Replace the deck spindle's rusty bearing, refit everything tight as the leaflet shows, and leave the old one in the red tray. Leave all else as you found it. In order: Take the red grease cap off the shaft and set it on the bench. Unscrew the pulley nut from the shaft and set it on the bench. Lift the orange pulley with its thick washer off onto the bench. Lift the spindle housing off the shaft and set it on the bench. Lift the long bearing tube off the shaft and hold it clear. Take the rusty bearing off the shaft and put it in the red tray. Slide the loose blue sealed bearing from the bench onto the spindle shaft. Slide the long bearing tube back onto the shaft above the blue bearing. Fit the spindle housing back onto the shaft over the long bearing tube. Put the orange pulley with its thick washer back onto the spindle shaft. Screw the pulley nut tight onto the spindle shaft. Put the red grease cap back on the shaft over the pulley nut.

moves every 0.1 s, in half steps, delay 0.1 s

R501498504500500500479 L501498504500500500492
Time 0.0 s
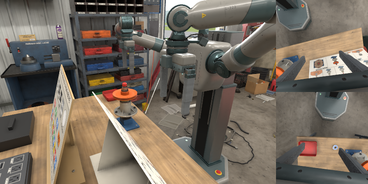C523 R483569501500600500536500407128e472520583 L529567379500600500536500407128e614492376

R505490496 L499496515
R507480485500500500460 L494492536500500500483
R513464466e510466463 L486486569
R519448451500500500473e521440450 L479482598500500500484
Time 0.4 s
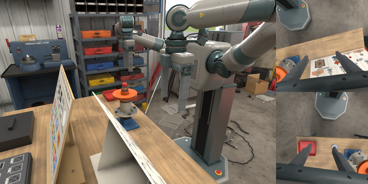C523 R484568499500600500535500406067e472520582 L528566382500600500536500407103e614492376

R518446449e524438447 L474478619
R516452456 L471478629500500500483e444464534
R511468471 L470478633e437486520
L469478634500500500484e433498513
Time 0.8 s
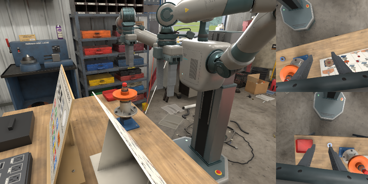C523 R487559490500600501536501407050e476509572 L523563404500600499536499407070e605484383

L470478631e427506509
L472476631503500501493e420512509
L475478615e426512511
L481484591e436510512
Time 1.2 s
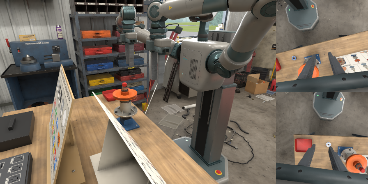C523 R487558489500600500535500407050e476509571 L518559425500600499536499407047e593484386

L489490559e456508507
L495494534e473508503
hold
hold
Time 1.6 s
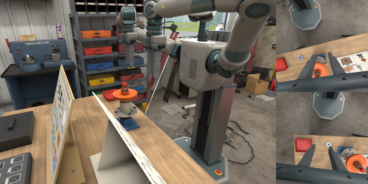C523 R487558489500600500536500407050e476509572 L516558433500600500536500407047e588485387

hold
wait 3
R504496505 L503496503
hold
hold
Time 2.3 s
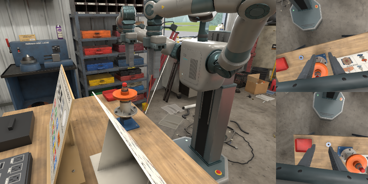C523 R487558489500600500535500407050e476509572 L516558433500600500536500407047e588485386

hold
hold
B501500499
B508502495
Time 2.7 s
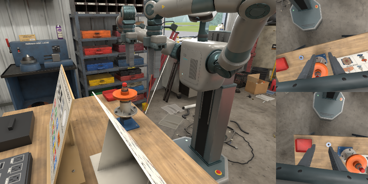C523 R487558490500600500535500406050e476509572 L516558433500600500536500407047e588485386

B520504487
B533506479
B541507475
B543508474
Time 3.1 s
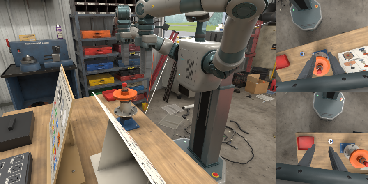C523 R474558490500600500530500405050e468509573 L500558432500600500531500405047e569485382

B539507475
B530505480
B517503488
hold
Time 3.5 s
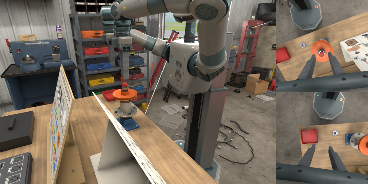C523 R460558491501600500525500403050e460508574 L483558431500600500525500403047e550485377

hold
hold
hold
hold
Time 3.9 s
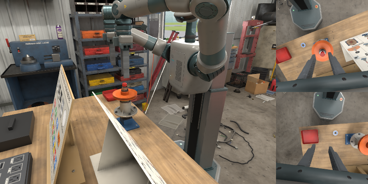C523 R462558492500600500525500403050e460509574 L484557432500600500525500403047e549485378

hold
hold
hold
hold
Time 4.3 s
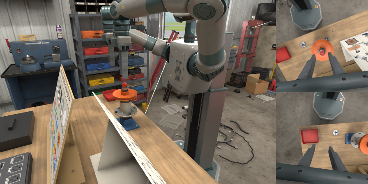C523 R461558492500600500525500403050e460509574 L484558432500600500525500403047e549485377

hold
hold
R501498502500544500500 L500522500
R503498501500588500500 L500544500
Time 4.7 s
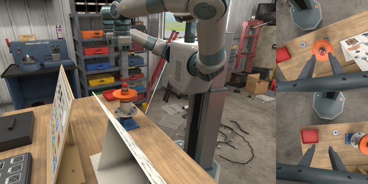C523 R461558492500600500524500403050e460509574 L483558432500600500525500403047e549485377

R503498501500622500500e519462506 L500558500
R503498501501632502500 L500554500
R501498504501634502500 L502536499
R503498503501636502500e525456506 L503518501
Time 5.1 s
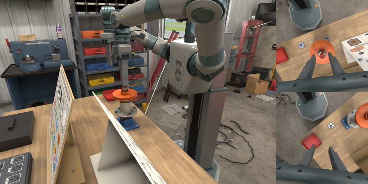C523 R461558492500600501449501414050e463501575 L483568431500600500525500403047e547488376

R503498503498636501500
R503498501498636501500 L503500503500500500465
R501498502498636501500e532454500 L501498502
R501498502500636500500
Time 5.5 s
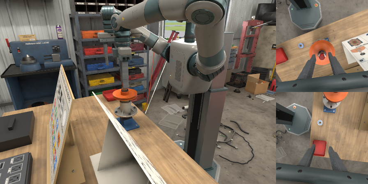C523 R461558492500600500403500476050e468494576 L483569431500600500525500403047e547488376

R501496502501636502500
R503496501501636502500 L503496501
R503498501501636502500e539450491 L503488503
R503498503501636502500 L503476501500500500500
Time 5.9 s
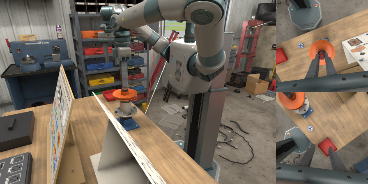C523 R461558492500600501410500544050e473488575 L483569431500600500525500403020e547488376

R501498504501636502500 L508458497500500500492
R501498504499636503500e547450483 L514454486
R501498502499636503500 L533468456
R503498501501636502500 L554490426e566534445
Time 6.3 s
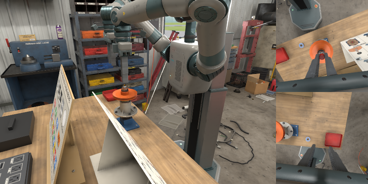C523 R461558492500600501478499598050e483476573 L485562429500600500525500403020e551487375

R503498501500634500500 L572514403e582554427
R503498497500628500500 L579528394e589568422
R508498480500592500500e528478465 L578544396e589578426
R516500461e502500457 L576556401497500499500e586586432
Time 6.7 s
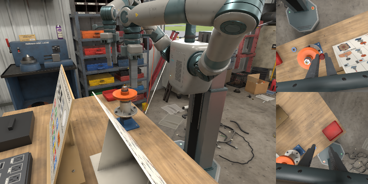C523 R462558491501600501548499588050e491469568 L497566411499600501525501403020e567498362

R527504431e491510438 L571570407e582594437
R535506407e494510415 L568578410
R543506387e504510397 L565584414
R547508382499500503500e510512389 L567586413
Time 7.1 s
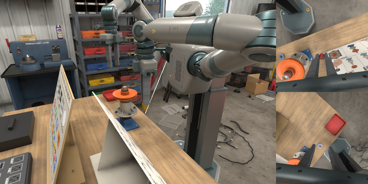C523 R465559479501600501555499584050e490470560 L507577397500600501525501403020e578510354

R549506379e513516387 L566586415
R547506382498500501500e515520387 L566584415
R547506382 L564586416
R545508380 L564586416
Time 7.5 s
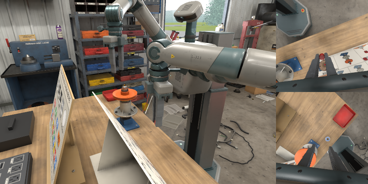C523 R473560458500600501555499584050e493472541 L518592382500600501525501403020e592531347

R545508380 L561590419
R545508387 L557594427
R538506408e514542414 L544596444
R529504432e502542438 L528592465
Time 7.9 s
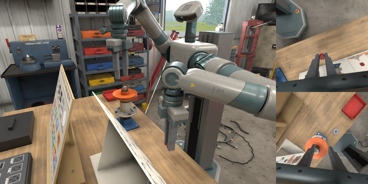C523 R481562436500600501555499584050e497479519 L529610368500600501525501403020e609559346

R516502462e492532465 L516572484
R507500485 L505548496
L503524501
hold
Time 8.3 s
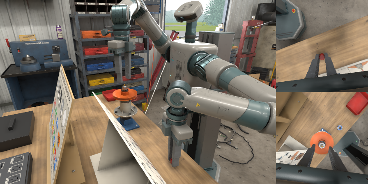C523 R483562431500600501555499584050e496482515 L530620365501600500525500403020e612565348

hold
hold
hold
hold
R501512504500500500495 L501500502500500500527
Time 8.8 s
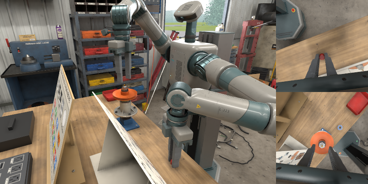C523 R483562431500600500555499584050e496482515 L530620365500600500525500403020e612565348

R501528504500500500490
R501542504
R501546504 L501494502
R501540504 L501476502
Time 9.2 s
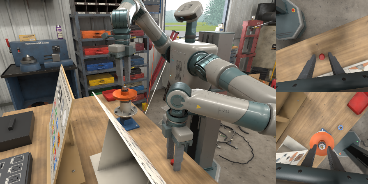C523 R483568431500600501555499584040e495484514 L530620365500600500525500403047e612565348

R501534504 L501454504
R501520504 L496424508
R501510504 L489400512500500500506
L481384519
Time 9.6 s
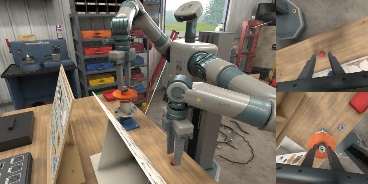C523 R483573431500600501555499584040e494485514 L530610366500600500525500403052e610561347

R501500504498500501475 L475380526500500500505
L473380531
L471378531500500500504
L471378531e455400503
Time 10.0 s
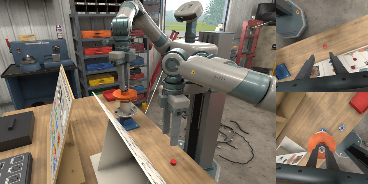C523 R483573431500600500555500584023e494485514 L526593370500600500525500403061e604550345

R501498502500492500500 L471380531500500500504
R501498502500454500500 L471382531
R501498502500412500500 L473388531
R501496502500378500500 L477406525
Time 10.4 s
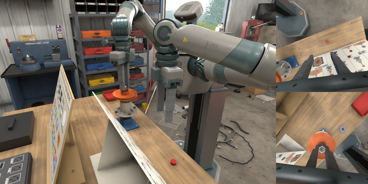C523 R483573431500600501536499593023e492487514 L520570375500600500525500403065e596528347

R501496504500366500500 L483430519
R501496504500362500500 L491458512
R501496504500362500500e461542503
R501496504500362500500
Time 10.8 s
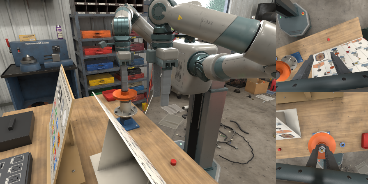C523 R483573431500600501459499591023e484494516 L517562377500600500525500403065e593521349

R501496504500362500500
R501496504499362498500
R501496504499362498500
R501496504500362500500e475542496
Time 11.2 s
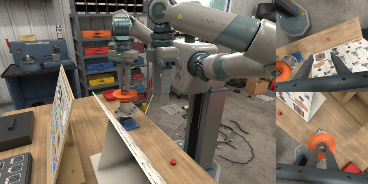C523 R483573431500600500406500534023e478501516 L517562377500600500525500403065e593520349

R501496504500362500500
R501496504500362500500
R499496504500362500500
R499496504500362500500
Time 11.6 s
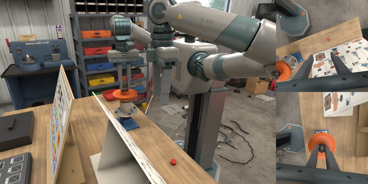C523 R483573431499600500407499464023e475506516 L517562377500600500525500403065e593520349

R499496504500362500500e487536492
R499496504500362500500
R499496504500362500500
R499496504500362500500
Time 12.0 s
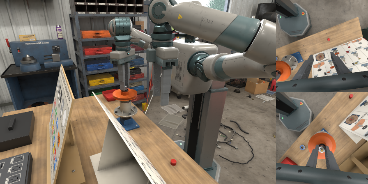C523 R483573431500600500471499404023e472513516 L518562377500600500525500403065e593521349

R499496503500362500500
R499496503500362500500
R499496503500362500500
R499496503500362500500
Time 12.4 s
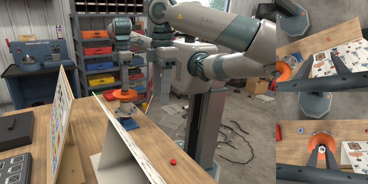C523 R483573431500600500549500413023e470519515 L517561377500600500525500403065e593520349

R499496503500368500500e499520490
R499498503500406500500
hold
R501498502500482500500
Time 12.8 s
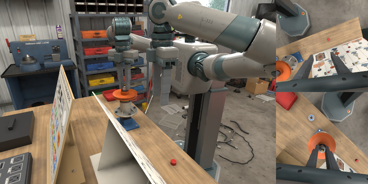C523 R483573431501600500589499455023e469522514 L517562377500600500525500403065e593520349

hold
hold
hold
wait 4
R501498502500524500514e510472503
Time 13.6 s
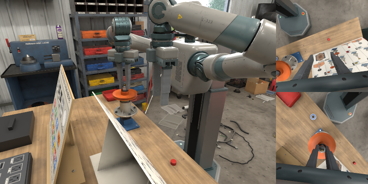C523 R483573431501600500591499457023e469522514 L517562377500600500525500403065e593521349

R501498502500552500500
R501496502500590500500
R503498503500616500500
R501498504500634500500e515466499
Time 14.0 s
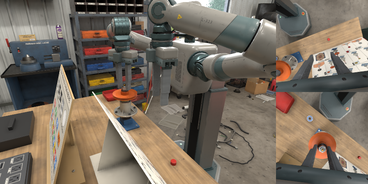C523 R483573431500600500577500437037e471517515 L517562377500600500525500403065e593521349

R503498503500640500500
R501498502500644500500
R503496501500642500500
R503498501500640500500
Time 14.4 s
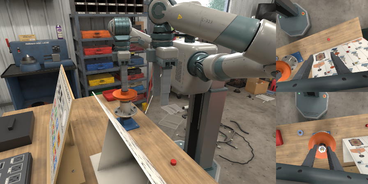C523 R483573431500600500498500400037e473510516 L517562377500600500525500403065e593521349

R503498503500636500500
R501498504500636500500
R501496504500638500500
R501496504498640501500
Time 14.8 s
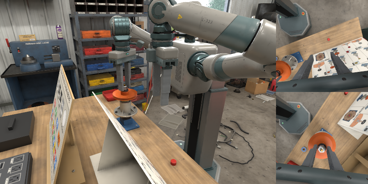C523 R483573431500600500434500425037e475506516 L517562377500600500525500403065e593521349

R501498504499642503500
R501498504500644500500
R503498501500644500500
R501498502500644500500
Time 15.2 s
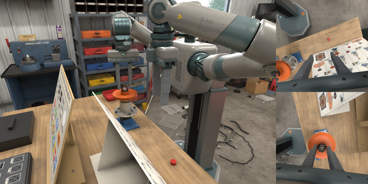C523 R483572431500600500400500508037e480498516 L517562377500600500525500403065e593521349

R503498501500642500500
R503498503500642500500
R503496503500644500500e545458489
R501496504501644502500
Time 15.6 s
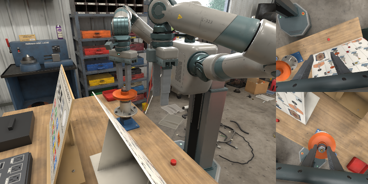C523 R483573431501600500439500579037e486492516 L517562377500600500525500403065e593521349

R501496502501644502500
R501498502501640502500
R501498502498636501500e528482488
R501498504498632501500e514492493
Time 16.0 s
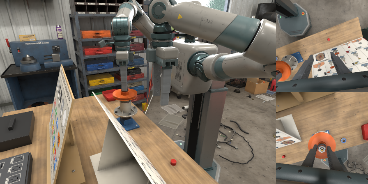C523 R483573431500600501508499600037e493486514 L517562377500600500525500403065e593521349

R501498504500630500500e502502495
R501498504500610500500
R501498504500572500500
hold
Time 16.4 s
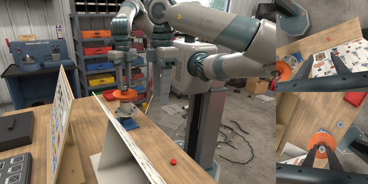C523 R483572431500600500573500568037e495484514 L517562377500600500525500403065e593520349

hold
hold
hold
R503498501500476500480
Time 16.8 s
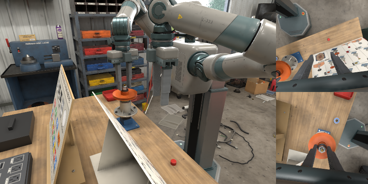C523 R483572431500600500583500556037e496484513 L517562377500600500525500403065e593521349

R503498501500448500500
R503498501500412500500
R501498502500384500500
R501498502500366500493
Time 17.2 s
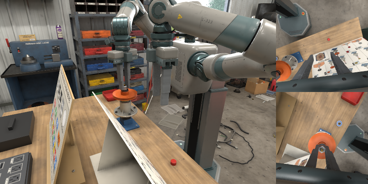C523 R483572431500600500560500580023e492487515 L517562377500600500525500403065e593521349

R501498502500358500504
R503498503500356500500
R503498503500356500500
R503498503500356500500
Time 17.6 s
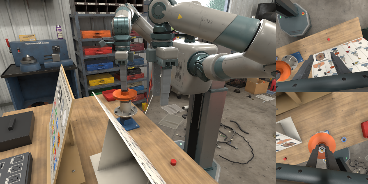C523 R483572431500600500482500598023e484494516 L517562377500600500525500403065e593521349

R501498504499356498500
R501498504500356500500
R501498504500358500500
R501498504500358500500
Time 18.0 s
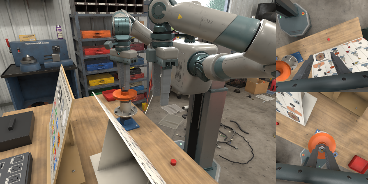C523 R483572431499600500415499553023e478502516 L517562377500600500525500403065e593521349

R501498504500358500500e478540493
R501498504500356500500
R499498504500356500500
R499498504500356500500
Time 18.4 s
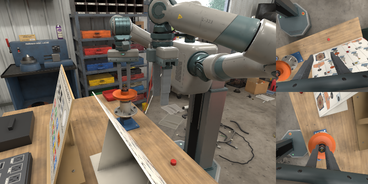C523 R483572431500600500404499472023e474509516 L517562377500600500525500403065e593520349

R499498504500358500500
R499498504500358500500
R499498504500356500500
R499498504500356500500
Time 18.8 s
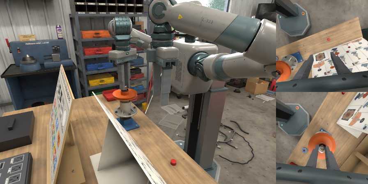C523 R483572431500600500456500410023e471515516 L518562377500600500525500403065e593520349

R499498503500356500500
R499498503500358500500e498524488
R499498503500358500500
R499498503500356500500
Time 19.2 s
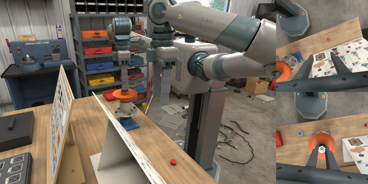C523 R483572431501600500537500407023e470520514 L517562377500600500525500403065e593520349

R499498503500364500500
R499498503498402501500
hold
hold
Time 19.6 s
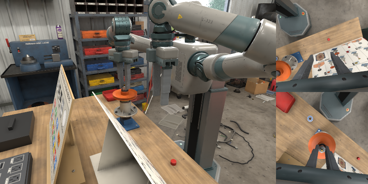C523 R483572431501600500588500453023e469523514 L517562377500600500525500403065e593520349

hold
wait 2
R501498504500500500500
hold
hold
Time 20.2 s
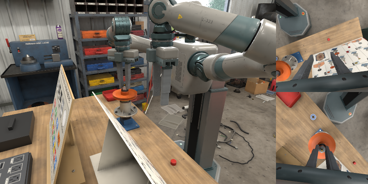C523 R483572431501600500590500457023e469523514 L517562377500600500525500403065e593520349

hold
R501498504500500500500
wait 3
R501498502500526500514e509474501
R501498502500554500500
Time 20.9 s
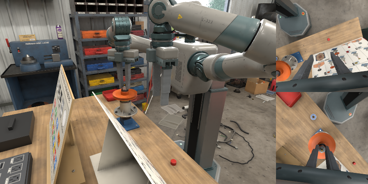C523 R483572431501600500590500456035e469522514 L517562377500600500525500403065e593520349

R501498502500590500500
R503498501500616500500e511470502
R501498502501634502500
R501496502500642500500
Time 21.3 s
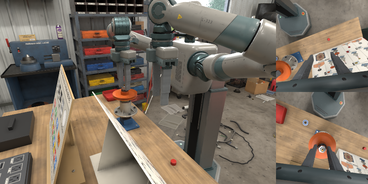C523 R483572431500600500549500413037e471516515 L517562377500600500525500403065e593521349

R503496501498644501500
R501498504498644501500
R503498503500644500500e518464502
R501498504500642500500
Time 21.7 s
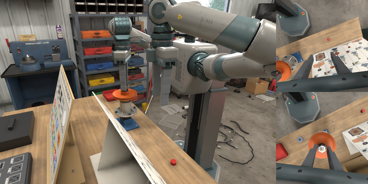C523 R483572431500600500467500405037e473510516 L517562377500600500525500403065e593521349

R501498502500638500500e515476499
R501498502500634500500
R501498504500636500500
R501498504500638500500
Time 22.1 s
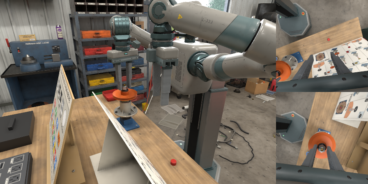C523 R483572431500600501409500458037e476506516 L517562377500600500525500403065e593521349

R503496503498642501500
R503498503498642501500
R501498502500644500500e532460495
R501498502500644500500
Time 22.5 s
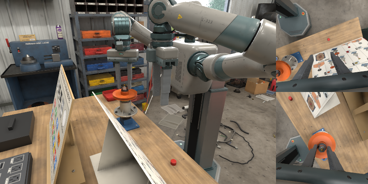C523 R483572431500600500408500538037e480499517 L517562377500600500525500403065e593521349

R501496502500644500500
R503496503501644502500
R503498503501642502500
R501498504500642500500
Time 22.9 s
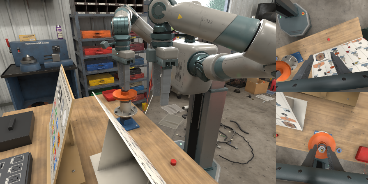C523 R483572431500600501467499594037e486492516 L517562377500600500525500403065e593521349

R501498502500642500500
R501498502500644500500
R501498502500640500500e541474484
R501496502501636502500e526484489
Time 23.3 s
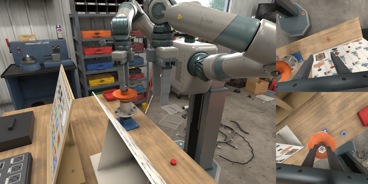C523 R483572431500600500547499588037e494486514 L517562377500600500525500403065e593521349

R501496504500606500500
R503498503500564500500
hold
hold
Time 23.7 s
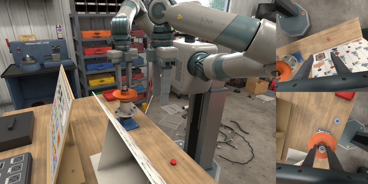C523 R483572431500600500582499557037e496484513 L517562377500600500525500403065e593520349

hold
hold
R501498504500476500480
R501498504500448500500
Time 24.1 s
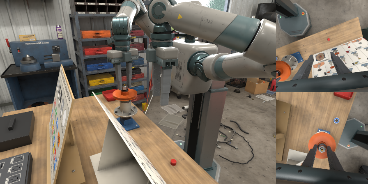C523 R483572431500600500581499559032e496484513 L517562377500600500525500403065e593520349

R501498504500412500500
R501498504500384500500
R501498504498366501500
R501498504498360501493
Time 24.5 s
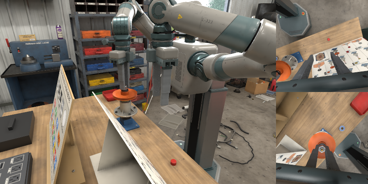C523 R483572431500600501534499594023e489489515 L517562377500600500525500403065e593520349

R501498504500358500504
R501498502499356498500
R501498502499356498500
R501498502499356498500
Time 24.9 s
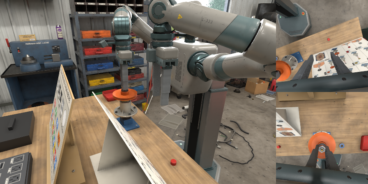C523 R483572431500600501453499588023e482496516 L517562377500600500525500403065e593520349

R501498502499358498500
R501498504500358500500e473544497
R501498504500358500500
R501498504499356498500
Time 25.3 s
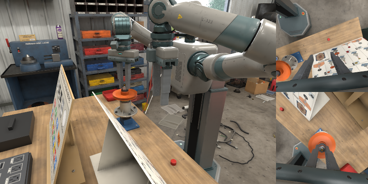C523 R483572431499600500403499524023e477503516 L517562377500600500525500403065e593521349

R501498504499356498500
R501498504500356500500
R501498502500356500500e486536490
R501498502500356500500
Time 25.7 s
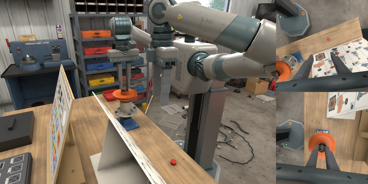C523 R483572431499600500412499453023e474509516 L517562377500600500525500403065e593520349

R501498502500358500500
R501498502500358500500
R501498502500356500500
R501498504500356500500
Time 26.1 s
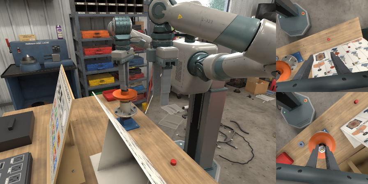C523 R483572431500600500486500401023e471516515 L517562377500600500525500403065e593520349

R501498504500356500500
R501498504500356500500
R501498504500356500500
R501498504500364500500
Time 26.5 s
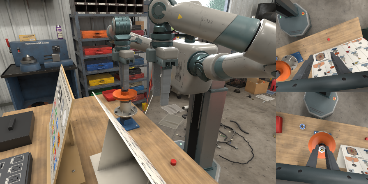C523 R483572431500600500564500423023e469521514 L517562377500600500525500403065e593520349

R501498504500404500500
R501498502500448500500
hold
hold
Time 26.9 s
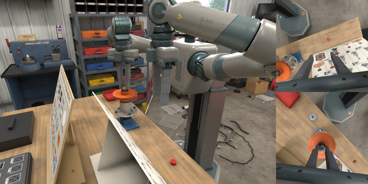C523 R483572431500600500590500457023e469523513 L517562377500600500525500403065e593520349

hold
hold
R501498504500524500514e510468505
R501498504500552500500
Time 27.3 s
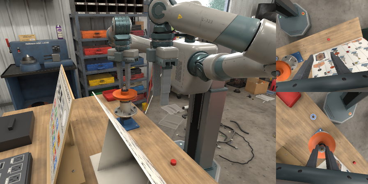C523 R483572431500600500589500455037e469522514 L517562377500600500525500403065e593520349

R501498504500588500500
R503496503500616500500e512466504
R501498502500634500500
R501498502500642500500
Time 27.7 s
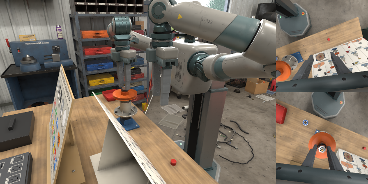C523 R483572431500600500548500412037e471515515 L517561377500600500525500403065e593521349

R501498502500642500500
R501498504500642500500
R501496504498640501500
R503498503498636501500
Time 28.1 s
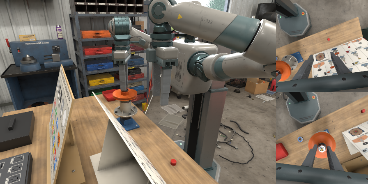C523 R483572431500600500468500405037e473510516 L517562377500600500525500403065e593521349

R503496503498636501500
R503498503500638500500
R501498502500640500500
R501498502500642500500
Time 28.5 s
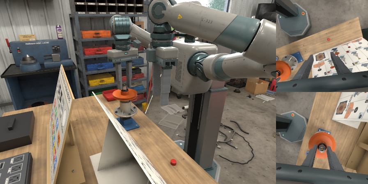C523 R483572431500600500410500457037e476505516 L517562377500600500525500403065e593521349

R501498502500644500500
R503496503498644501500
R501498504498644501500
R501498504500642500500e534460494
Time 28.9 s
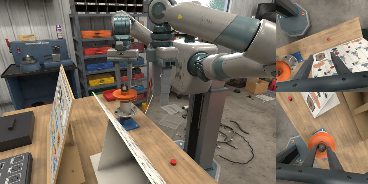C523 R483572431500600500404500529037e479500516 L517562377500600500525500403065e593521349

R501498504500642500500
R503496501500644500500
R503496501500644500500
R501498502500644500500
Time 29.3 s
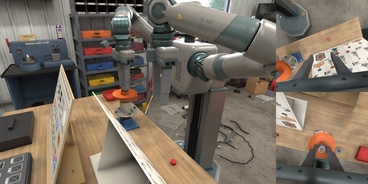C523 R483572431500600500467500594037e487491516 L517562377500600500525500403065e593521349

R501498504500644500500
R501498504501642502500
R501498504501640502500e533480486
R501496502500634500500e519490489
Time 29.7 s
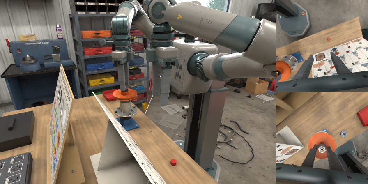C523 R483572431500600500547500588037e494485514 L517562377500600500525500403065e593521349

R501498502500606500500e504500494
R501498502500564500500
hold
R503498503
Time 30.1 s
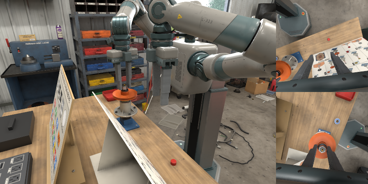C523 R483572431500600500582500558037e495484514 L517562377500600500525500403065e593520349

hold
hold
R501498504500476500480
R501498504500448500500
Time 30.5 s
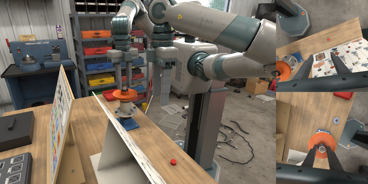C523 R483572431500600500581500559035e495484514 L517562377500600500525500403065e593520349

R501498504500412500500
R501498502498384501500
R501498502498366501500
R501498502500360500493
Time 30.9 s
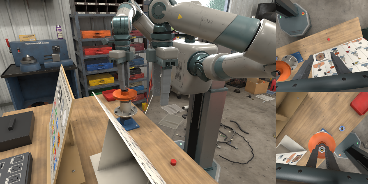C523 R483572431500600500534500594023e488489515 L517562377500600500525500403065e593520349

R501498504500358500504
R501498504499358498500
R501498504499356498500
R501498504499356498500
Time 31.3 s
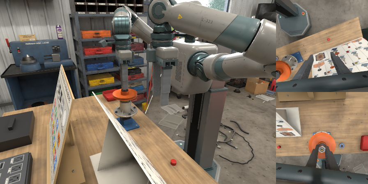C523 R483572431500600500463499593023e483495516 L517562377500600500525500403065e593520349

R501498504500356500500
R501498504500356500500e475544494
R501498504500358500500
R501498504500358500500
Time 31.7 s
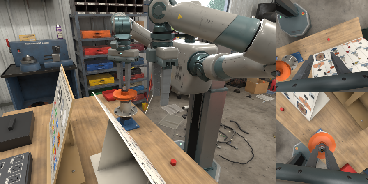C523 R483572431499600500403499524023e476504517 L517562377500600500525500403065e593520349

R501498504500358500500
R499498504500356500500
R499498504500356500500
R499498504500356500500
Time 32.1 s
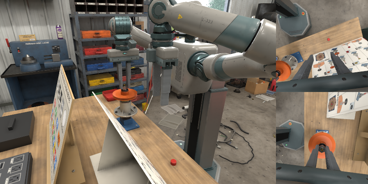C523 R483572431500600500417500444023e473511516 L517562377500600500525500403065e593520349

R499498504500356500500e492532488
R499498504500356500500
R499498504500356500500
R499498503500358500500
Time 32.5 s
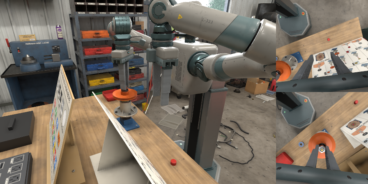C523 R483572431500600500486500401023e471516515 L518562377500600500525500403065e593520349

R499498503500358500500
R499498503500358500500
R499498503500356500500
R499498503500364500500
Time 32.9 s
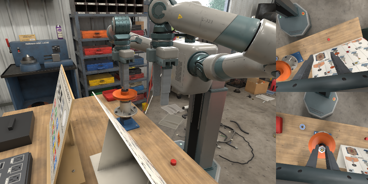C523 R483571431501600500564500423023e470521514 L517562377500600500525500403065e593520349

R499498503498402501500
hold
hold
hold
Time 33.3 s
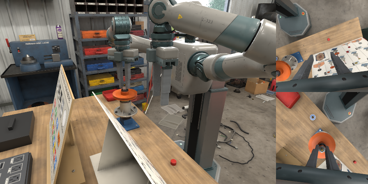C523 R483571431501600500590499457023e469523513 L517562377500600500525500403065e593520349

hold
hold
R501498504500500500500
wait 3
R501498502500524500514e508474504
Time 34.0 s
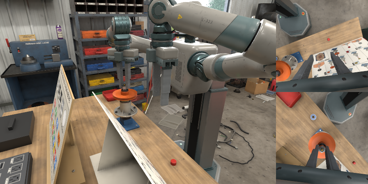C523 R483571431501600500591499458023e469523513 L517562377500600500525500403065e593521349

R501498502501552502500
R501498502501590502500
R503498501500618500500e512468504
R503498501498634501500
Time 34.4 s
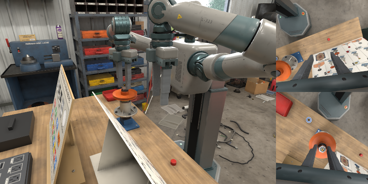C523 R483572431500600500565500424037e471518514 L517562377500600500525500403065e593521349

R501498504498640501500
R501498504500642500500
R501498504500644500500
R501498502500644500500
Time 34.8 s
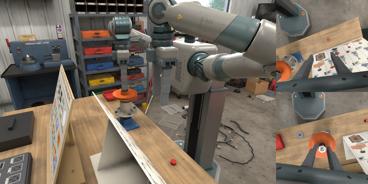C523 R483572431500600500499500400037e472514515 L517562377500600500525500403065e593521349

R503498501498644501500
R503496503498640501500
R501496504498636501500
R501498504500634500500
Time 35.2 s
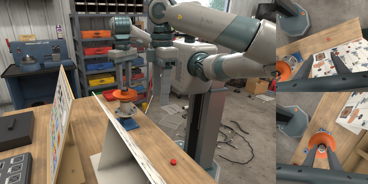C523 R483572431500600500425500434037e474508516 L517562377500600500525500403065e593521349

R501498504500638500500
R503498501500640500500
R501498502500642500500
R501496502498644501500
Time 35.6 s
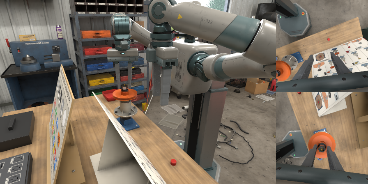C523 R483572431500600501400500508037e477503516 L517562377500600500525500403065e593521349

R501498504498644501500
R503496503500644500500
R503498503500644500500
R503498501500644500500
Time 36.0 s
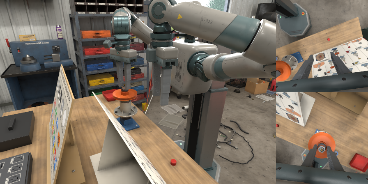C523 R483572431500600500448500585037e483495516 L517562377500600500525500403065e593521349

R501498502500642500500e544458487
R501498504500642500500
R501496504501642502500
R501496504501640502500
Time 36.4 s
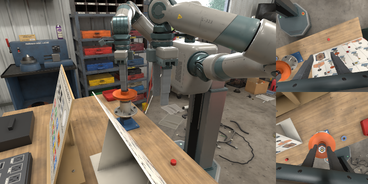C523 R483572431500600500528500596037e491487515 L517562377500600500525500403065e593520349

R501498502500636500500e530484488
R501498502500606500500e506500494
R501498502500564500500
R501498504
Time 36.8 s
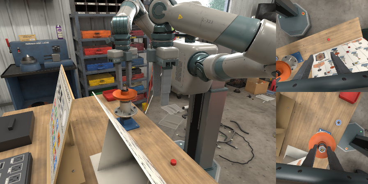C523 R483572431500600500578500562037e495485514 L518562377500600500525500403065e593521349

hold
hold
hold
R501498502500476500480
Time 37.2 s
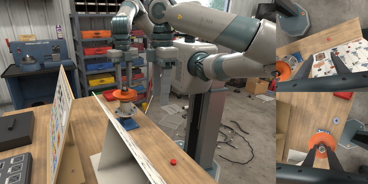C523 R483571431500600500582500557037e494485514 L517562377500600500525500403065e593520349

R501498502500448500500
R501498504500414500500
R501498502498390501500
R501498502499374498500
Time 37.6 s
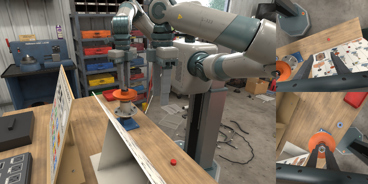C523 R483571431500600501553500585023e490488515 L517562377500600500525500403065e593520349

R501498502500368500493
R501498502500366500504
R501498504499366498500
R501498504499366498500
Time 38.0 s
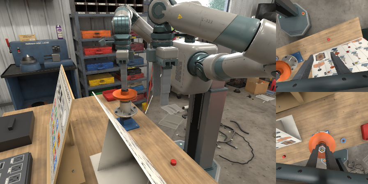C523 R483571431500600501478499598023e483495516 L517562377500600500525500403065e593520349

R501498504499366498500
R501498504499366498500
R501498504499366498500
R501498504500366500500
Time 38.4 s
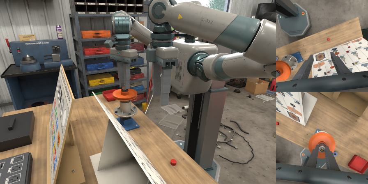C523 R483571431500600500416499554023e478502516 L517562377500600500525500403065e593520349

R501498504500366500500e481538494
R501498504500366500500
R501498504500366500500
R501498504500366500500
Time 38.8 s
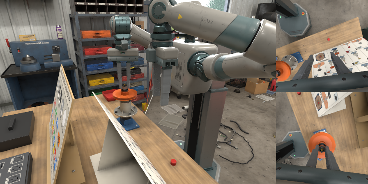C523 R483571431499600500401499488023e475507516 L517562377500600500525500403065e593521349

R501498504500364500500
R499498504500364500500
R499496503500364500500
R499496503500366500500
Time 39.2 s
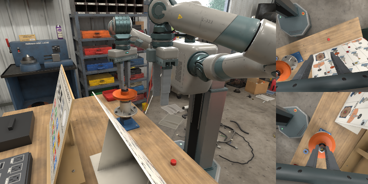C523 R483571431500600500447500415023e472514516 L517562377500600500525500403065e593520349

R499494503500366500500
R499494503500366500500e498522488
R499492503500366500500
R499492503500366500500
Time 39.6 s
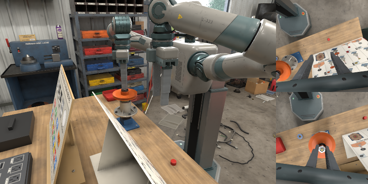C523 R483571431500600500522500402023e470519515 L517562377500600500525500403065e593521349

R499490503500372500500
R499490503500410500500
R501494504501452502500
R501498502501482502500
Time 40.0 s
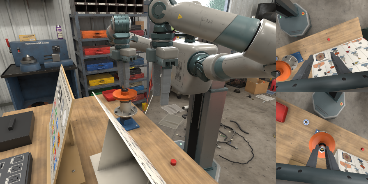C523 R483570431501600500570499429023e470521514 L517561377500600500525500403065e593521349

hold
hold
hold
R501474504e513464502 L489498523
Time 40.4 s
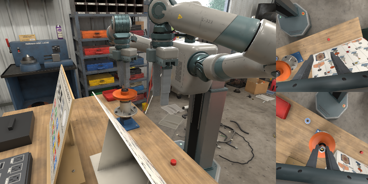C523 R483570431500600500573500432023e470521513 L517562377500600500525500403065e593521349

R496452508e523432511 L474498547
R474444535e511424538 L453496578
R449460565e486452564 L440496602
R426486592 L431496617
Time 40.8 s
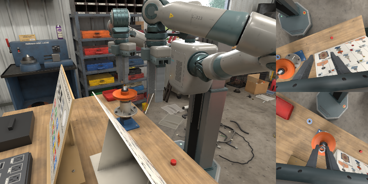C523 R479563435500600500573501432023e471511519 L511562387500600500525500403065e585512353

R415510602499502498500 L425498624
R414532604500506500500 L425498624e398422555
R419550601500510500500 L426500621e396432560
R423564595500516500500 L426500621e393438565
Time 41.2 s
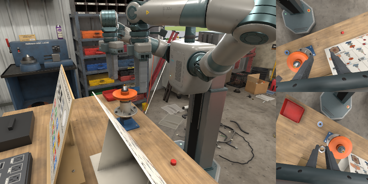C523 R465567452500600499571500430023e462514537 L498562407501600499525499403065e569497362

R426576592502518499500 L426504621e391444570
R427584589502520499500 L429514618e391456570
R427588589500520500500 L436530607e397472564
R429590587500522500500 L456558575e421496540
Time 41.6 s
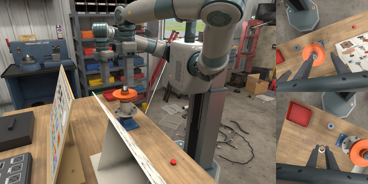C523 R452581467501600500563499422023e455523552 L486564426501600499525499403065e552488374

R429588587501520502500 L478578540e444516515
R432588583501520502500 L495574515e467524497
R432588583501520502500 L501554504e478522493
R434592583500522500500 L503530503
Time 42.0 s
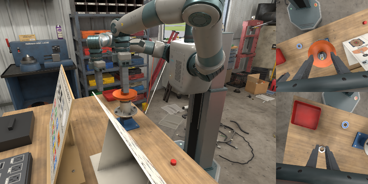C523 R441595479500600500555500416023e452529562 L483575431501600500525499403065e545490376

R437596579500520500500
R452598561500516500500e492574549
R468596541
R486576520
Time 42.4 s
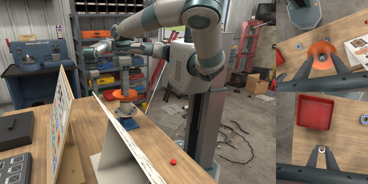C523 R431613492501600500545499411023e450543575 L483578432500600500525500403065e544491375

R494552508
R501526502
hold
hold
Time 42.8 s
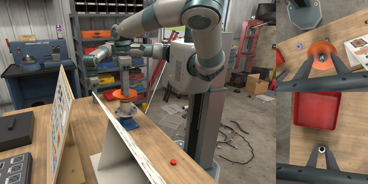C523 R430620493500600500545500410023e450547575 L483578431500600500525500403065e544491375

hold
R503500501500500500527 L500498500500500500466
hold
hold
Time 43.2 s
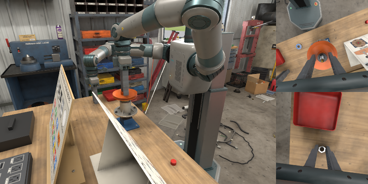C523 R430620493500600500545500410050e450547575 L483578431500600500525500403039e544491375

hold
R501494502 L503494503
R503474501 L503476501
R507448495500500500504 L503450501
R521416480500502500500 L501414502
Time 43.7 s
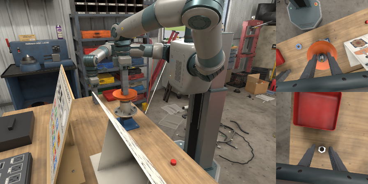C523 R430618493500600500545500410050e450546575 L483576431500600500525500403039e545490375

R536396464500506500504 L504386501e522468515
R553392445500510500500 L515380488e534472507
R562396434500510500505 L530396470
R567400426500512500500 L550440442
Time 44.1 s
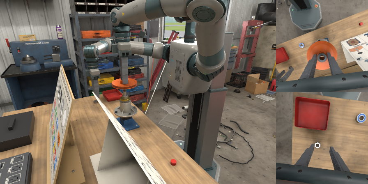C523 R436602486500600500541500409063e451536568 L484559430500600500525500403039e552485376

R570402422500512500505 L568484421
R572402422500512500500 L578524409
R572402422500512500505e525434419 L579546411e579570428
R570402422500512500500 L573564417e568582429
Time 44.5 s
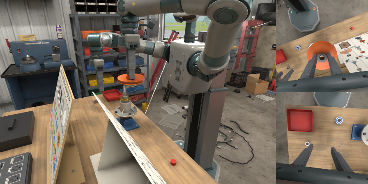C523 R445588474500600500536500407068e453528559 L493556419500600500525500403039e562489369

R571402424500512500506 L566580428
R573408424499512498500 L558592437
R576414420497510499500 L552600444
R581432412498508501500 L549604447
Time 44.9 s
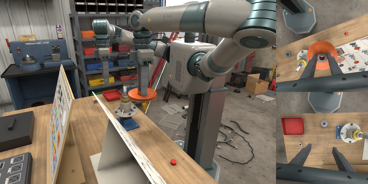C523 R459570459500600500528500404079e460514542 L505572404500600500525500403039e577507355

R588450406 L550606449e549598457
R592474400500502500500 L550606449e552604461
R592494400 L549606447e556608466
R580528413 L547608452
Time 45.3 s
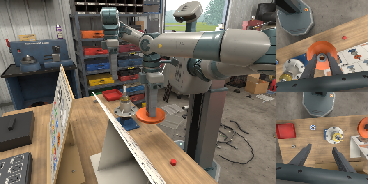C523 R473562443500600500525500403079e469510524 L513591395500600500525500403039e586524348

R563560433 L540608458
R538596463 L529602473
R518618485e485560480 L517588483
R506624498e478562493 L509564495
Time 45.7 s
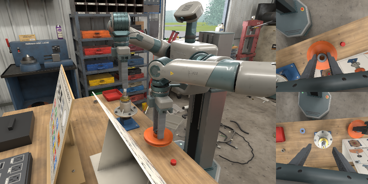C523 R483573431500600501525501403079e471516516 L519609387500600500525500403039e593538345

R503612501 L504540501
R503586503 L503518501
R503558503
R503530503
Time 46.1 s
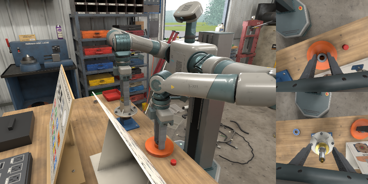C523 R483591431500600500525500403079e468524515 L520617387500600500525500403039e593540345

hold
hold
hold
hold
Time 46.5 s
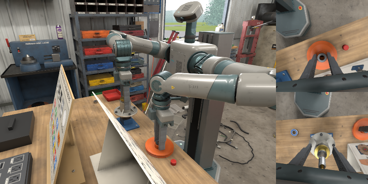C523 R483594431500600500525500403079e467525515 L520617387500600500525500403039e593540345

R501498504
hold
hold
hold
R501498502500500500466 L501498502500500500527
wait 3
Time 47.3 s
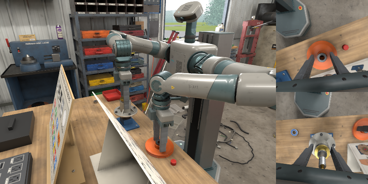C523 R483594431500600500525500403053e467525515 L520617387500600500525500403066e593540345

R503490503
R503468503500500500492
R501436504
R501396502 L503496503
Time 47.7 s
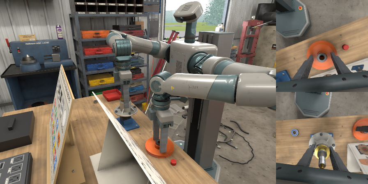C523 R483591431500600500525500403053e468524515 L520617386500600500525500403066e593540345

R501368502
R503354503
R503352503 L501488504
R501354504 L499468504
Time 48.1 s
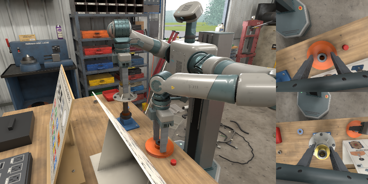C523 R483569431500600500525500403053e473512515 L520617387500600500525500403066e593540345

R499356504e550424491 L495438510498500501497
R493360511e557414499 L488408519
R479382524e542428511 L478386533
R450432549e502464537 L467376545
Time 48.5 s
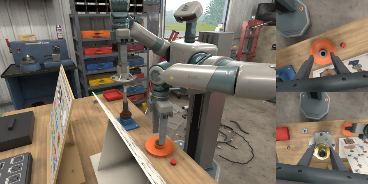C523 R482546432500600501525500403053e481499515 L518604389500600500525500403063e591533346

R423486571e464500559 L460374554500500500495
R405530584e440528576 L455376558
R406554584e437538575 L455376558502500499497
R416572576e440546572 L457376558
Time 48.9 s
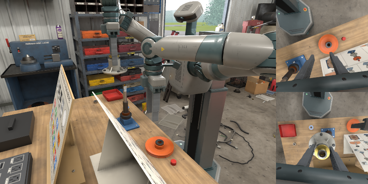C523 R469547443500600500525500403053e475499524 L512586397500600499525499403055e584519350

R428584568e445552566 L457378559502500499496
R437596562e447558561 L449386567
R440604557e450564558 L441402578
R441610557e453568554 L429430593
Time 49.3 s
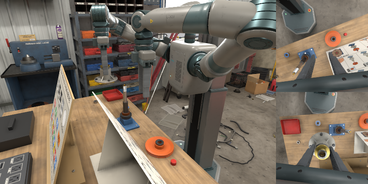C523 R457562454500600500525500403053e465507536 L503566406500600500525500403051e575502358

R443612554e458570551 L419458602
R445612553e462572549 L415482608
R448612550e467570545 L421510600
R451614549e471570544 L441552578
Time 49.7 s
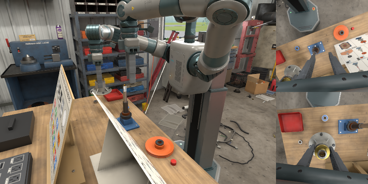C523 R446582462500600500525500403053e458519546 L490559423501600500525499403051e560489371

R460612542e475572536 L464592549
R470606530e481564524 L485622522
R484590516 L496632508
R494564508 L503626503
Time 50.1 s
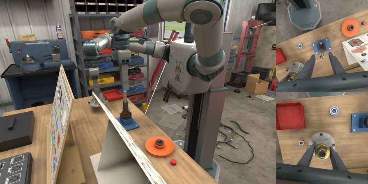C523 R439602469500600500525500403053e453530553 L483574431501600500525499403051e546488377

R501538504 L505606502e460544489
L505576502e467538490
L503548503
L503524501
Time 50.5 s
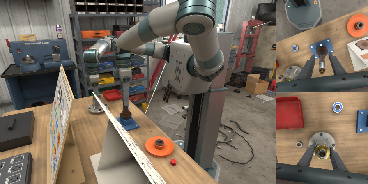C523 R439609469500600500525500403053e452535553 L483592431500600500525500403051e539496374

hold
hold
hold
R501500504500500500527 L501498504500500500465
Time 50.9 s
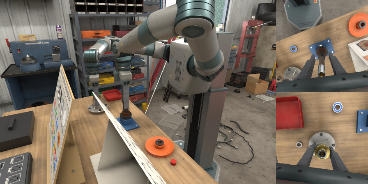C523 R439609469500600500525500403053e452535553 L483594431500600500525500403051e539496374

hold
hold
hold
L501496502
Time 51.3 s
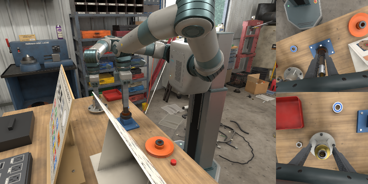C523 R439609469500600500525500403080e452535553 L483594431500600500525500403024e539496374

L501480502
R503498501 L501456502
L501422502
R503496501 L503392501
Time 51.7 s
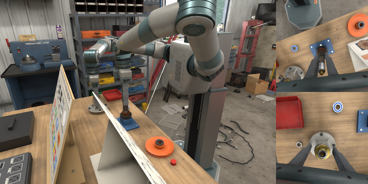C523 R439609469500600500525500403080e452536553 L483588431500600500525500403024e541494375

R503478503 L501372502e534460513
R501456502 L501364502e533460516
R503422501 L501362502e524470515
R504396501498500501497 L503362501498500501500e516482509
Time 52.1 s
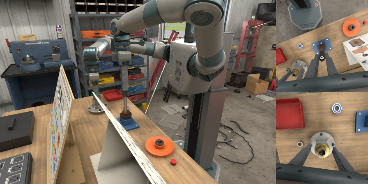C523 R439603469500600500525500403080e453532553 L483567431500600501525501403024e548487377

R528400490496494506500 L508368493e517486505
R556426478493486515497 L517378481e526484501
R589460463489478523500 L535420454e542500481
R607484454484472527500 L552468425e560524454
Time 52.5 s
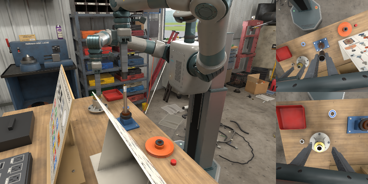C523 R446590466493600496531499405075e455523553 L485547428500600500525500403024e553485376

R617498448483470529500 L566508403e572548434
R619504446483468529495 L570524393e579560428
R621504445482468527500 L572524390e582568431
R621504447482468527500 L572520392e584570437
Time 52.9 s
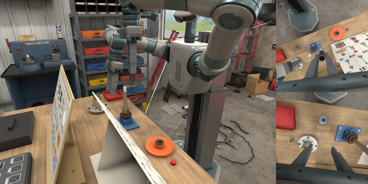C523 R466590456477596484548497413070e457518549 L496549410499600501525501403024e567494364

R622504449482468527500 L574514391e584572443
R622504449483468529496 L574508391e581576448
R607508441484470527500 L574504391
R581518434485474524500 L572504392e579566466
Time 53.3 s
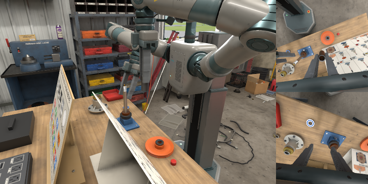C523 R485591447466589470564499423066e462514536 L508552392499600501525501403024e582507355

R530532428491482516500 L561502409e571544479
R480546426494490508500 L548500430e556524491
R457548437 L528498458e533510497
R456542454
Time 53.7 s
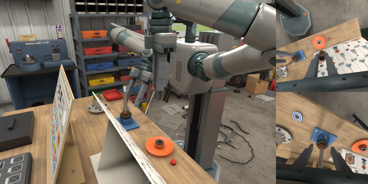C523 R488597436462585464570501428066e465516527 L517552379500600501525501403024e591513352

R469532471
R481526481
R491518493
hold
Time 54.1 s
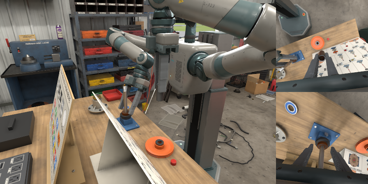C523 R482603430462585463570500429066e464523524 L517552377500600500525500403024e593514352

hold
hold
R501498502
hold
R501498502500500500465
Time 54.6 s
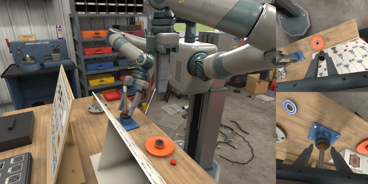C523 R482604430462585463570500429066e463524524 L517552377500600500525500403024e593514352

hold
hold
hold
R501488502
R501466502498500501492
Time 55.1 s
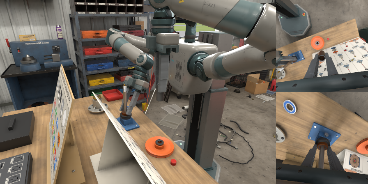C523 R482604430462585463570500429039e463524524 L517552377500600500525500403024e593514352

R501432502
R501398504
R501372504500500500500
R501358504
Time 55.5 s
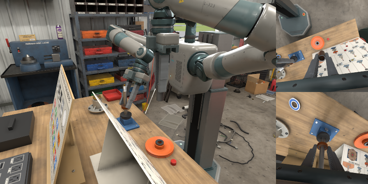C523 R482590430462585463570500429039e465515527 L517552377500600500525500403024e593514352

R501352502
R501350502
R501354508
R495362521
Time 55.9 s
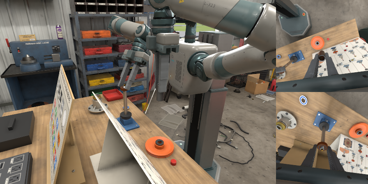C523 R482565430463585463570500429039e470503531 L517552377500600500525500403024e593514352

R488392544
R475446581
R464498610
R457534625e459524618 L501498504
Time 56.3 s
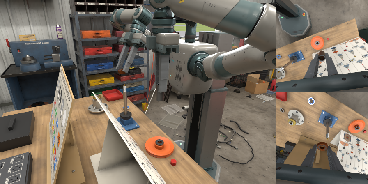C523 R478553441462585462570500429039e468498544 L517552377500600500525500403024e593514352

R456552630e460534620
R458560627e463542619
R461564624e466550620
R460570622e471556618
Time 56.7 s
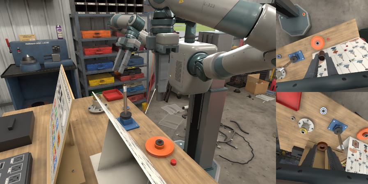C523 R471561459462584462570499429039e463502560 L517553377500600500525500403024e593514352

R460574622
R461574620
R461574620
R461574620
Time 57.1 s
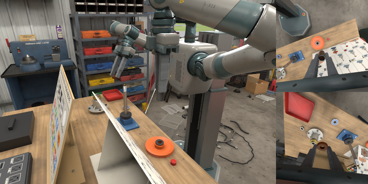C523 R463575481462585462570499429039e459515586 L517553377500600500525500403024e593514352

R461574620e512572629
R461574620e523572632
R463576617e532572627
R466586607e534580620
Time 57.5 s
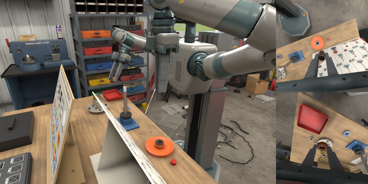C523 R456588501462585462570500429039e461528609 L517553377500600500525500403024e593514352

R472590588e531574593
R483582559e519568561
R492564532e509548531
R498538513
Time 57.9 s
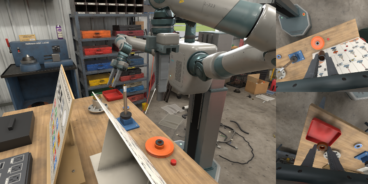C523 R452602513463585462570500429039e466539622 L517552377500600500525500403024e593514352

hold
hold
hold
R503518503
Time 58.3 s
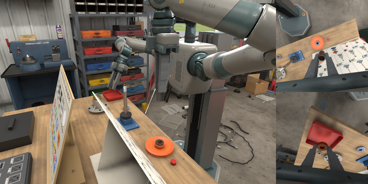C523 R452604513462585463570500429039e466541622 L517553377500600500525500403024e593514352

R503538501
R503556501
R503560501
R503552503
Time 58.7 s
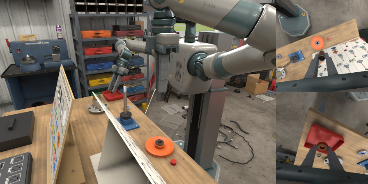C523 R452612513463585463570500429039e465546622 L517553377500600500525500403024e593514352

R503536503
R503520501
R501508502500500500527
hold
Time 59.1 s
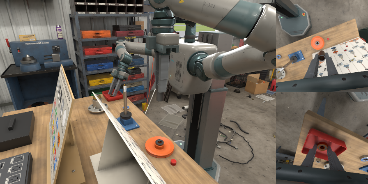C523 R452617513462585463570500429041e464550621 L517553377500600500525500403024e593514352

hold
hold
R503494501
R503476501
R504452499
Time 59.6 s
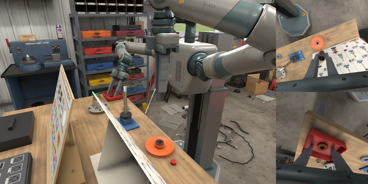C523 R452617513463585463570500429066e464549621 L517553377500600500525500403024e593514352

R510426486e495444480
R522412467
R541430435
R557460410
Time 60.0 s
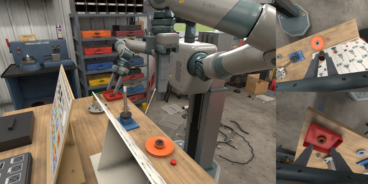C523 R454605510462585463570500429066e462540616 L517552377500600500525500403024e593514352

R566486392
R570496386e451478335
R572498386
R571500388
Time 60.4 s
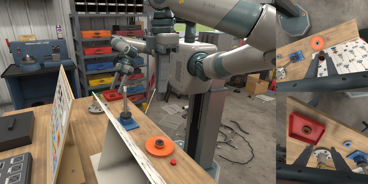C523 R463603494463585463570500429066e455537596 L517553377500600500525500403024e593514352

R570512391
R563526402
R550538425 L501496504
R532542453
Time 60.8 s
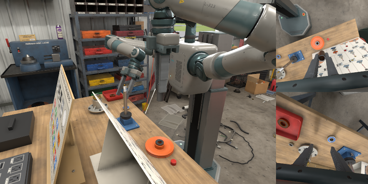C523 R476605474462585463570500429066e451537563 L517553377500600500525500403024e593514352

R517530477
hold
hold
hold
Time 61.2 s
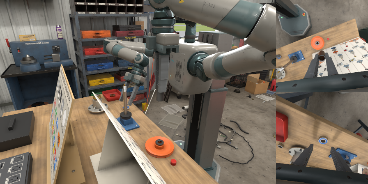C523 R479610469462585463570500429066e451540558 L517552377500600500525500403024e593514352

hold
R501516502
R501534504
R503544503
R503542503
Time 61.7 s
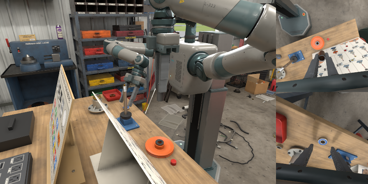C523 R479614469463585463570500429066e450544558 L517552377500600500525500403024e593514352

R503528501
hold
R501502502
hold
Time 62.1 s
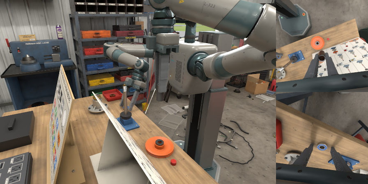C523 R479618469463585463570500429066e450547558 L517553377500600500525500403024e593514352

R501498504500500500465
hold
hold
hold
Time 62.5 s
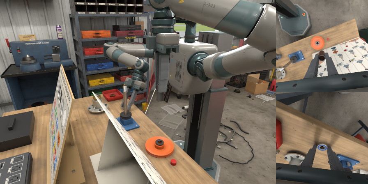C523 R479619469463585463570500429039e450547558 L517553377500600500525500403024e593514352

R501494502
R501476502500500500492
R503452501e503456503
R501420497
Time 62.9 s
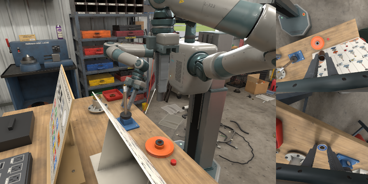C523 R479617469463585463570500429039e450547558 L517553377500600500525500403024e593514352

R502394493
R502378487
R504372482
R505370477
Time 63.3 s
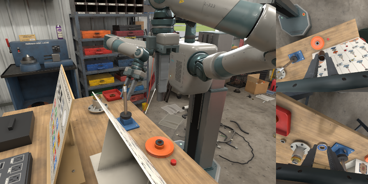C523 R479597467463585463570500429039e453530558 L517552377500600500525500403024e593514352

R505370473
R505370473
R505372471
R506380458
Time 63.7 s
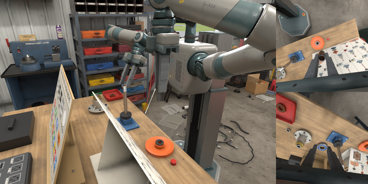C523 R479575462463585463570500429039e457515557 L517553377500600500525500403024e593514352

R506392439
R507422413e534454427
R511452392499500503500
R511480382
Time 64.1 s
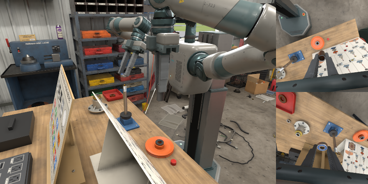C523 R480561449463586464570500429039e463507546 L517552377500600500525500403024e593514352

R511494382
R507510406
R505518437
R502518470
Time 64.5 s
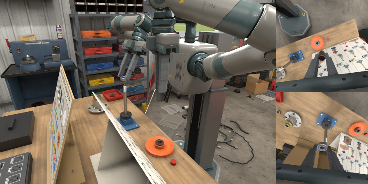C523 R482562431462585464570501429039e467507531 L517553377500600500525500403024e593514352

hold
hold
hold
hold
R503510503
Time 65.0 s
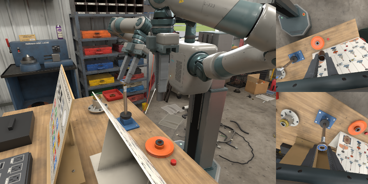C523 R482563430462585463570500429039e467508530 L517552377500600500525500403024e593514352

R503520503
R503534503
R503540503
R503548503
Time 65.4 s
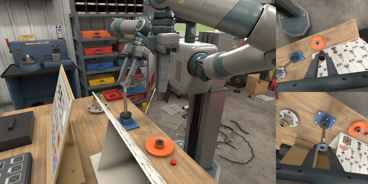C523 R482567430462585463570500429039e466511529 L517552377500600500525500403024e593514352

R503558503
R501578504
R501598504
R501614502
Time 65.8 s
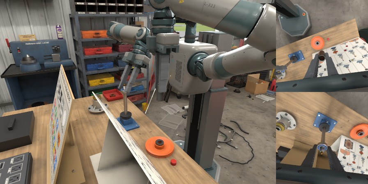C523 R482578430462585463570501429039e464517528 L517552377500600500525500403024e593514352

R503616501
R503602503
R503582503
R503558503
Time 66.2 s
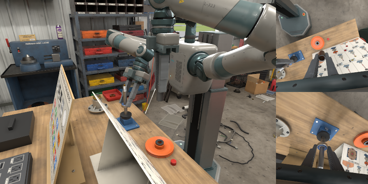C523 R482597430462585463570501429039e462528525 L517553377500600500525500403024e593514352

R501540504
R501522504
R501510502500500500527
hold
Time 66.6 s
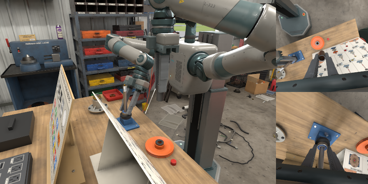C523 R482604430462585463570500429039e461531524 L517553377500600500525500403024e593514352

hold
hold
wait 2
R504494505
R514480514
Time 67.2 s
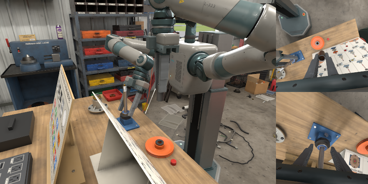C523 R482604430462585463570500429066e461532524 L517553377500600500525500403024e593514352

R526460527 L500496506
R543440549 L490496520
R545430569499502498500 L477496542
R515436579505510490500 L459496571
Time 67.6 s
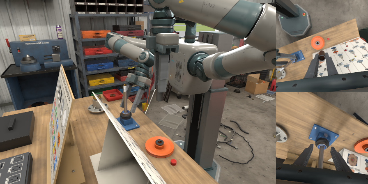C523 R485599433462585463570500429066e461528526 L517552378500600500525500403024e593513352

R469448581510520481500 L444498594
R425462575516528473500 L434498608
R397472570517530471500 L429498612e418428546
R385478566518532468500 L430498616e413434549
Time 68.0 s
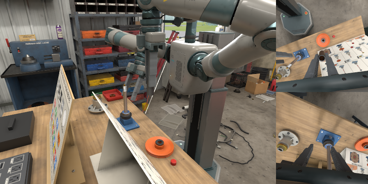C523 R481590447468590472562498421066e458522540 L507552393501600499525499403024e580498360

R383486564518532468507 L430500616e408438553
R383494564518532468500 L432500615e407440560
R383502564517532469505 L432500615e404444565
R383510564517532471500 L432500615e405452567
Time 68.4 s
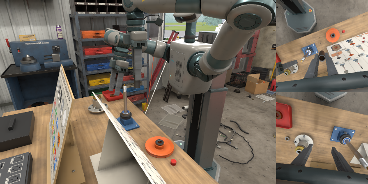C523 R461588458482597487545496411078e455525551 L495553412501600499525499403024e565488370

R388514561515532471500 L435502610e402470560
R406512552515528476500 L448512586e413498537
R431510539511520483500 L466520559e429520514
R461504522507512491500 L483518531e456522501
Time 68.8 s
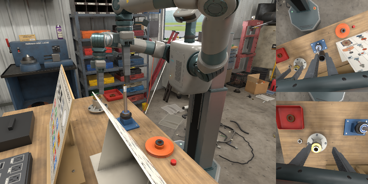C523 R443590467498600498529498404078e453530553 L485554429501600499525499403024e551485377

R484500510503506497503 Le476516498
hold
hold
hold
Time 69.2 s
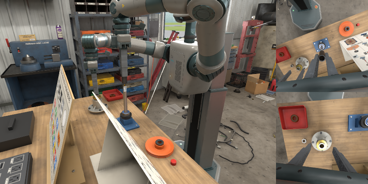C523 R439591469501600500525500403081e453530553 L483556431500600500525500403024e549486377

hold
hold
R501498502
hold
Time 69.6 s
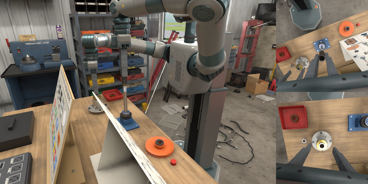C523 R439591469500600500525500403081e453530553 L483556431500600500525500403024e549486377

L501496504
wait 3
R503522503 L503508503
R503548503 L503518503
R503576503 L501532502
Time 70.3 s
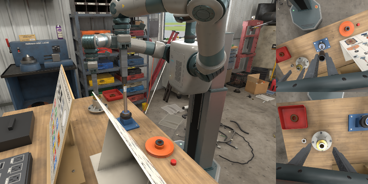C523 R439594469500600500525500403081e453532553 L483557431500600500525500403024e549487377

R501586504 L501538502
R503576503 L501546502
R501558504 L503552503
R503534503 L503570503e475528488
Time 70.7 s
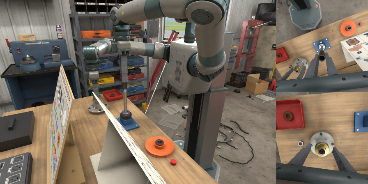C523 R439606469501600500525500403081e452538553 L483564431500600500525500403024e548488376

L503588503e469536485
L503604501e465542485
R503500501500500500464 L501608502e464544487
L501594504
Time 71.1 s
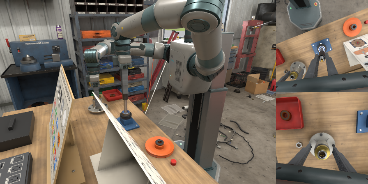C523 R439609469500600500525500403079e451541554 L483582431500600500525500403024e542495373

L503574501
L503552503
L503536503
R501496502500500500492 L501520504
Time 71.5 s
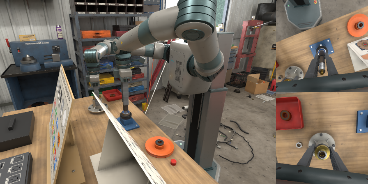C523 R439609469500600500525500403053e451541554 L483593431500600500525500403024e539499373

L501508502500500500527
hold
L503500501
hold
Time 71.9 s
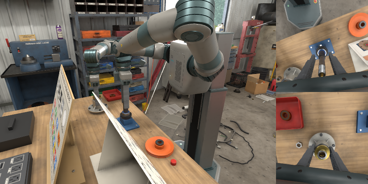C523 R439609469500600500525500403053e451541554 L483594431500600500525500403051e538499373

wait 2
L501494502
L501474502
R503492501 L501448504
R503472501 L501412504e522474507
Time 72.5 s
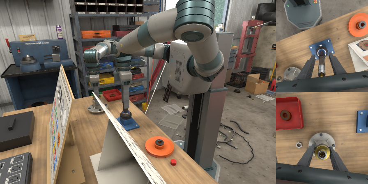C523 R439609469501600500525500403053e451541554 L483592431500600500525500403051e540498373

R504444501 L501386504e529466509
R513408493 L503368503e532460512
R523378486 L508364499e532458514
R539366472 L522380479e547470501
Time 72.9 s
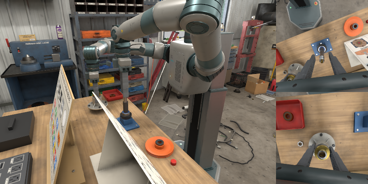C523 R440603469501600500525500403053e452537553 L483577431500600500525500403051e544493374

R548366462 L544406455e561490481
R556372455 L563446427e579518453
R559374452 L578484409500500500503e588540437
R559374452 L583522403e589562428
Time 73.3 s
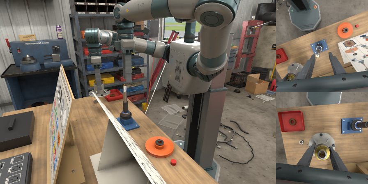C523 R448579462501600500525500403053e457521544 L490559423500600500525500403051e559492368

R559376452 L582546408e587576429
R564384448 L576570416497500499503e577586435
R573394443e562420434 L569584425497500499506
R586420432e566428428 L565598431
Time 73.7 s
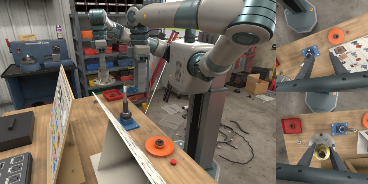C523 R458559453501600500525500403053e465509534 L503568407499600500525500403060e574506356

R597444421e567444419 L562602434499500498504
R604472415e559474414 L560604436
R602490416e555488415 L557606438
R582506433 L550610444
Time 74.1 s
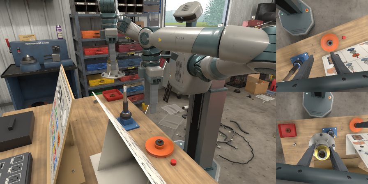C523 R474551439500600500525500403053e476502521 L513585395500600500525500403064e586524348

R559516456 L543610453
R531512481498500501500 L530596470498500501500
R513506495 L517574488498500501503
L508542497
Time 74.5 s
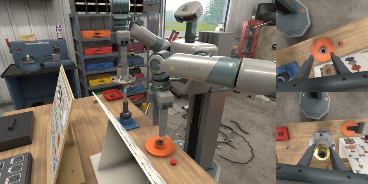C523 R483554431500600500525500403053e478502515 L520603387500600500525500403066e593537345

L503518501
L503504501
hold
hold
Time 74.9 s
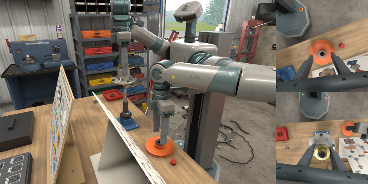C523 R483554431500600500525500403053e478503515 L520607387500600500525500403067e594539345

hold
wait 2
R503504503 L501512502
R503516503 L503526501
R501536504 L503538501
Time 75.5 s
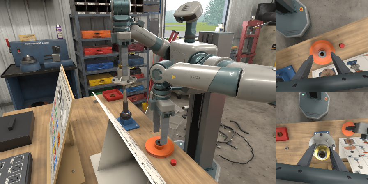C523 R483555431500600500525500403053e478503515 L520609387500600500525500403067e594539345

R501550504 L503540501
R501560504 L503536501
R502564506 L501530502
R503566503
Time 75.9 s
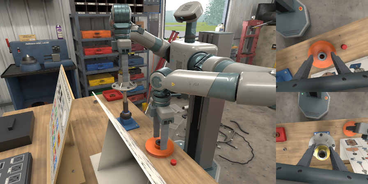C523 R483564431500600500525500403053e475508516 L520615387500600500525500403067e593541345

R503566503
R503566503 L501500502
R503566503e486534496 L501498502500500500464
R501566504e488534496
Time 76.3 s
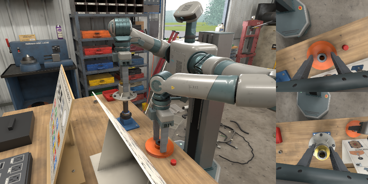C523 R483576431500600500525500403053e471514516 L520617387500600500525500403067e593541345

R501566504e489534493
R501562504e489536493
R503556503e489536493
R503542503e493528492
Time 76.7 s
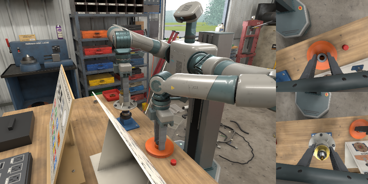C523 R483588431500600500525500403053e469520516 L520617387500600500525500403039e593541345

R503532503e495522493
Re498512494
R501508504500500500527
hold
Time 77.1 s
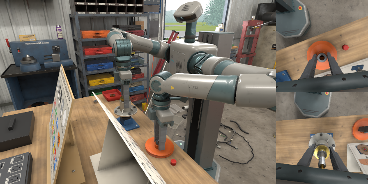C523 R483594431500600500525500403053e468522515 L520617387500600500525500403039e593541345

hold
hold
hold
R503500501
R503496501
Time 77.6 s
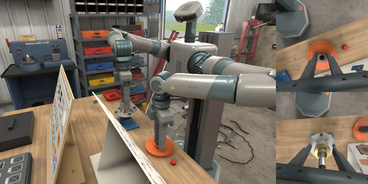C523 R483594431500600500525500403080e468523515 L520617387500600500525500403039e593541345

R503476501
R501450504 L503494503
R501414504 L501474504e502502499
R501388504 L499446504
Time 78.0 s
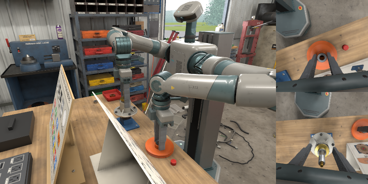C523 R483588431500600500525500403080e469519516 L520617387500600500525500403039e593541345

R503370503 L492408513
R500368506 L485382522
R485380524500498500500e522442514 L473368539
R465400546500496500500 L462368549e444400522
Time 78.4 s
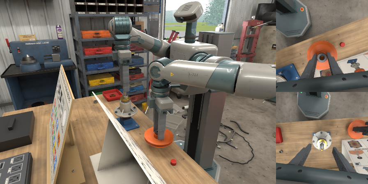C523 R483567432500600500525500403080e474509517 L518600389500600500525500403039e590533346

R442440571500494500500 L455370558e434394530
R427478589500492500500 L452374561e435398533
R418512599500490500500 L452374561
R416530599500490500494 L452376561
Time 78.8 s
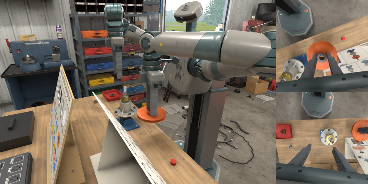C523 R471560445500600500529500404080e468506529 L510579399501600500525500403039e580515352

R421548595500490500500 L450382568
R426560592501492502495 L444394575
R429572588501492502500 L431418588e415416566
R431578586500492500495 L422446599e402428570
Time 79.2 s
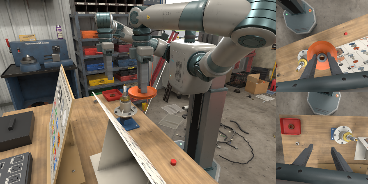C523 R460568458500600500534500406068e462511541 L502563409501600500525500403039e572501359

R430580584500492500500 L414474606e392440574
R430582584500492500495 L416490606e392450574
R432582583500492500500 L432508585e410468559
R434580583500492500495 L455518560
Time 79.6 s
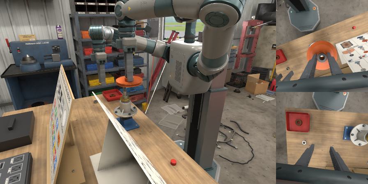C523 R446584474500600499539499408058e454523559 L486559427501600500525499403039e552488374

R434580583501492502500 L478516533
R435582580501492502497e487550566
R441588574e489556559
R450594564500494500500e491556546
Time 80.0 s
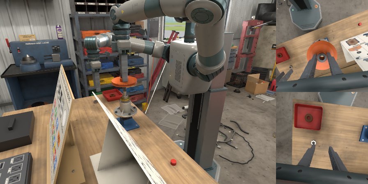C523 R435598487500600500543500410050e452532571 L483562431500600500525500403039e548488376

R467586544e492556530 L503496501
R481570526
R493542511
hold
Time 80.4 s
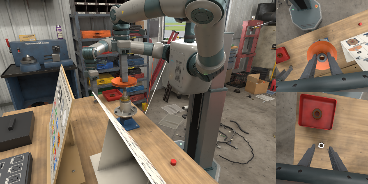C523 R430610492501600499545499411050e451539575 L483562431500600500525500403039e548488376

hold
hold
hold
R501516504 L501504502
R501532504 L501514502
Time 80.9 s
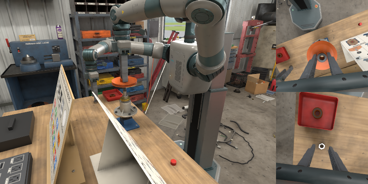C523 R430612493500600499545499411050e451540576 L483562431500600500525500403039e548488376

R501544504 L501528502
R501542502500498500500 L503534501
R503528501 L503538501
L503536503
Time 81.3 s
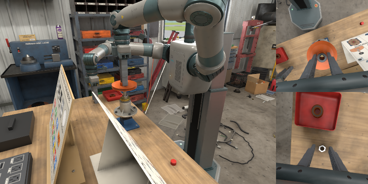C523 R430619493500600500545500411050e450545576 L483568431500600500525500403039e546490375

L503538503
R503500501500500500465 L503536503
L503534503
L503528501e485518495
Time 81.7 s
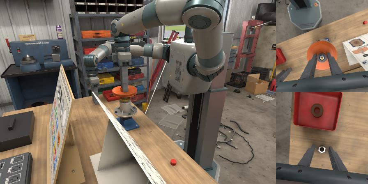C523 R430620493500600500545500411023e450545575 L483575431500600500525500403039e544491375

L503516501
R501494502 L501508502500500500528
R501476502
R504452501500500500490
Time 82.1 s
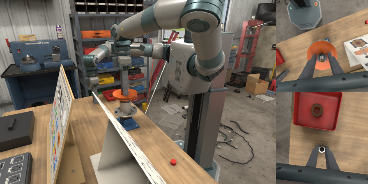C523 R430619493500600500545500411023e450545575 L483578431500600500525500403067e544493374

R511422490
R523398475 L503494501
R540392456 L503474501
R554398443e510434444 L504448501
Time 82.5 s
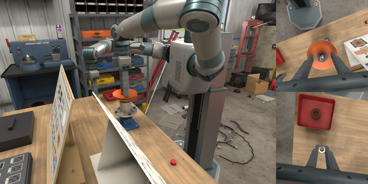C523 R433605489500600500545500411023e451537573 L483577431500600500525500403067e544493374

R565406431e512440437 L507416495
R568408427e514444431 L517398483
R568410427e517446426 L538418453
R568410427 L559458422
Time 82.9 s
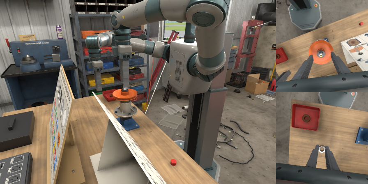C523 R443589477500600500545500411023e453526562 L485563428500600500525500403067e551489374

R569410425 L575496400e591550428
R568410423 L581520391500500500496e594568425
R569410425 L580536396e592580425
R569414425 L577552399497500499497e589586433
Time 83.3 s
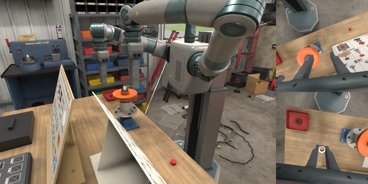C523 R454574464500600500545500411023e458517549 L498564410499600501525501403063e567499361

R573422424 L573564407497500499500e583594439
R575436418 L570574410497500499497
R581454412 L568578410
R586474406 L568580410499500498496
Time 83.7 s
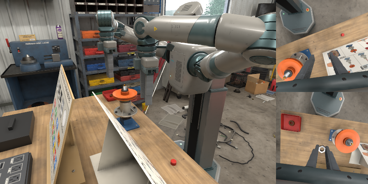C523 R467563450500600500545500411023e465509534 L509576394500600500525500403057e582516351

R587488404 L567580413
R583498410 L567580413500500500497
R567510430 L567580413498500501500
R547520454 L566584415
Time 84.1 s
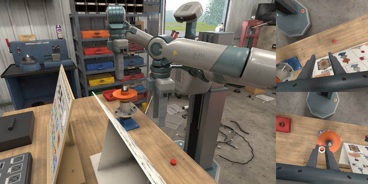C523 R480562434500600501546500411023e473508518 L521590379500600501525501403050e598538346

R524518477 L559590422
R510510492 L551594435
L537586455e546588511
L523570475497500499497
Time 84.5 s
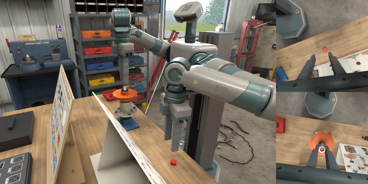C523 R483565431500600500545500411023e474510515 L529606367499600501525501403050e609560346

L511542490
L503520497
hold
hold
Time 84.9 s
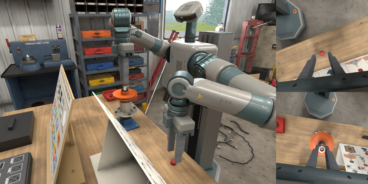C523 R483565431500600500545500411023e474509515 L530612365500600500525500403047e611563347

hold
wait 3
R501508504
R501518504
R501526504
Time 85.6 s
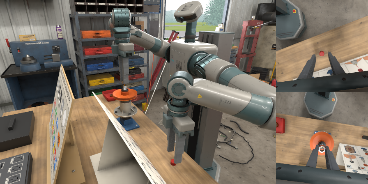C523 R483565431500600500546500411023e474510515 L530612365500600500525500403047e611563347

R501526504
R503524503
R503522503
R503516503
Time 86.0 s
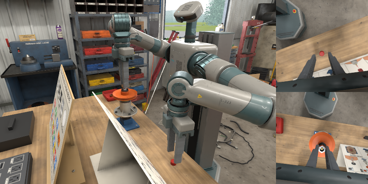C523 R483570431500600500545500411023e472513516 L530612365500600500525500403047e611563347

R501508504500508500500
R501502502500546500500e509488497
R501502502500590500500
R501502502500624500500
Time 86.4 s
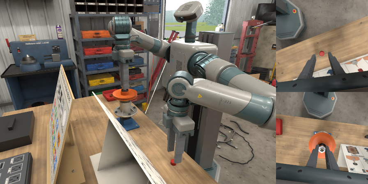C523 R483571431500600500539500408023e472512516 L530612365500600500525500403047e611563347

R501502502501638502500
R501502502500644500500
R501502502500644500500e525460498
R501502502500644500500
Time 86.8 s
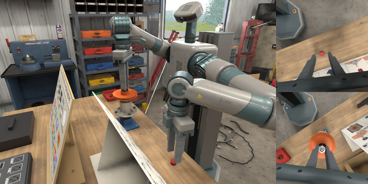C523 R483571431500600500457500410023e476505517 L530612365500600500525500403047e611563347

R501504502500644500500
R501502502500644500500
R501502502500644500500
R501502502500644500500e537460489
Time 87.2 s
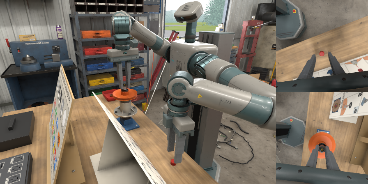C523 R483571431500600500404500472023e481498517 L530612365500600500525500403047e611563347

R501502504502644499500
R501502504502644499500
R501502504502644499500
R501502504502644499500
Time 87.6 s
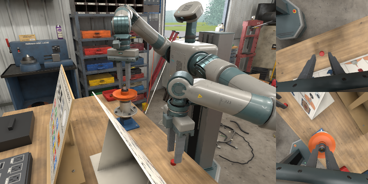C523 R483571431500600500415500552023e487491516 L530612365500600500525500403047e611563347

R501500504502642499500e552462480
R501500504502638499500e547470482
R503498503500634500500e533482484
R503496503500632500500e515494488
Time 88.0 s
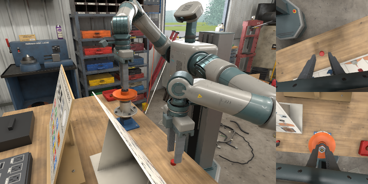C523 R483571431500600500480500598023e494485514 L530612365500600500525500403047e611563347

R503496503500630500500e506500492
R503494503500630500500e500504494
R503494503502630499500e502504493
R503492503500612500500e500504494
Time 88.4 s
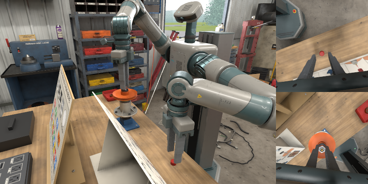C523 R483572431500600500553500585023e495484514 L530612365500600500525500403047e611563347

R503492501500572500500
hold
hold
hold
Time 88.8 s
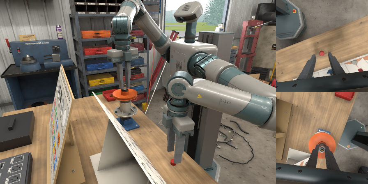C523 R483572431500600500582500557023e495484514 L530612365500600500525500403047e611563347

hold
R503498503
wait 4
R501498504500500500500
hold
hold
hold
R503496503500476500514
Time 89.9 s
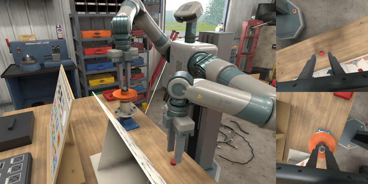C523 R483572431500600500583500557023e495484514 L530612365500600500525500403047e611563347

R503492501500448500500
R503494501500412500500
R499496503500384500500
R499498504500366500500
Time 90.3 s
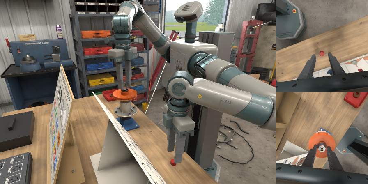C523 R483571431500600500559500580037e493486515 L530612365500600500525500403047e611563347

R501498504500360500500
R501500502500358500500
R501500502500358500500
R501500502500358500500
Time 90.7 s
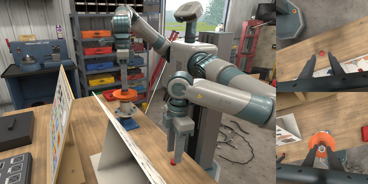C523 R483571431500600500482500598037e485493516 L530612365500600500525500403047e611563347

R501498502500356500500
R503498503500356500500e473542497
R503498503500356500500
R501498504500358500500
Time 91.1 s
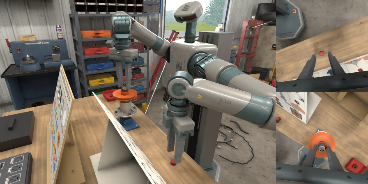C523 R483571431500600501410500544037e478502516 L530612365500600500525500403047e611563347

R501500504500358500500
R501500502500358500500
R503500501499356498500
R503498501499356498500
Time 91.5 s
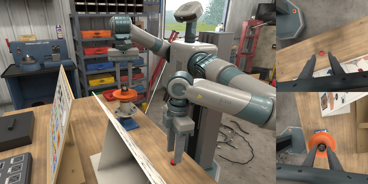C523 R483571431500600500404500473037e475508516 L530612365500600500525500403047e611563347

R503498503500356500500e488534491
R501498504500356500500
R501500504500356500500
R501500504500358500500
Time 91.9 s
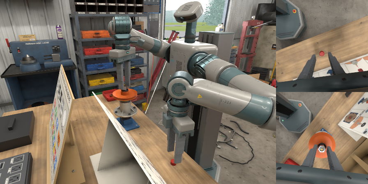C523 R483571431500600500466500406037e472515515 L530612365500600500525500403047e611563347

R501500502500358500500
R501498504500358500500
R503498503500356500500
R503498503500356500500
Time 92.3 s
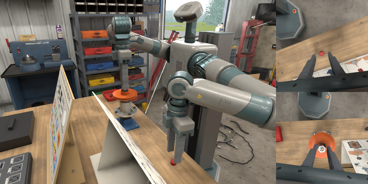C523 R483571431500600500546500411037e470520514 L530612365500600500525500403047e611563347

R503500503500364500500
R501500502500402500500
hold
hold
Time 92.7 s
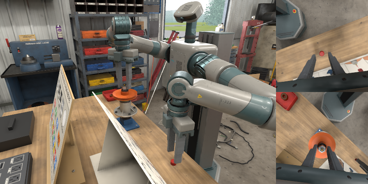C523 R483571431501600500589500455037e469524513 L530612365500600500525500403047e611563347

hold
hold
hold
R503498503498524501480e508466506
R503498503498550501500
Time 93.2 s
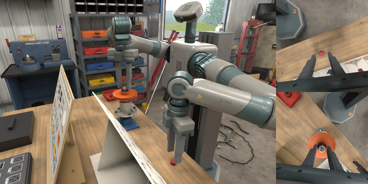C523 R483572431500600500590500457037e469524513 L530612365500600500525500403047e611563347

R501496504500588500500
R501496504500616500500e512466504
R501496504500634500500
R503496503500640500500
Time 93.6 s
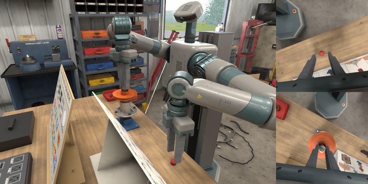C523 R483572431500600500565500424023e471517515 L530612365500600500525500403047e611563347

R503496503500642500500
R503496503500644500500
R503496503500644500500
R503496503500644500500e520464497
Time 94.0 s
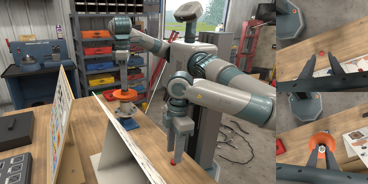C523 R483572431500600500478500403023e473511516 L530612365500600500525500403047e611563347

R503496503500640500500e516472497
R503496501500636500500
R503496501500636500500
R503496501500638500500
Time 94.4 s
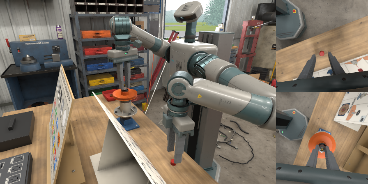C523 R483572431500600500414500449023e476505516 L530612365500600500525500403047e611563347

R503496501500640500500
R503496501500642500500
R501496502500644500500
R501496502500644500500e536458494
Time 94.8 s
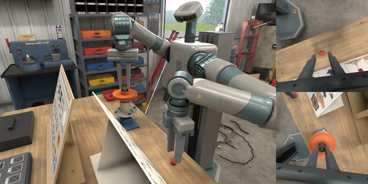C523 R483572431500600500402500518023e478501517 L530612365500600500525500403047e611563347

R501496502500644500500
R501496502501644502500
R501496502501644502500
R501496502501644502500
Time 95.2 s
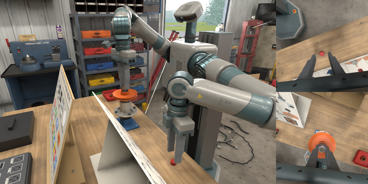C523 R483572431500600500448500585023e484494516 L530612365500600500525500403047e611563347

R501496502500644500500
R501496502500642500500
R501496502500640500500e543474483
R501496504502636499500e527486486
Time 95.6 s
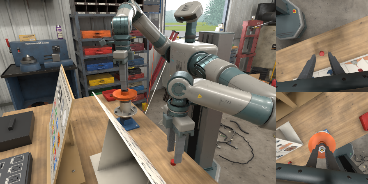C523 R483572431500600500538500593023e493486514 L530612365500600500525500403047e611563347

R501496504502606499500
R501496504502564499500
hold
hold
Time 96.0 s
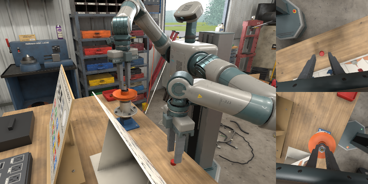C523 R483572431500600500582500558023e496484514 L530612365500600500525500403047e611563347

hold
R501496504500500500500
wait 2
R501496504500476500514
R501496504500448500500
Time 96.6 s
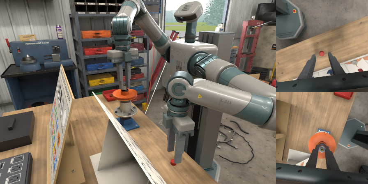C523 R483572431500600500582500557023e496484514 L530612365500600500525500403047e611563347

R501496504500412500500
R501498504500384500500
R501500502500366500500
R501500502500360500500
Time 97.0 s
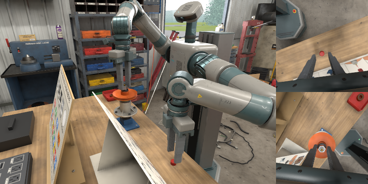C523 R483572431500600500552500585037e491487515 L530612365500600500525500403047e611563347

R503500503500358500500
R501498504500358500500
R501498504500356500500
R501498502498356501500
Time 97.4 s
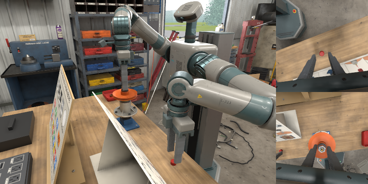C523 R483572431500600501463500593037e482497516 L530612365500600500525500403047e611563347

R503498501498356501500
R503498501500358500500
R501498504500358500500
R501498504500358500500e480540492
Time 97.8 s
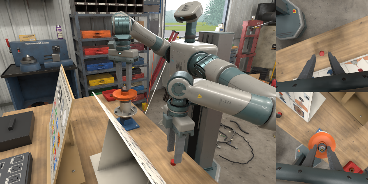C523 R483572431500600500410500544037e478502516 L530612365500600500525500403047e611563347

R501498504500356500500
R503498503500356500500
R503498503500356500500
R501498502500356500500
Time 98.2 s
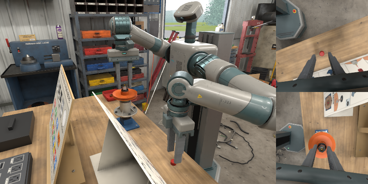C523 R483572431500600500412500453037e473510516 L530612365500600500525500403047e611563347

R501500502500358500500
R501498502500358500500
R503498503500356500500
R501498504500356500500e494526489
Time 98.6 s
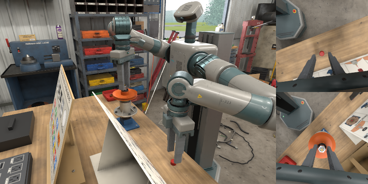C523 R483572431500600500475500403037e471517515 L530612365500600500525500403047e611563347

R503498503500356500500
R503498503500358500500
R503500503500356500500
R501498502500364500500
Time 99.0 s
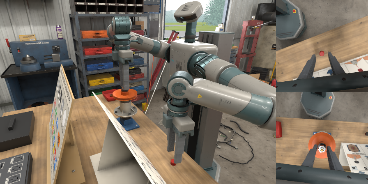C523 R483572431500600500547499412037e470520514 L530612365500600500525500403047e611563347

R501500502500402500500
hold
hold
hold
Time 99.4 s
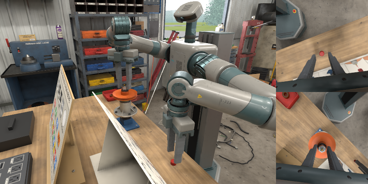C523 R483572431501600500589499455037e469523513 L530612365500600500525500403047e611563347

hold
hold
R501498504500524500480e510470503
R501498504500550500500
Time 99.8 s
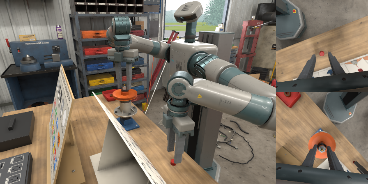C523 R483572431501600500590500456037e469523513 L530612365500600500525500403047e611563347

R501496504500588500500
R501496504501616502500
R501496504501634502500e513466502
R501496504501640502493
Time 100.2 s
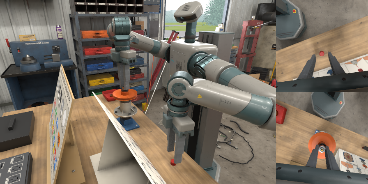C523 R483572431500600500548500412023e471516515 L530612365500600500525500403047e611563347

R501496504500642500504
R501496504500644500500
R503496503500644500500
R503496503500644500500
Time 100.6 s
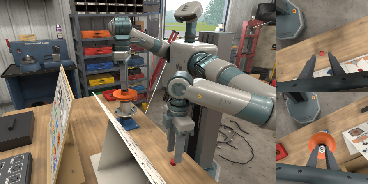C523 R483572431500600500468500405023e473511516 L530612365500600500525500403047e611563347

R503496501500640500500
R503496501500636500500
R501496502500636500500
R501496502500638500500
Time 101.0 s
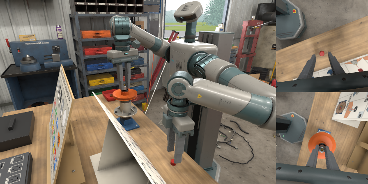C523 R483572431500600500414500449023e475507517 L530612365500600500525500403047e611563347

R501496502500640500500
R501496502500642500500
R501496502500644500500
R501496502500644500500
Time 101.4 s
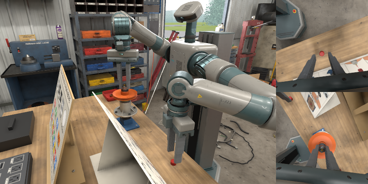C523 R483572431500600500404500528023e479501517 L530612365500600500525500403047e611563347

R501496502500644500500e541458490
R501496502500644500500
R501496502500644500500
R501496502502644499500
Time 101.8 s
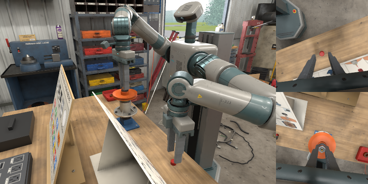C523 R483572431500600500467500594023e486492516 L530612365500600500525500403047e611563347

R501496502502642499500
R501496502500642500500
R501496502501640502500e541472484
R501496504501636502500e523486488
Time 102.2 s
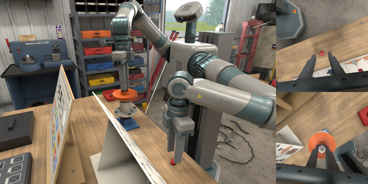C523 R483572431501600500538500593023e492487515 L530612365500600500525500403047e611563347

R501496504501606502500e507500491
R501496504502564499500
hold
hold
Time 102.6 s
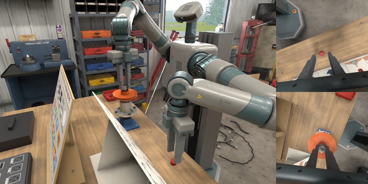C523 R483572431500600500581500558023e494485514 L530612365500600500525500403047e611563347

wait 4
R501494504500500500500
R501492504
hold
hold
R501492504500476500514
R501492504500448500500
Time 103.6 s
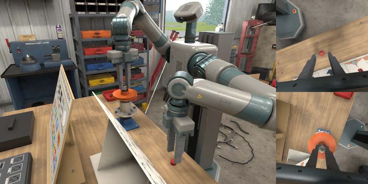C523 R483572431500600500581500559028e494485514 L530612365500600500525500403047e611563347

R501494504500412500500
R501500504500384500500
R501500504500368500500
R501500504500360500500
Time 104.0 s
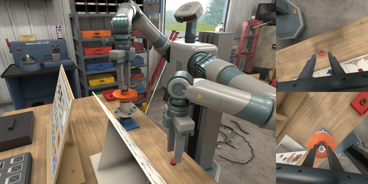C523 R483572431500600500543500590037e490488515 L530612365500600500525500403047e611563347

R501498504500358500500
R503498501500356500500 L503496503
R503498501498356501500
R503500501498356501500e471542495
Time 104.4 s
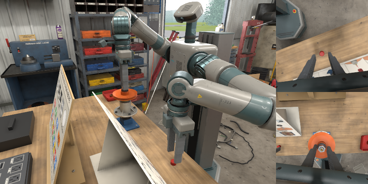C523 R483572431500600501453500588037e481498516 L530611365500600500525500403047e611563347

R501500504500358500500
R501498504500358500500
R501498504500358500500
R501498504500356500500
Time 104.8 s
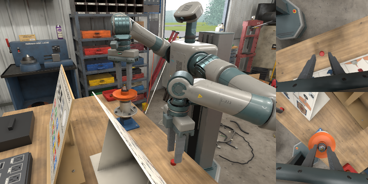C523 R483572431500600500403500524037e476505516 L531611365500600500525500403047e611563347

R501498504500356500500
R503498501500356500500
R503498501500358500500
R503498501500358500500e488534491
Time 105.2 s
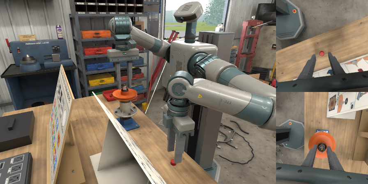C523 R483572431500600500417500444037e473511516 L530611365500600500525500403047e611563347

R501498504500356500500
R501500504500356500500
R501498504500356500500
R501500502500356500500
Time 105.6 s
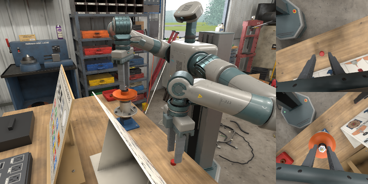C523 R483572431500600500486500401037e471517515 L530611365500600500525500403047e611563347

R503498501500356500500
R503498503500358500500
R501498504500358500500
R501498504500364500500
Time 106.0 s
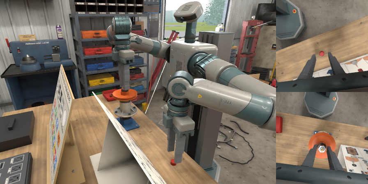C523 R483572431500600500564499423037e469522514 L530611365500600500525500403047e611563347

R501498504500402500500
hold
hold
hold
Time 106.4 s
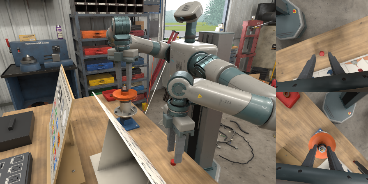C523 R483572431501600500590499456037e469524514 L530611365500600500525500403047e611563347

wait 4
R503500501
hold
hold
hold
R501498502500522500480e510468503
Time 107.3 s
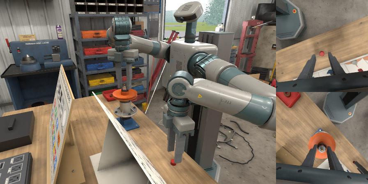C523 R483572431501600500590499457037e469524513 L530611365500600500525500403047e611563347

R501498504500550500500
R501498502501588502500
R501498502501616502500e512468504
R501498502501634502493
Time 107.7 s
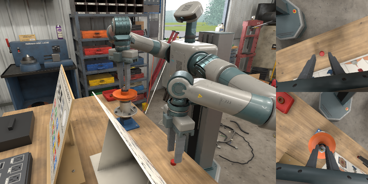C523 R483572431500600500572500430023e471518515 L531611365500600500525500403047e611563347

R501498502500640500504
R501498504500642500500
R501498504500644500500e516464503
R501498504500644500500
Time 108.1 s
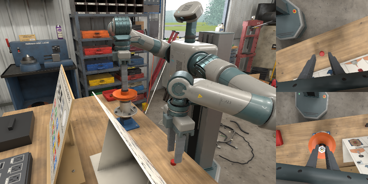C523 R483572431500600500509500400023e472514515 L531611365500600500525500403047e611563347

R501498504501644502500
R501498504501640502500e516476497
R501498504500636500500
R501498504500636500500
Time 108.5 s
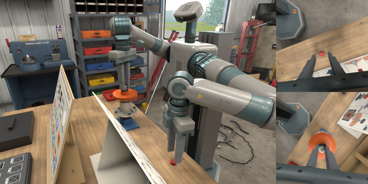C523 R483572431500600500425500433023e475507516 L531611365500600500525500403047e611563347

R501498504500638500500
R501498504500640500500
R501498504500642500500
R501498504500644500500
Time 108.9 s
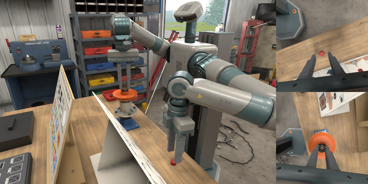C523 R483572431500600500400500508023e478502517 L531611365500600500525500403047e611563347

R501498504500644500500e537458489
R501498504502644499500
R501498504502644499500
R501498504502644499500
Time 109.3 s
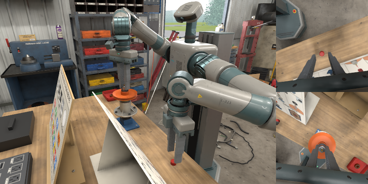C523 R483572431500600500439500579023e484494516 L531611365500600500525500403047e611563347

R503498503501644502500
R503498503501642502500
R503498503503642501500
R503498503502640499500
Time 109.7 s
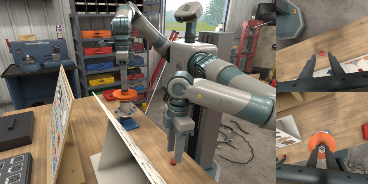C523 R483572431500600500518500598023e491487515 L530611365500600500525500403047e611563347

R503498503500636500500e529484486
R501498504500606500500
R501498504500564500500
hold
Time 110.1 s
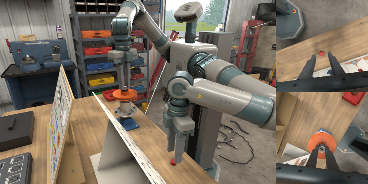C523 R483572431500600500578500562023e496484514 L530611365500600500525500403047e611563347

hold
hold
hold
R503498503500476500514
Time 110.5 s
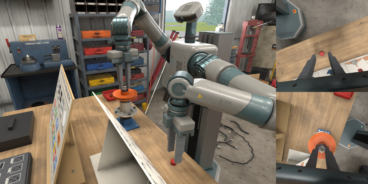C523 R483572431500600500583500557023e496484514 L531611365500600500525500403047e611563347

R503498503500448500500
R503498503500412500500
R501498502500384500500
R499498503500366500500
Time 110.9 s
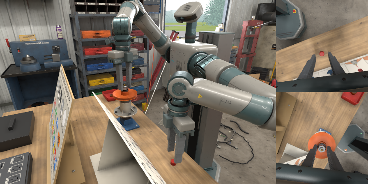C523 R484572431500600500560500580037e491488515 L531611365500600500525500403047e611563347

R499498503500360500500
R501498504500358500500
R503498503500358500500
R503498503500356500500
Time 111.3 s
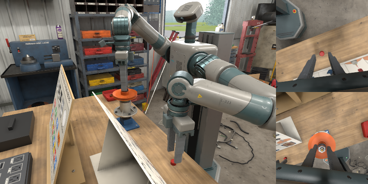C523 R483572431500600500483500598037e483495516 L530611365500600500525500403047e611563347

R503498501500356500500
R501498502498356501500
R501498502498358501500
R501498504500358500500
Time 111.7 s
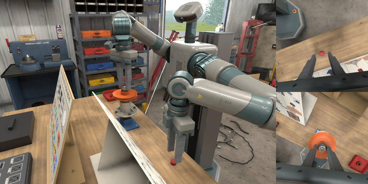C523 R483572431500600500421500561037e479501516 L530611365500600500525500403047e611563347

R501498504500358500500
R501498502500356500500e482538491
R501498502500356500500
R503500503500356500500
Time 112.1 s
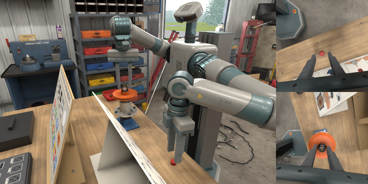C523 R483572431500600500404500472037e474509516 L530611365500600500525500403047e611563347

R503500503500358500500
R501500504500358500500
R501498504500356500500
R503498501500356500500
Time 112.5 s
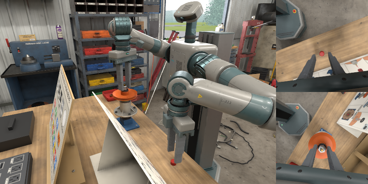C523 R483572431500600500456500410037e471515515 L530611365500600500525500403047e611563347

R503498503500356500500
R503498501500358500500
R501498504500356500500
R501498502500356500500e499522490
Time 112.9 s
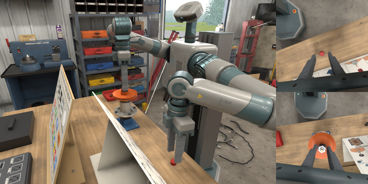C523 R483572431500600500537500407037e470521514 L530611365500600500525500403047e611563347

R501498504500364500500
R501498504501404502500
R501498504501448502500
hold
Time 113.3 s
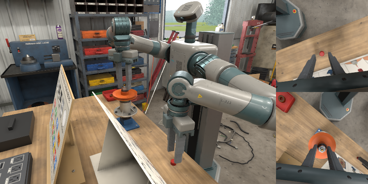C523 R483572431500600500588500453037e469523514 L530611365500600500525500403047e611563347

hold
hold
hold
R503498501500524500475e508474506
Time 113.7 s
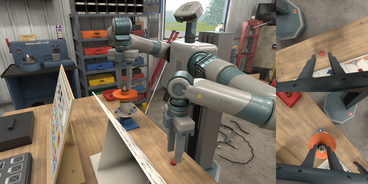C523 R483572431500600500590500457037e469523513 L530611365500600500525500403047e611563347

R503498501500550500500
R501496504498586501500
R501496504498614501500e510470503
R501496504500630500500
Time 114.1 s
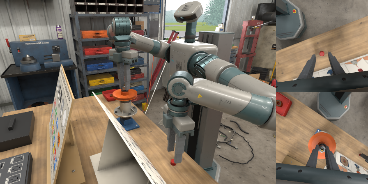C523 R483573431500600500565500424023e471518515 L530611365500600500525500403047e611563347

R501496504500636500500
R501496504500638500500
R501496504500640500500e517466500
R501496504500640500500
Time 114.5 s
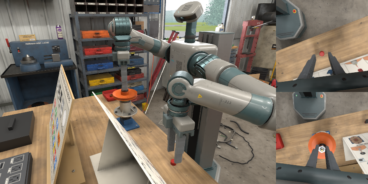C523 R483573431500600500491500400023e472513516 L530612365500600500525500403047e611563347

R501496504500640500500
R501496504500636500500e512478498
R501496504500632500500
R501496504501630502500
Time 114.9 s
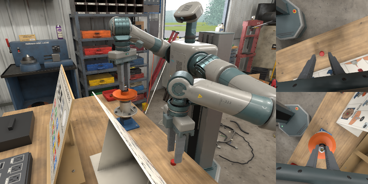C523 R483573431500600500429500430023e474508516 L531611365500600500525500403047e611563347

R501496504501634502500
R501496504500636500500
R501496504500638500500
R501496504500640500500
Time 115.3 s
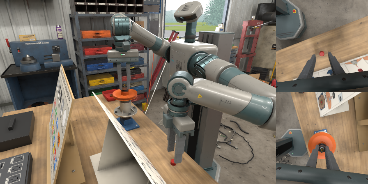C523 R483573431500600500400500510023e478502517 L530611365500600500525500403047e611563347

R501496504500640500500e536458487
R501496504502640499500
R501496504502638499500
R501496504502638499500
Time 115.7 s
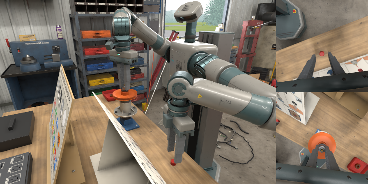C523 R483573431500600500431500573023e482496517 L531611365500600500525500403047e611563347

R501496504502638499500
R501496504500628500500
R501496504500614500500
R501496504500596500500
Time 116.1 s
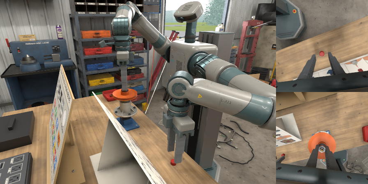C523 R483573431500600500502500600023e488490516 L531611365500600500525500403047e611563347

R501496504500580500500
R501496504502564499500e530484483
R501496504502554499500
R501496504500542500500
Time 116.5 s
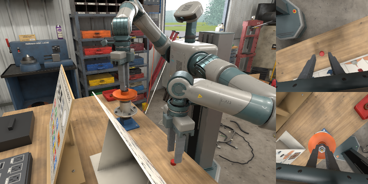C523 R483573431500600500549500587023e494485514 L530611365500600500525500403047e611563347

R501496504500534500500e504504492
R501496504500522500500
hold
hold
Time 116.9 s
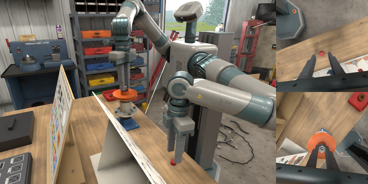C523 R483573431500600500559500581023e495485514 L530612365500600500525500403047e611563347

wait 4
R501494504
hold
hold
R501494504500506500527 L501516504
L501534504
L503546503
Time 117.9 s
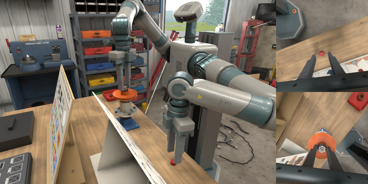C523 R483572431500600500561500579050e495484514 L530614365500600500525500403047e611564347

R503496501 L503544503
R503480501 L503528501
R500460506
R493444528
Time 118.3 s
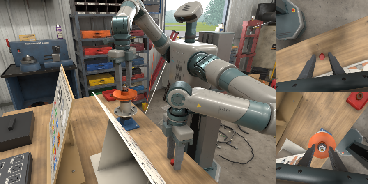C523 R483570431500600500562500579050e496484514 L531620365500600500525500403047e612566348

R482440553 L501498504500500500466
R472458582
R462482604
R456496617
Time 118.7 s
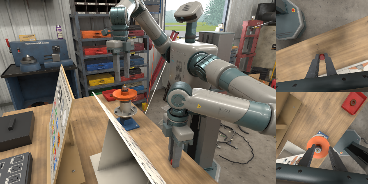C523 R479562442500600499562500579050e494478526 L531620366500600500525500403020e612565348

R456500622 L501494502
R456494622 L501476502500500500492
R456490622 L499452504
R458486621 L492420513
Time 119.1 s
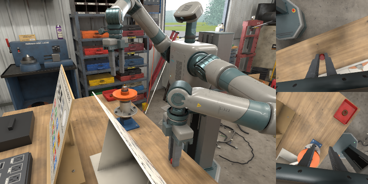C523 R471562462500600499562501579050e489475544 L530617366500600500525500403020e612565347

R458484621 L483400529
R458484621 L469394549
R458484616 L456398566
R466486597 L449404577
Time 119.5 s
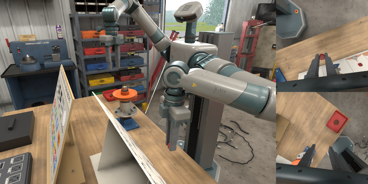C523 R464560482500600499562500579050e486474563 L526601372500600500525500403020e604550345

R474490571 L446408581e422366506
R487494541 L444410583e421370515
L444412583e419378522
L442412584e420380530
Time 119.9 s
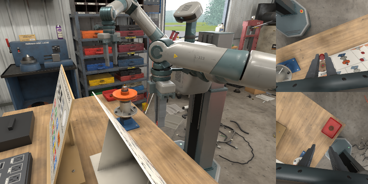C523 R460559491500600500562500579050e486474571 L516585385501600499525499403020e591528347

L442410584e420386539
L443410586e422392544
L441412586e422398551
L439422591e418404556
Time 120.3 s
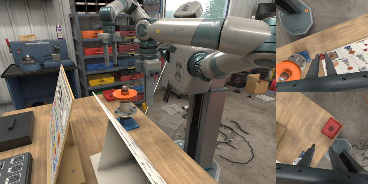C523 R460559491500600500562500579050e486474571 L506571399500600500525499403020e578508354

R503498503 L434434595e414412562
L429454601e407422567
L427472606e402432570
L428488608e400444571
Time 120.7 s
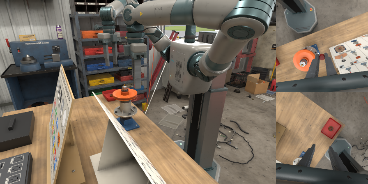C523 R460559491500600500562500579050e486474571 L494562415501600500525499403020e563494366

L430500603e401456569
L444512583e419474554
L463520558e442490535
L481518530
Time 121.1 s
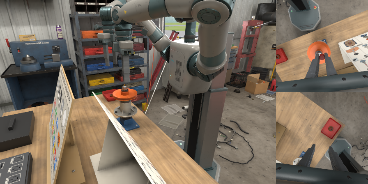C523 R460559491500600500562500579050e486473571 L485563429501600499525499403020e551488374

L494510513
hold
hold
hold
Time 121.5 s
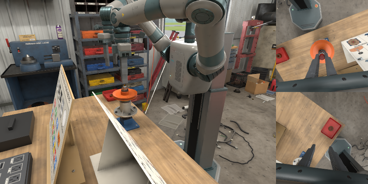C523 R460559491500600500562500579050e486474571 L483565431500600500525500403020e547488376

hold
hold
R501500502
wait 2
R503500501 L503506501
L503512501
L503518501
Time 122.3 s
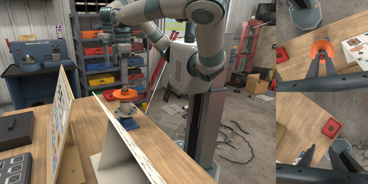C523 R460559491500600500562500579050e486474571 L483565431500600500525500403020e547488376

L503520501
L503520503
R501498502 L503522503
R501498502
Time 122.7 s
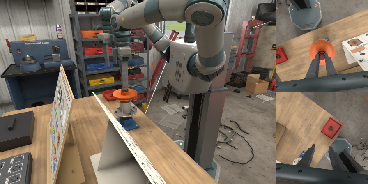C523 R460559491500600500562500579050e486474571 L483568431500600500525500403020e547489376

hold
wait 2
L501504502
L501496502
hold
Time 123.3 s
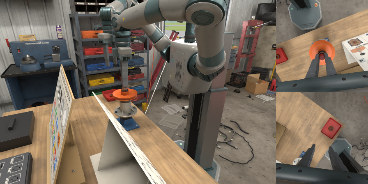C523 R460559491500600500562500579050e486474571 L483568431500600500525500403020e547489376

hold
hold
L501494502498500501527
hold
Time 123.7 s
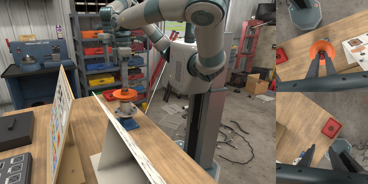C523 R460559491500600500562500579050e486474571 L483568431500600500525500403025e547489376

hold
L503498503
L504490501
L507472495
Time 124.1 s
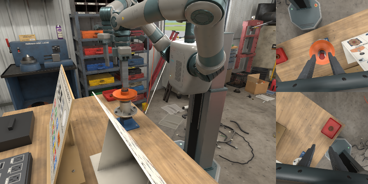C523 R460559491500600500562500579050e486474571 L483568431500600500525500403047e547488376

L517466477
L536476447e547520460
L554490419e568540440
L564498403
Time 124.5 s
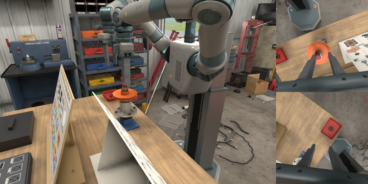C523 R460559491500600500562500579050e486474571 L488564424500600500525500403047e554490371

L568496398500500500514
L568486398
L566474403499500498521e586552449
L563464408e577550458
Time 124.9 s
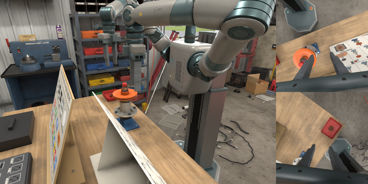C523 R460559491500600500562500579050e486474571 L499562406499600501525501403082e571499360

L554464419497500499508
L543468436497500499500
L530476458
hold
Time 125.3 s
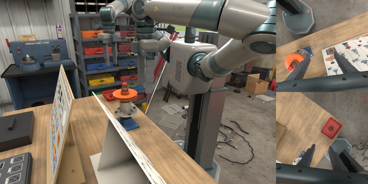C523 R460559491500600500562500579050e486474571 L507557394500600501525501403090e581506356

hold
hold
hold
hold
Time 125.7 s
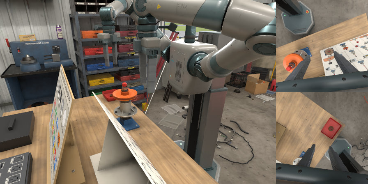C523 R460559491500600500562500579050e486474571 L507556393500600500525500403090e581506356

hold
hold
hold
hold
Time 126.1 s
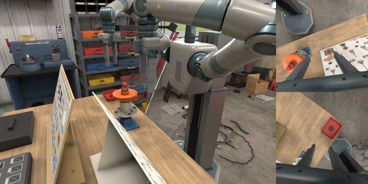C523 R460559491500600500562500579050e486474571 L507556393500600500525500403090e581506356

hold
hold
hold
hold
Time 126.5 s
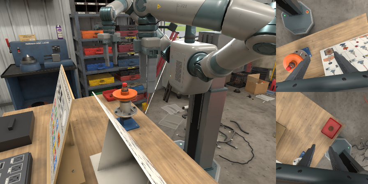C523 R460559491500600500562500579050e486474571 L507556393500600500525500403090e581506356

done
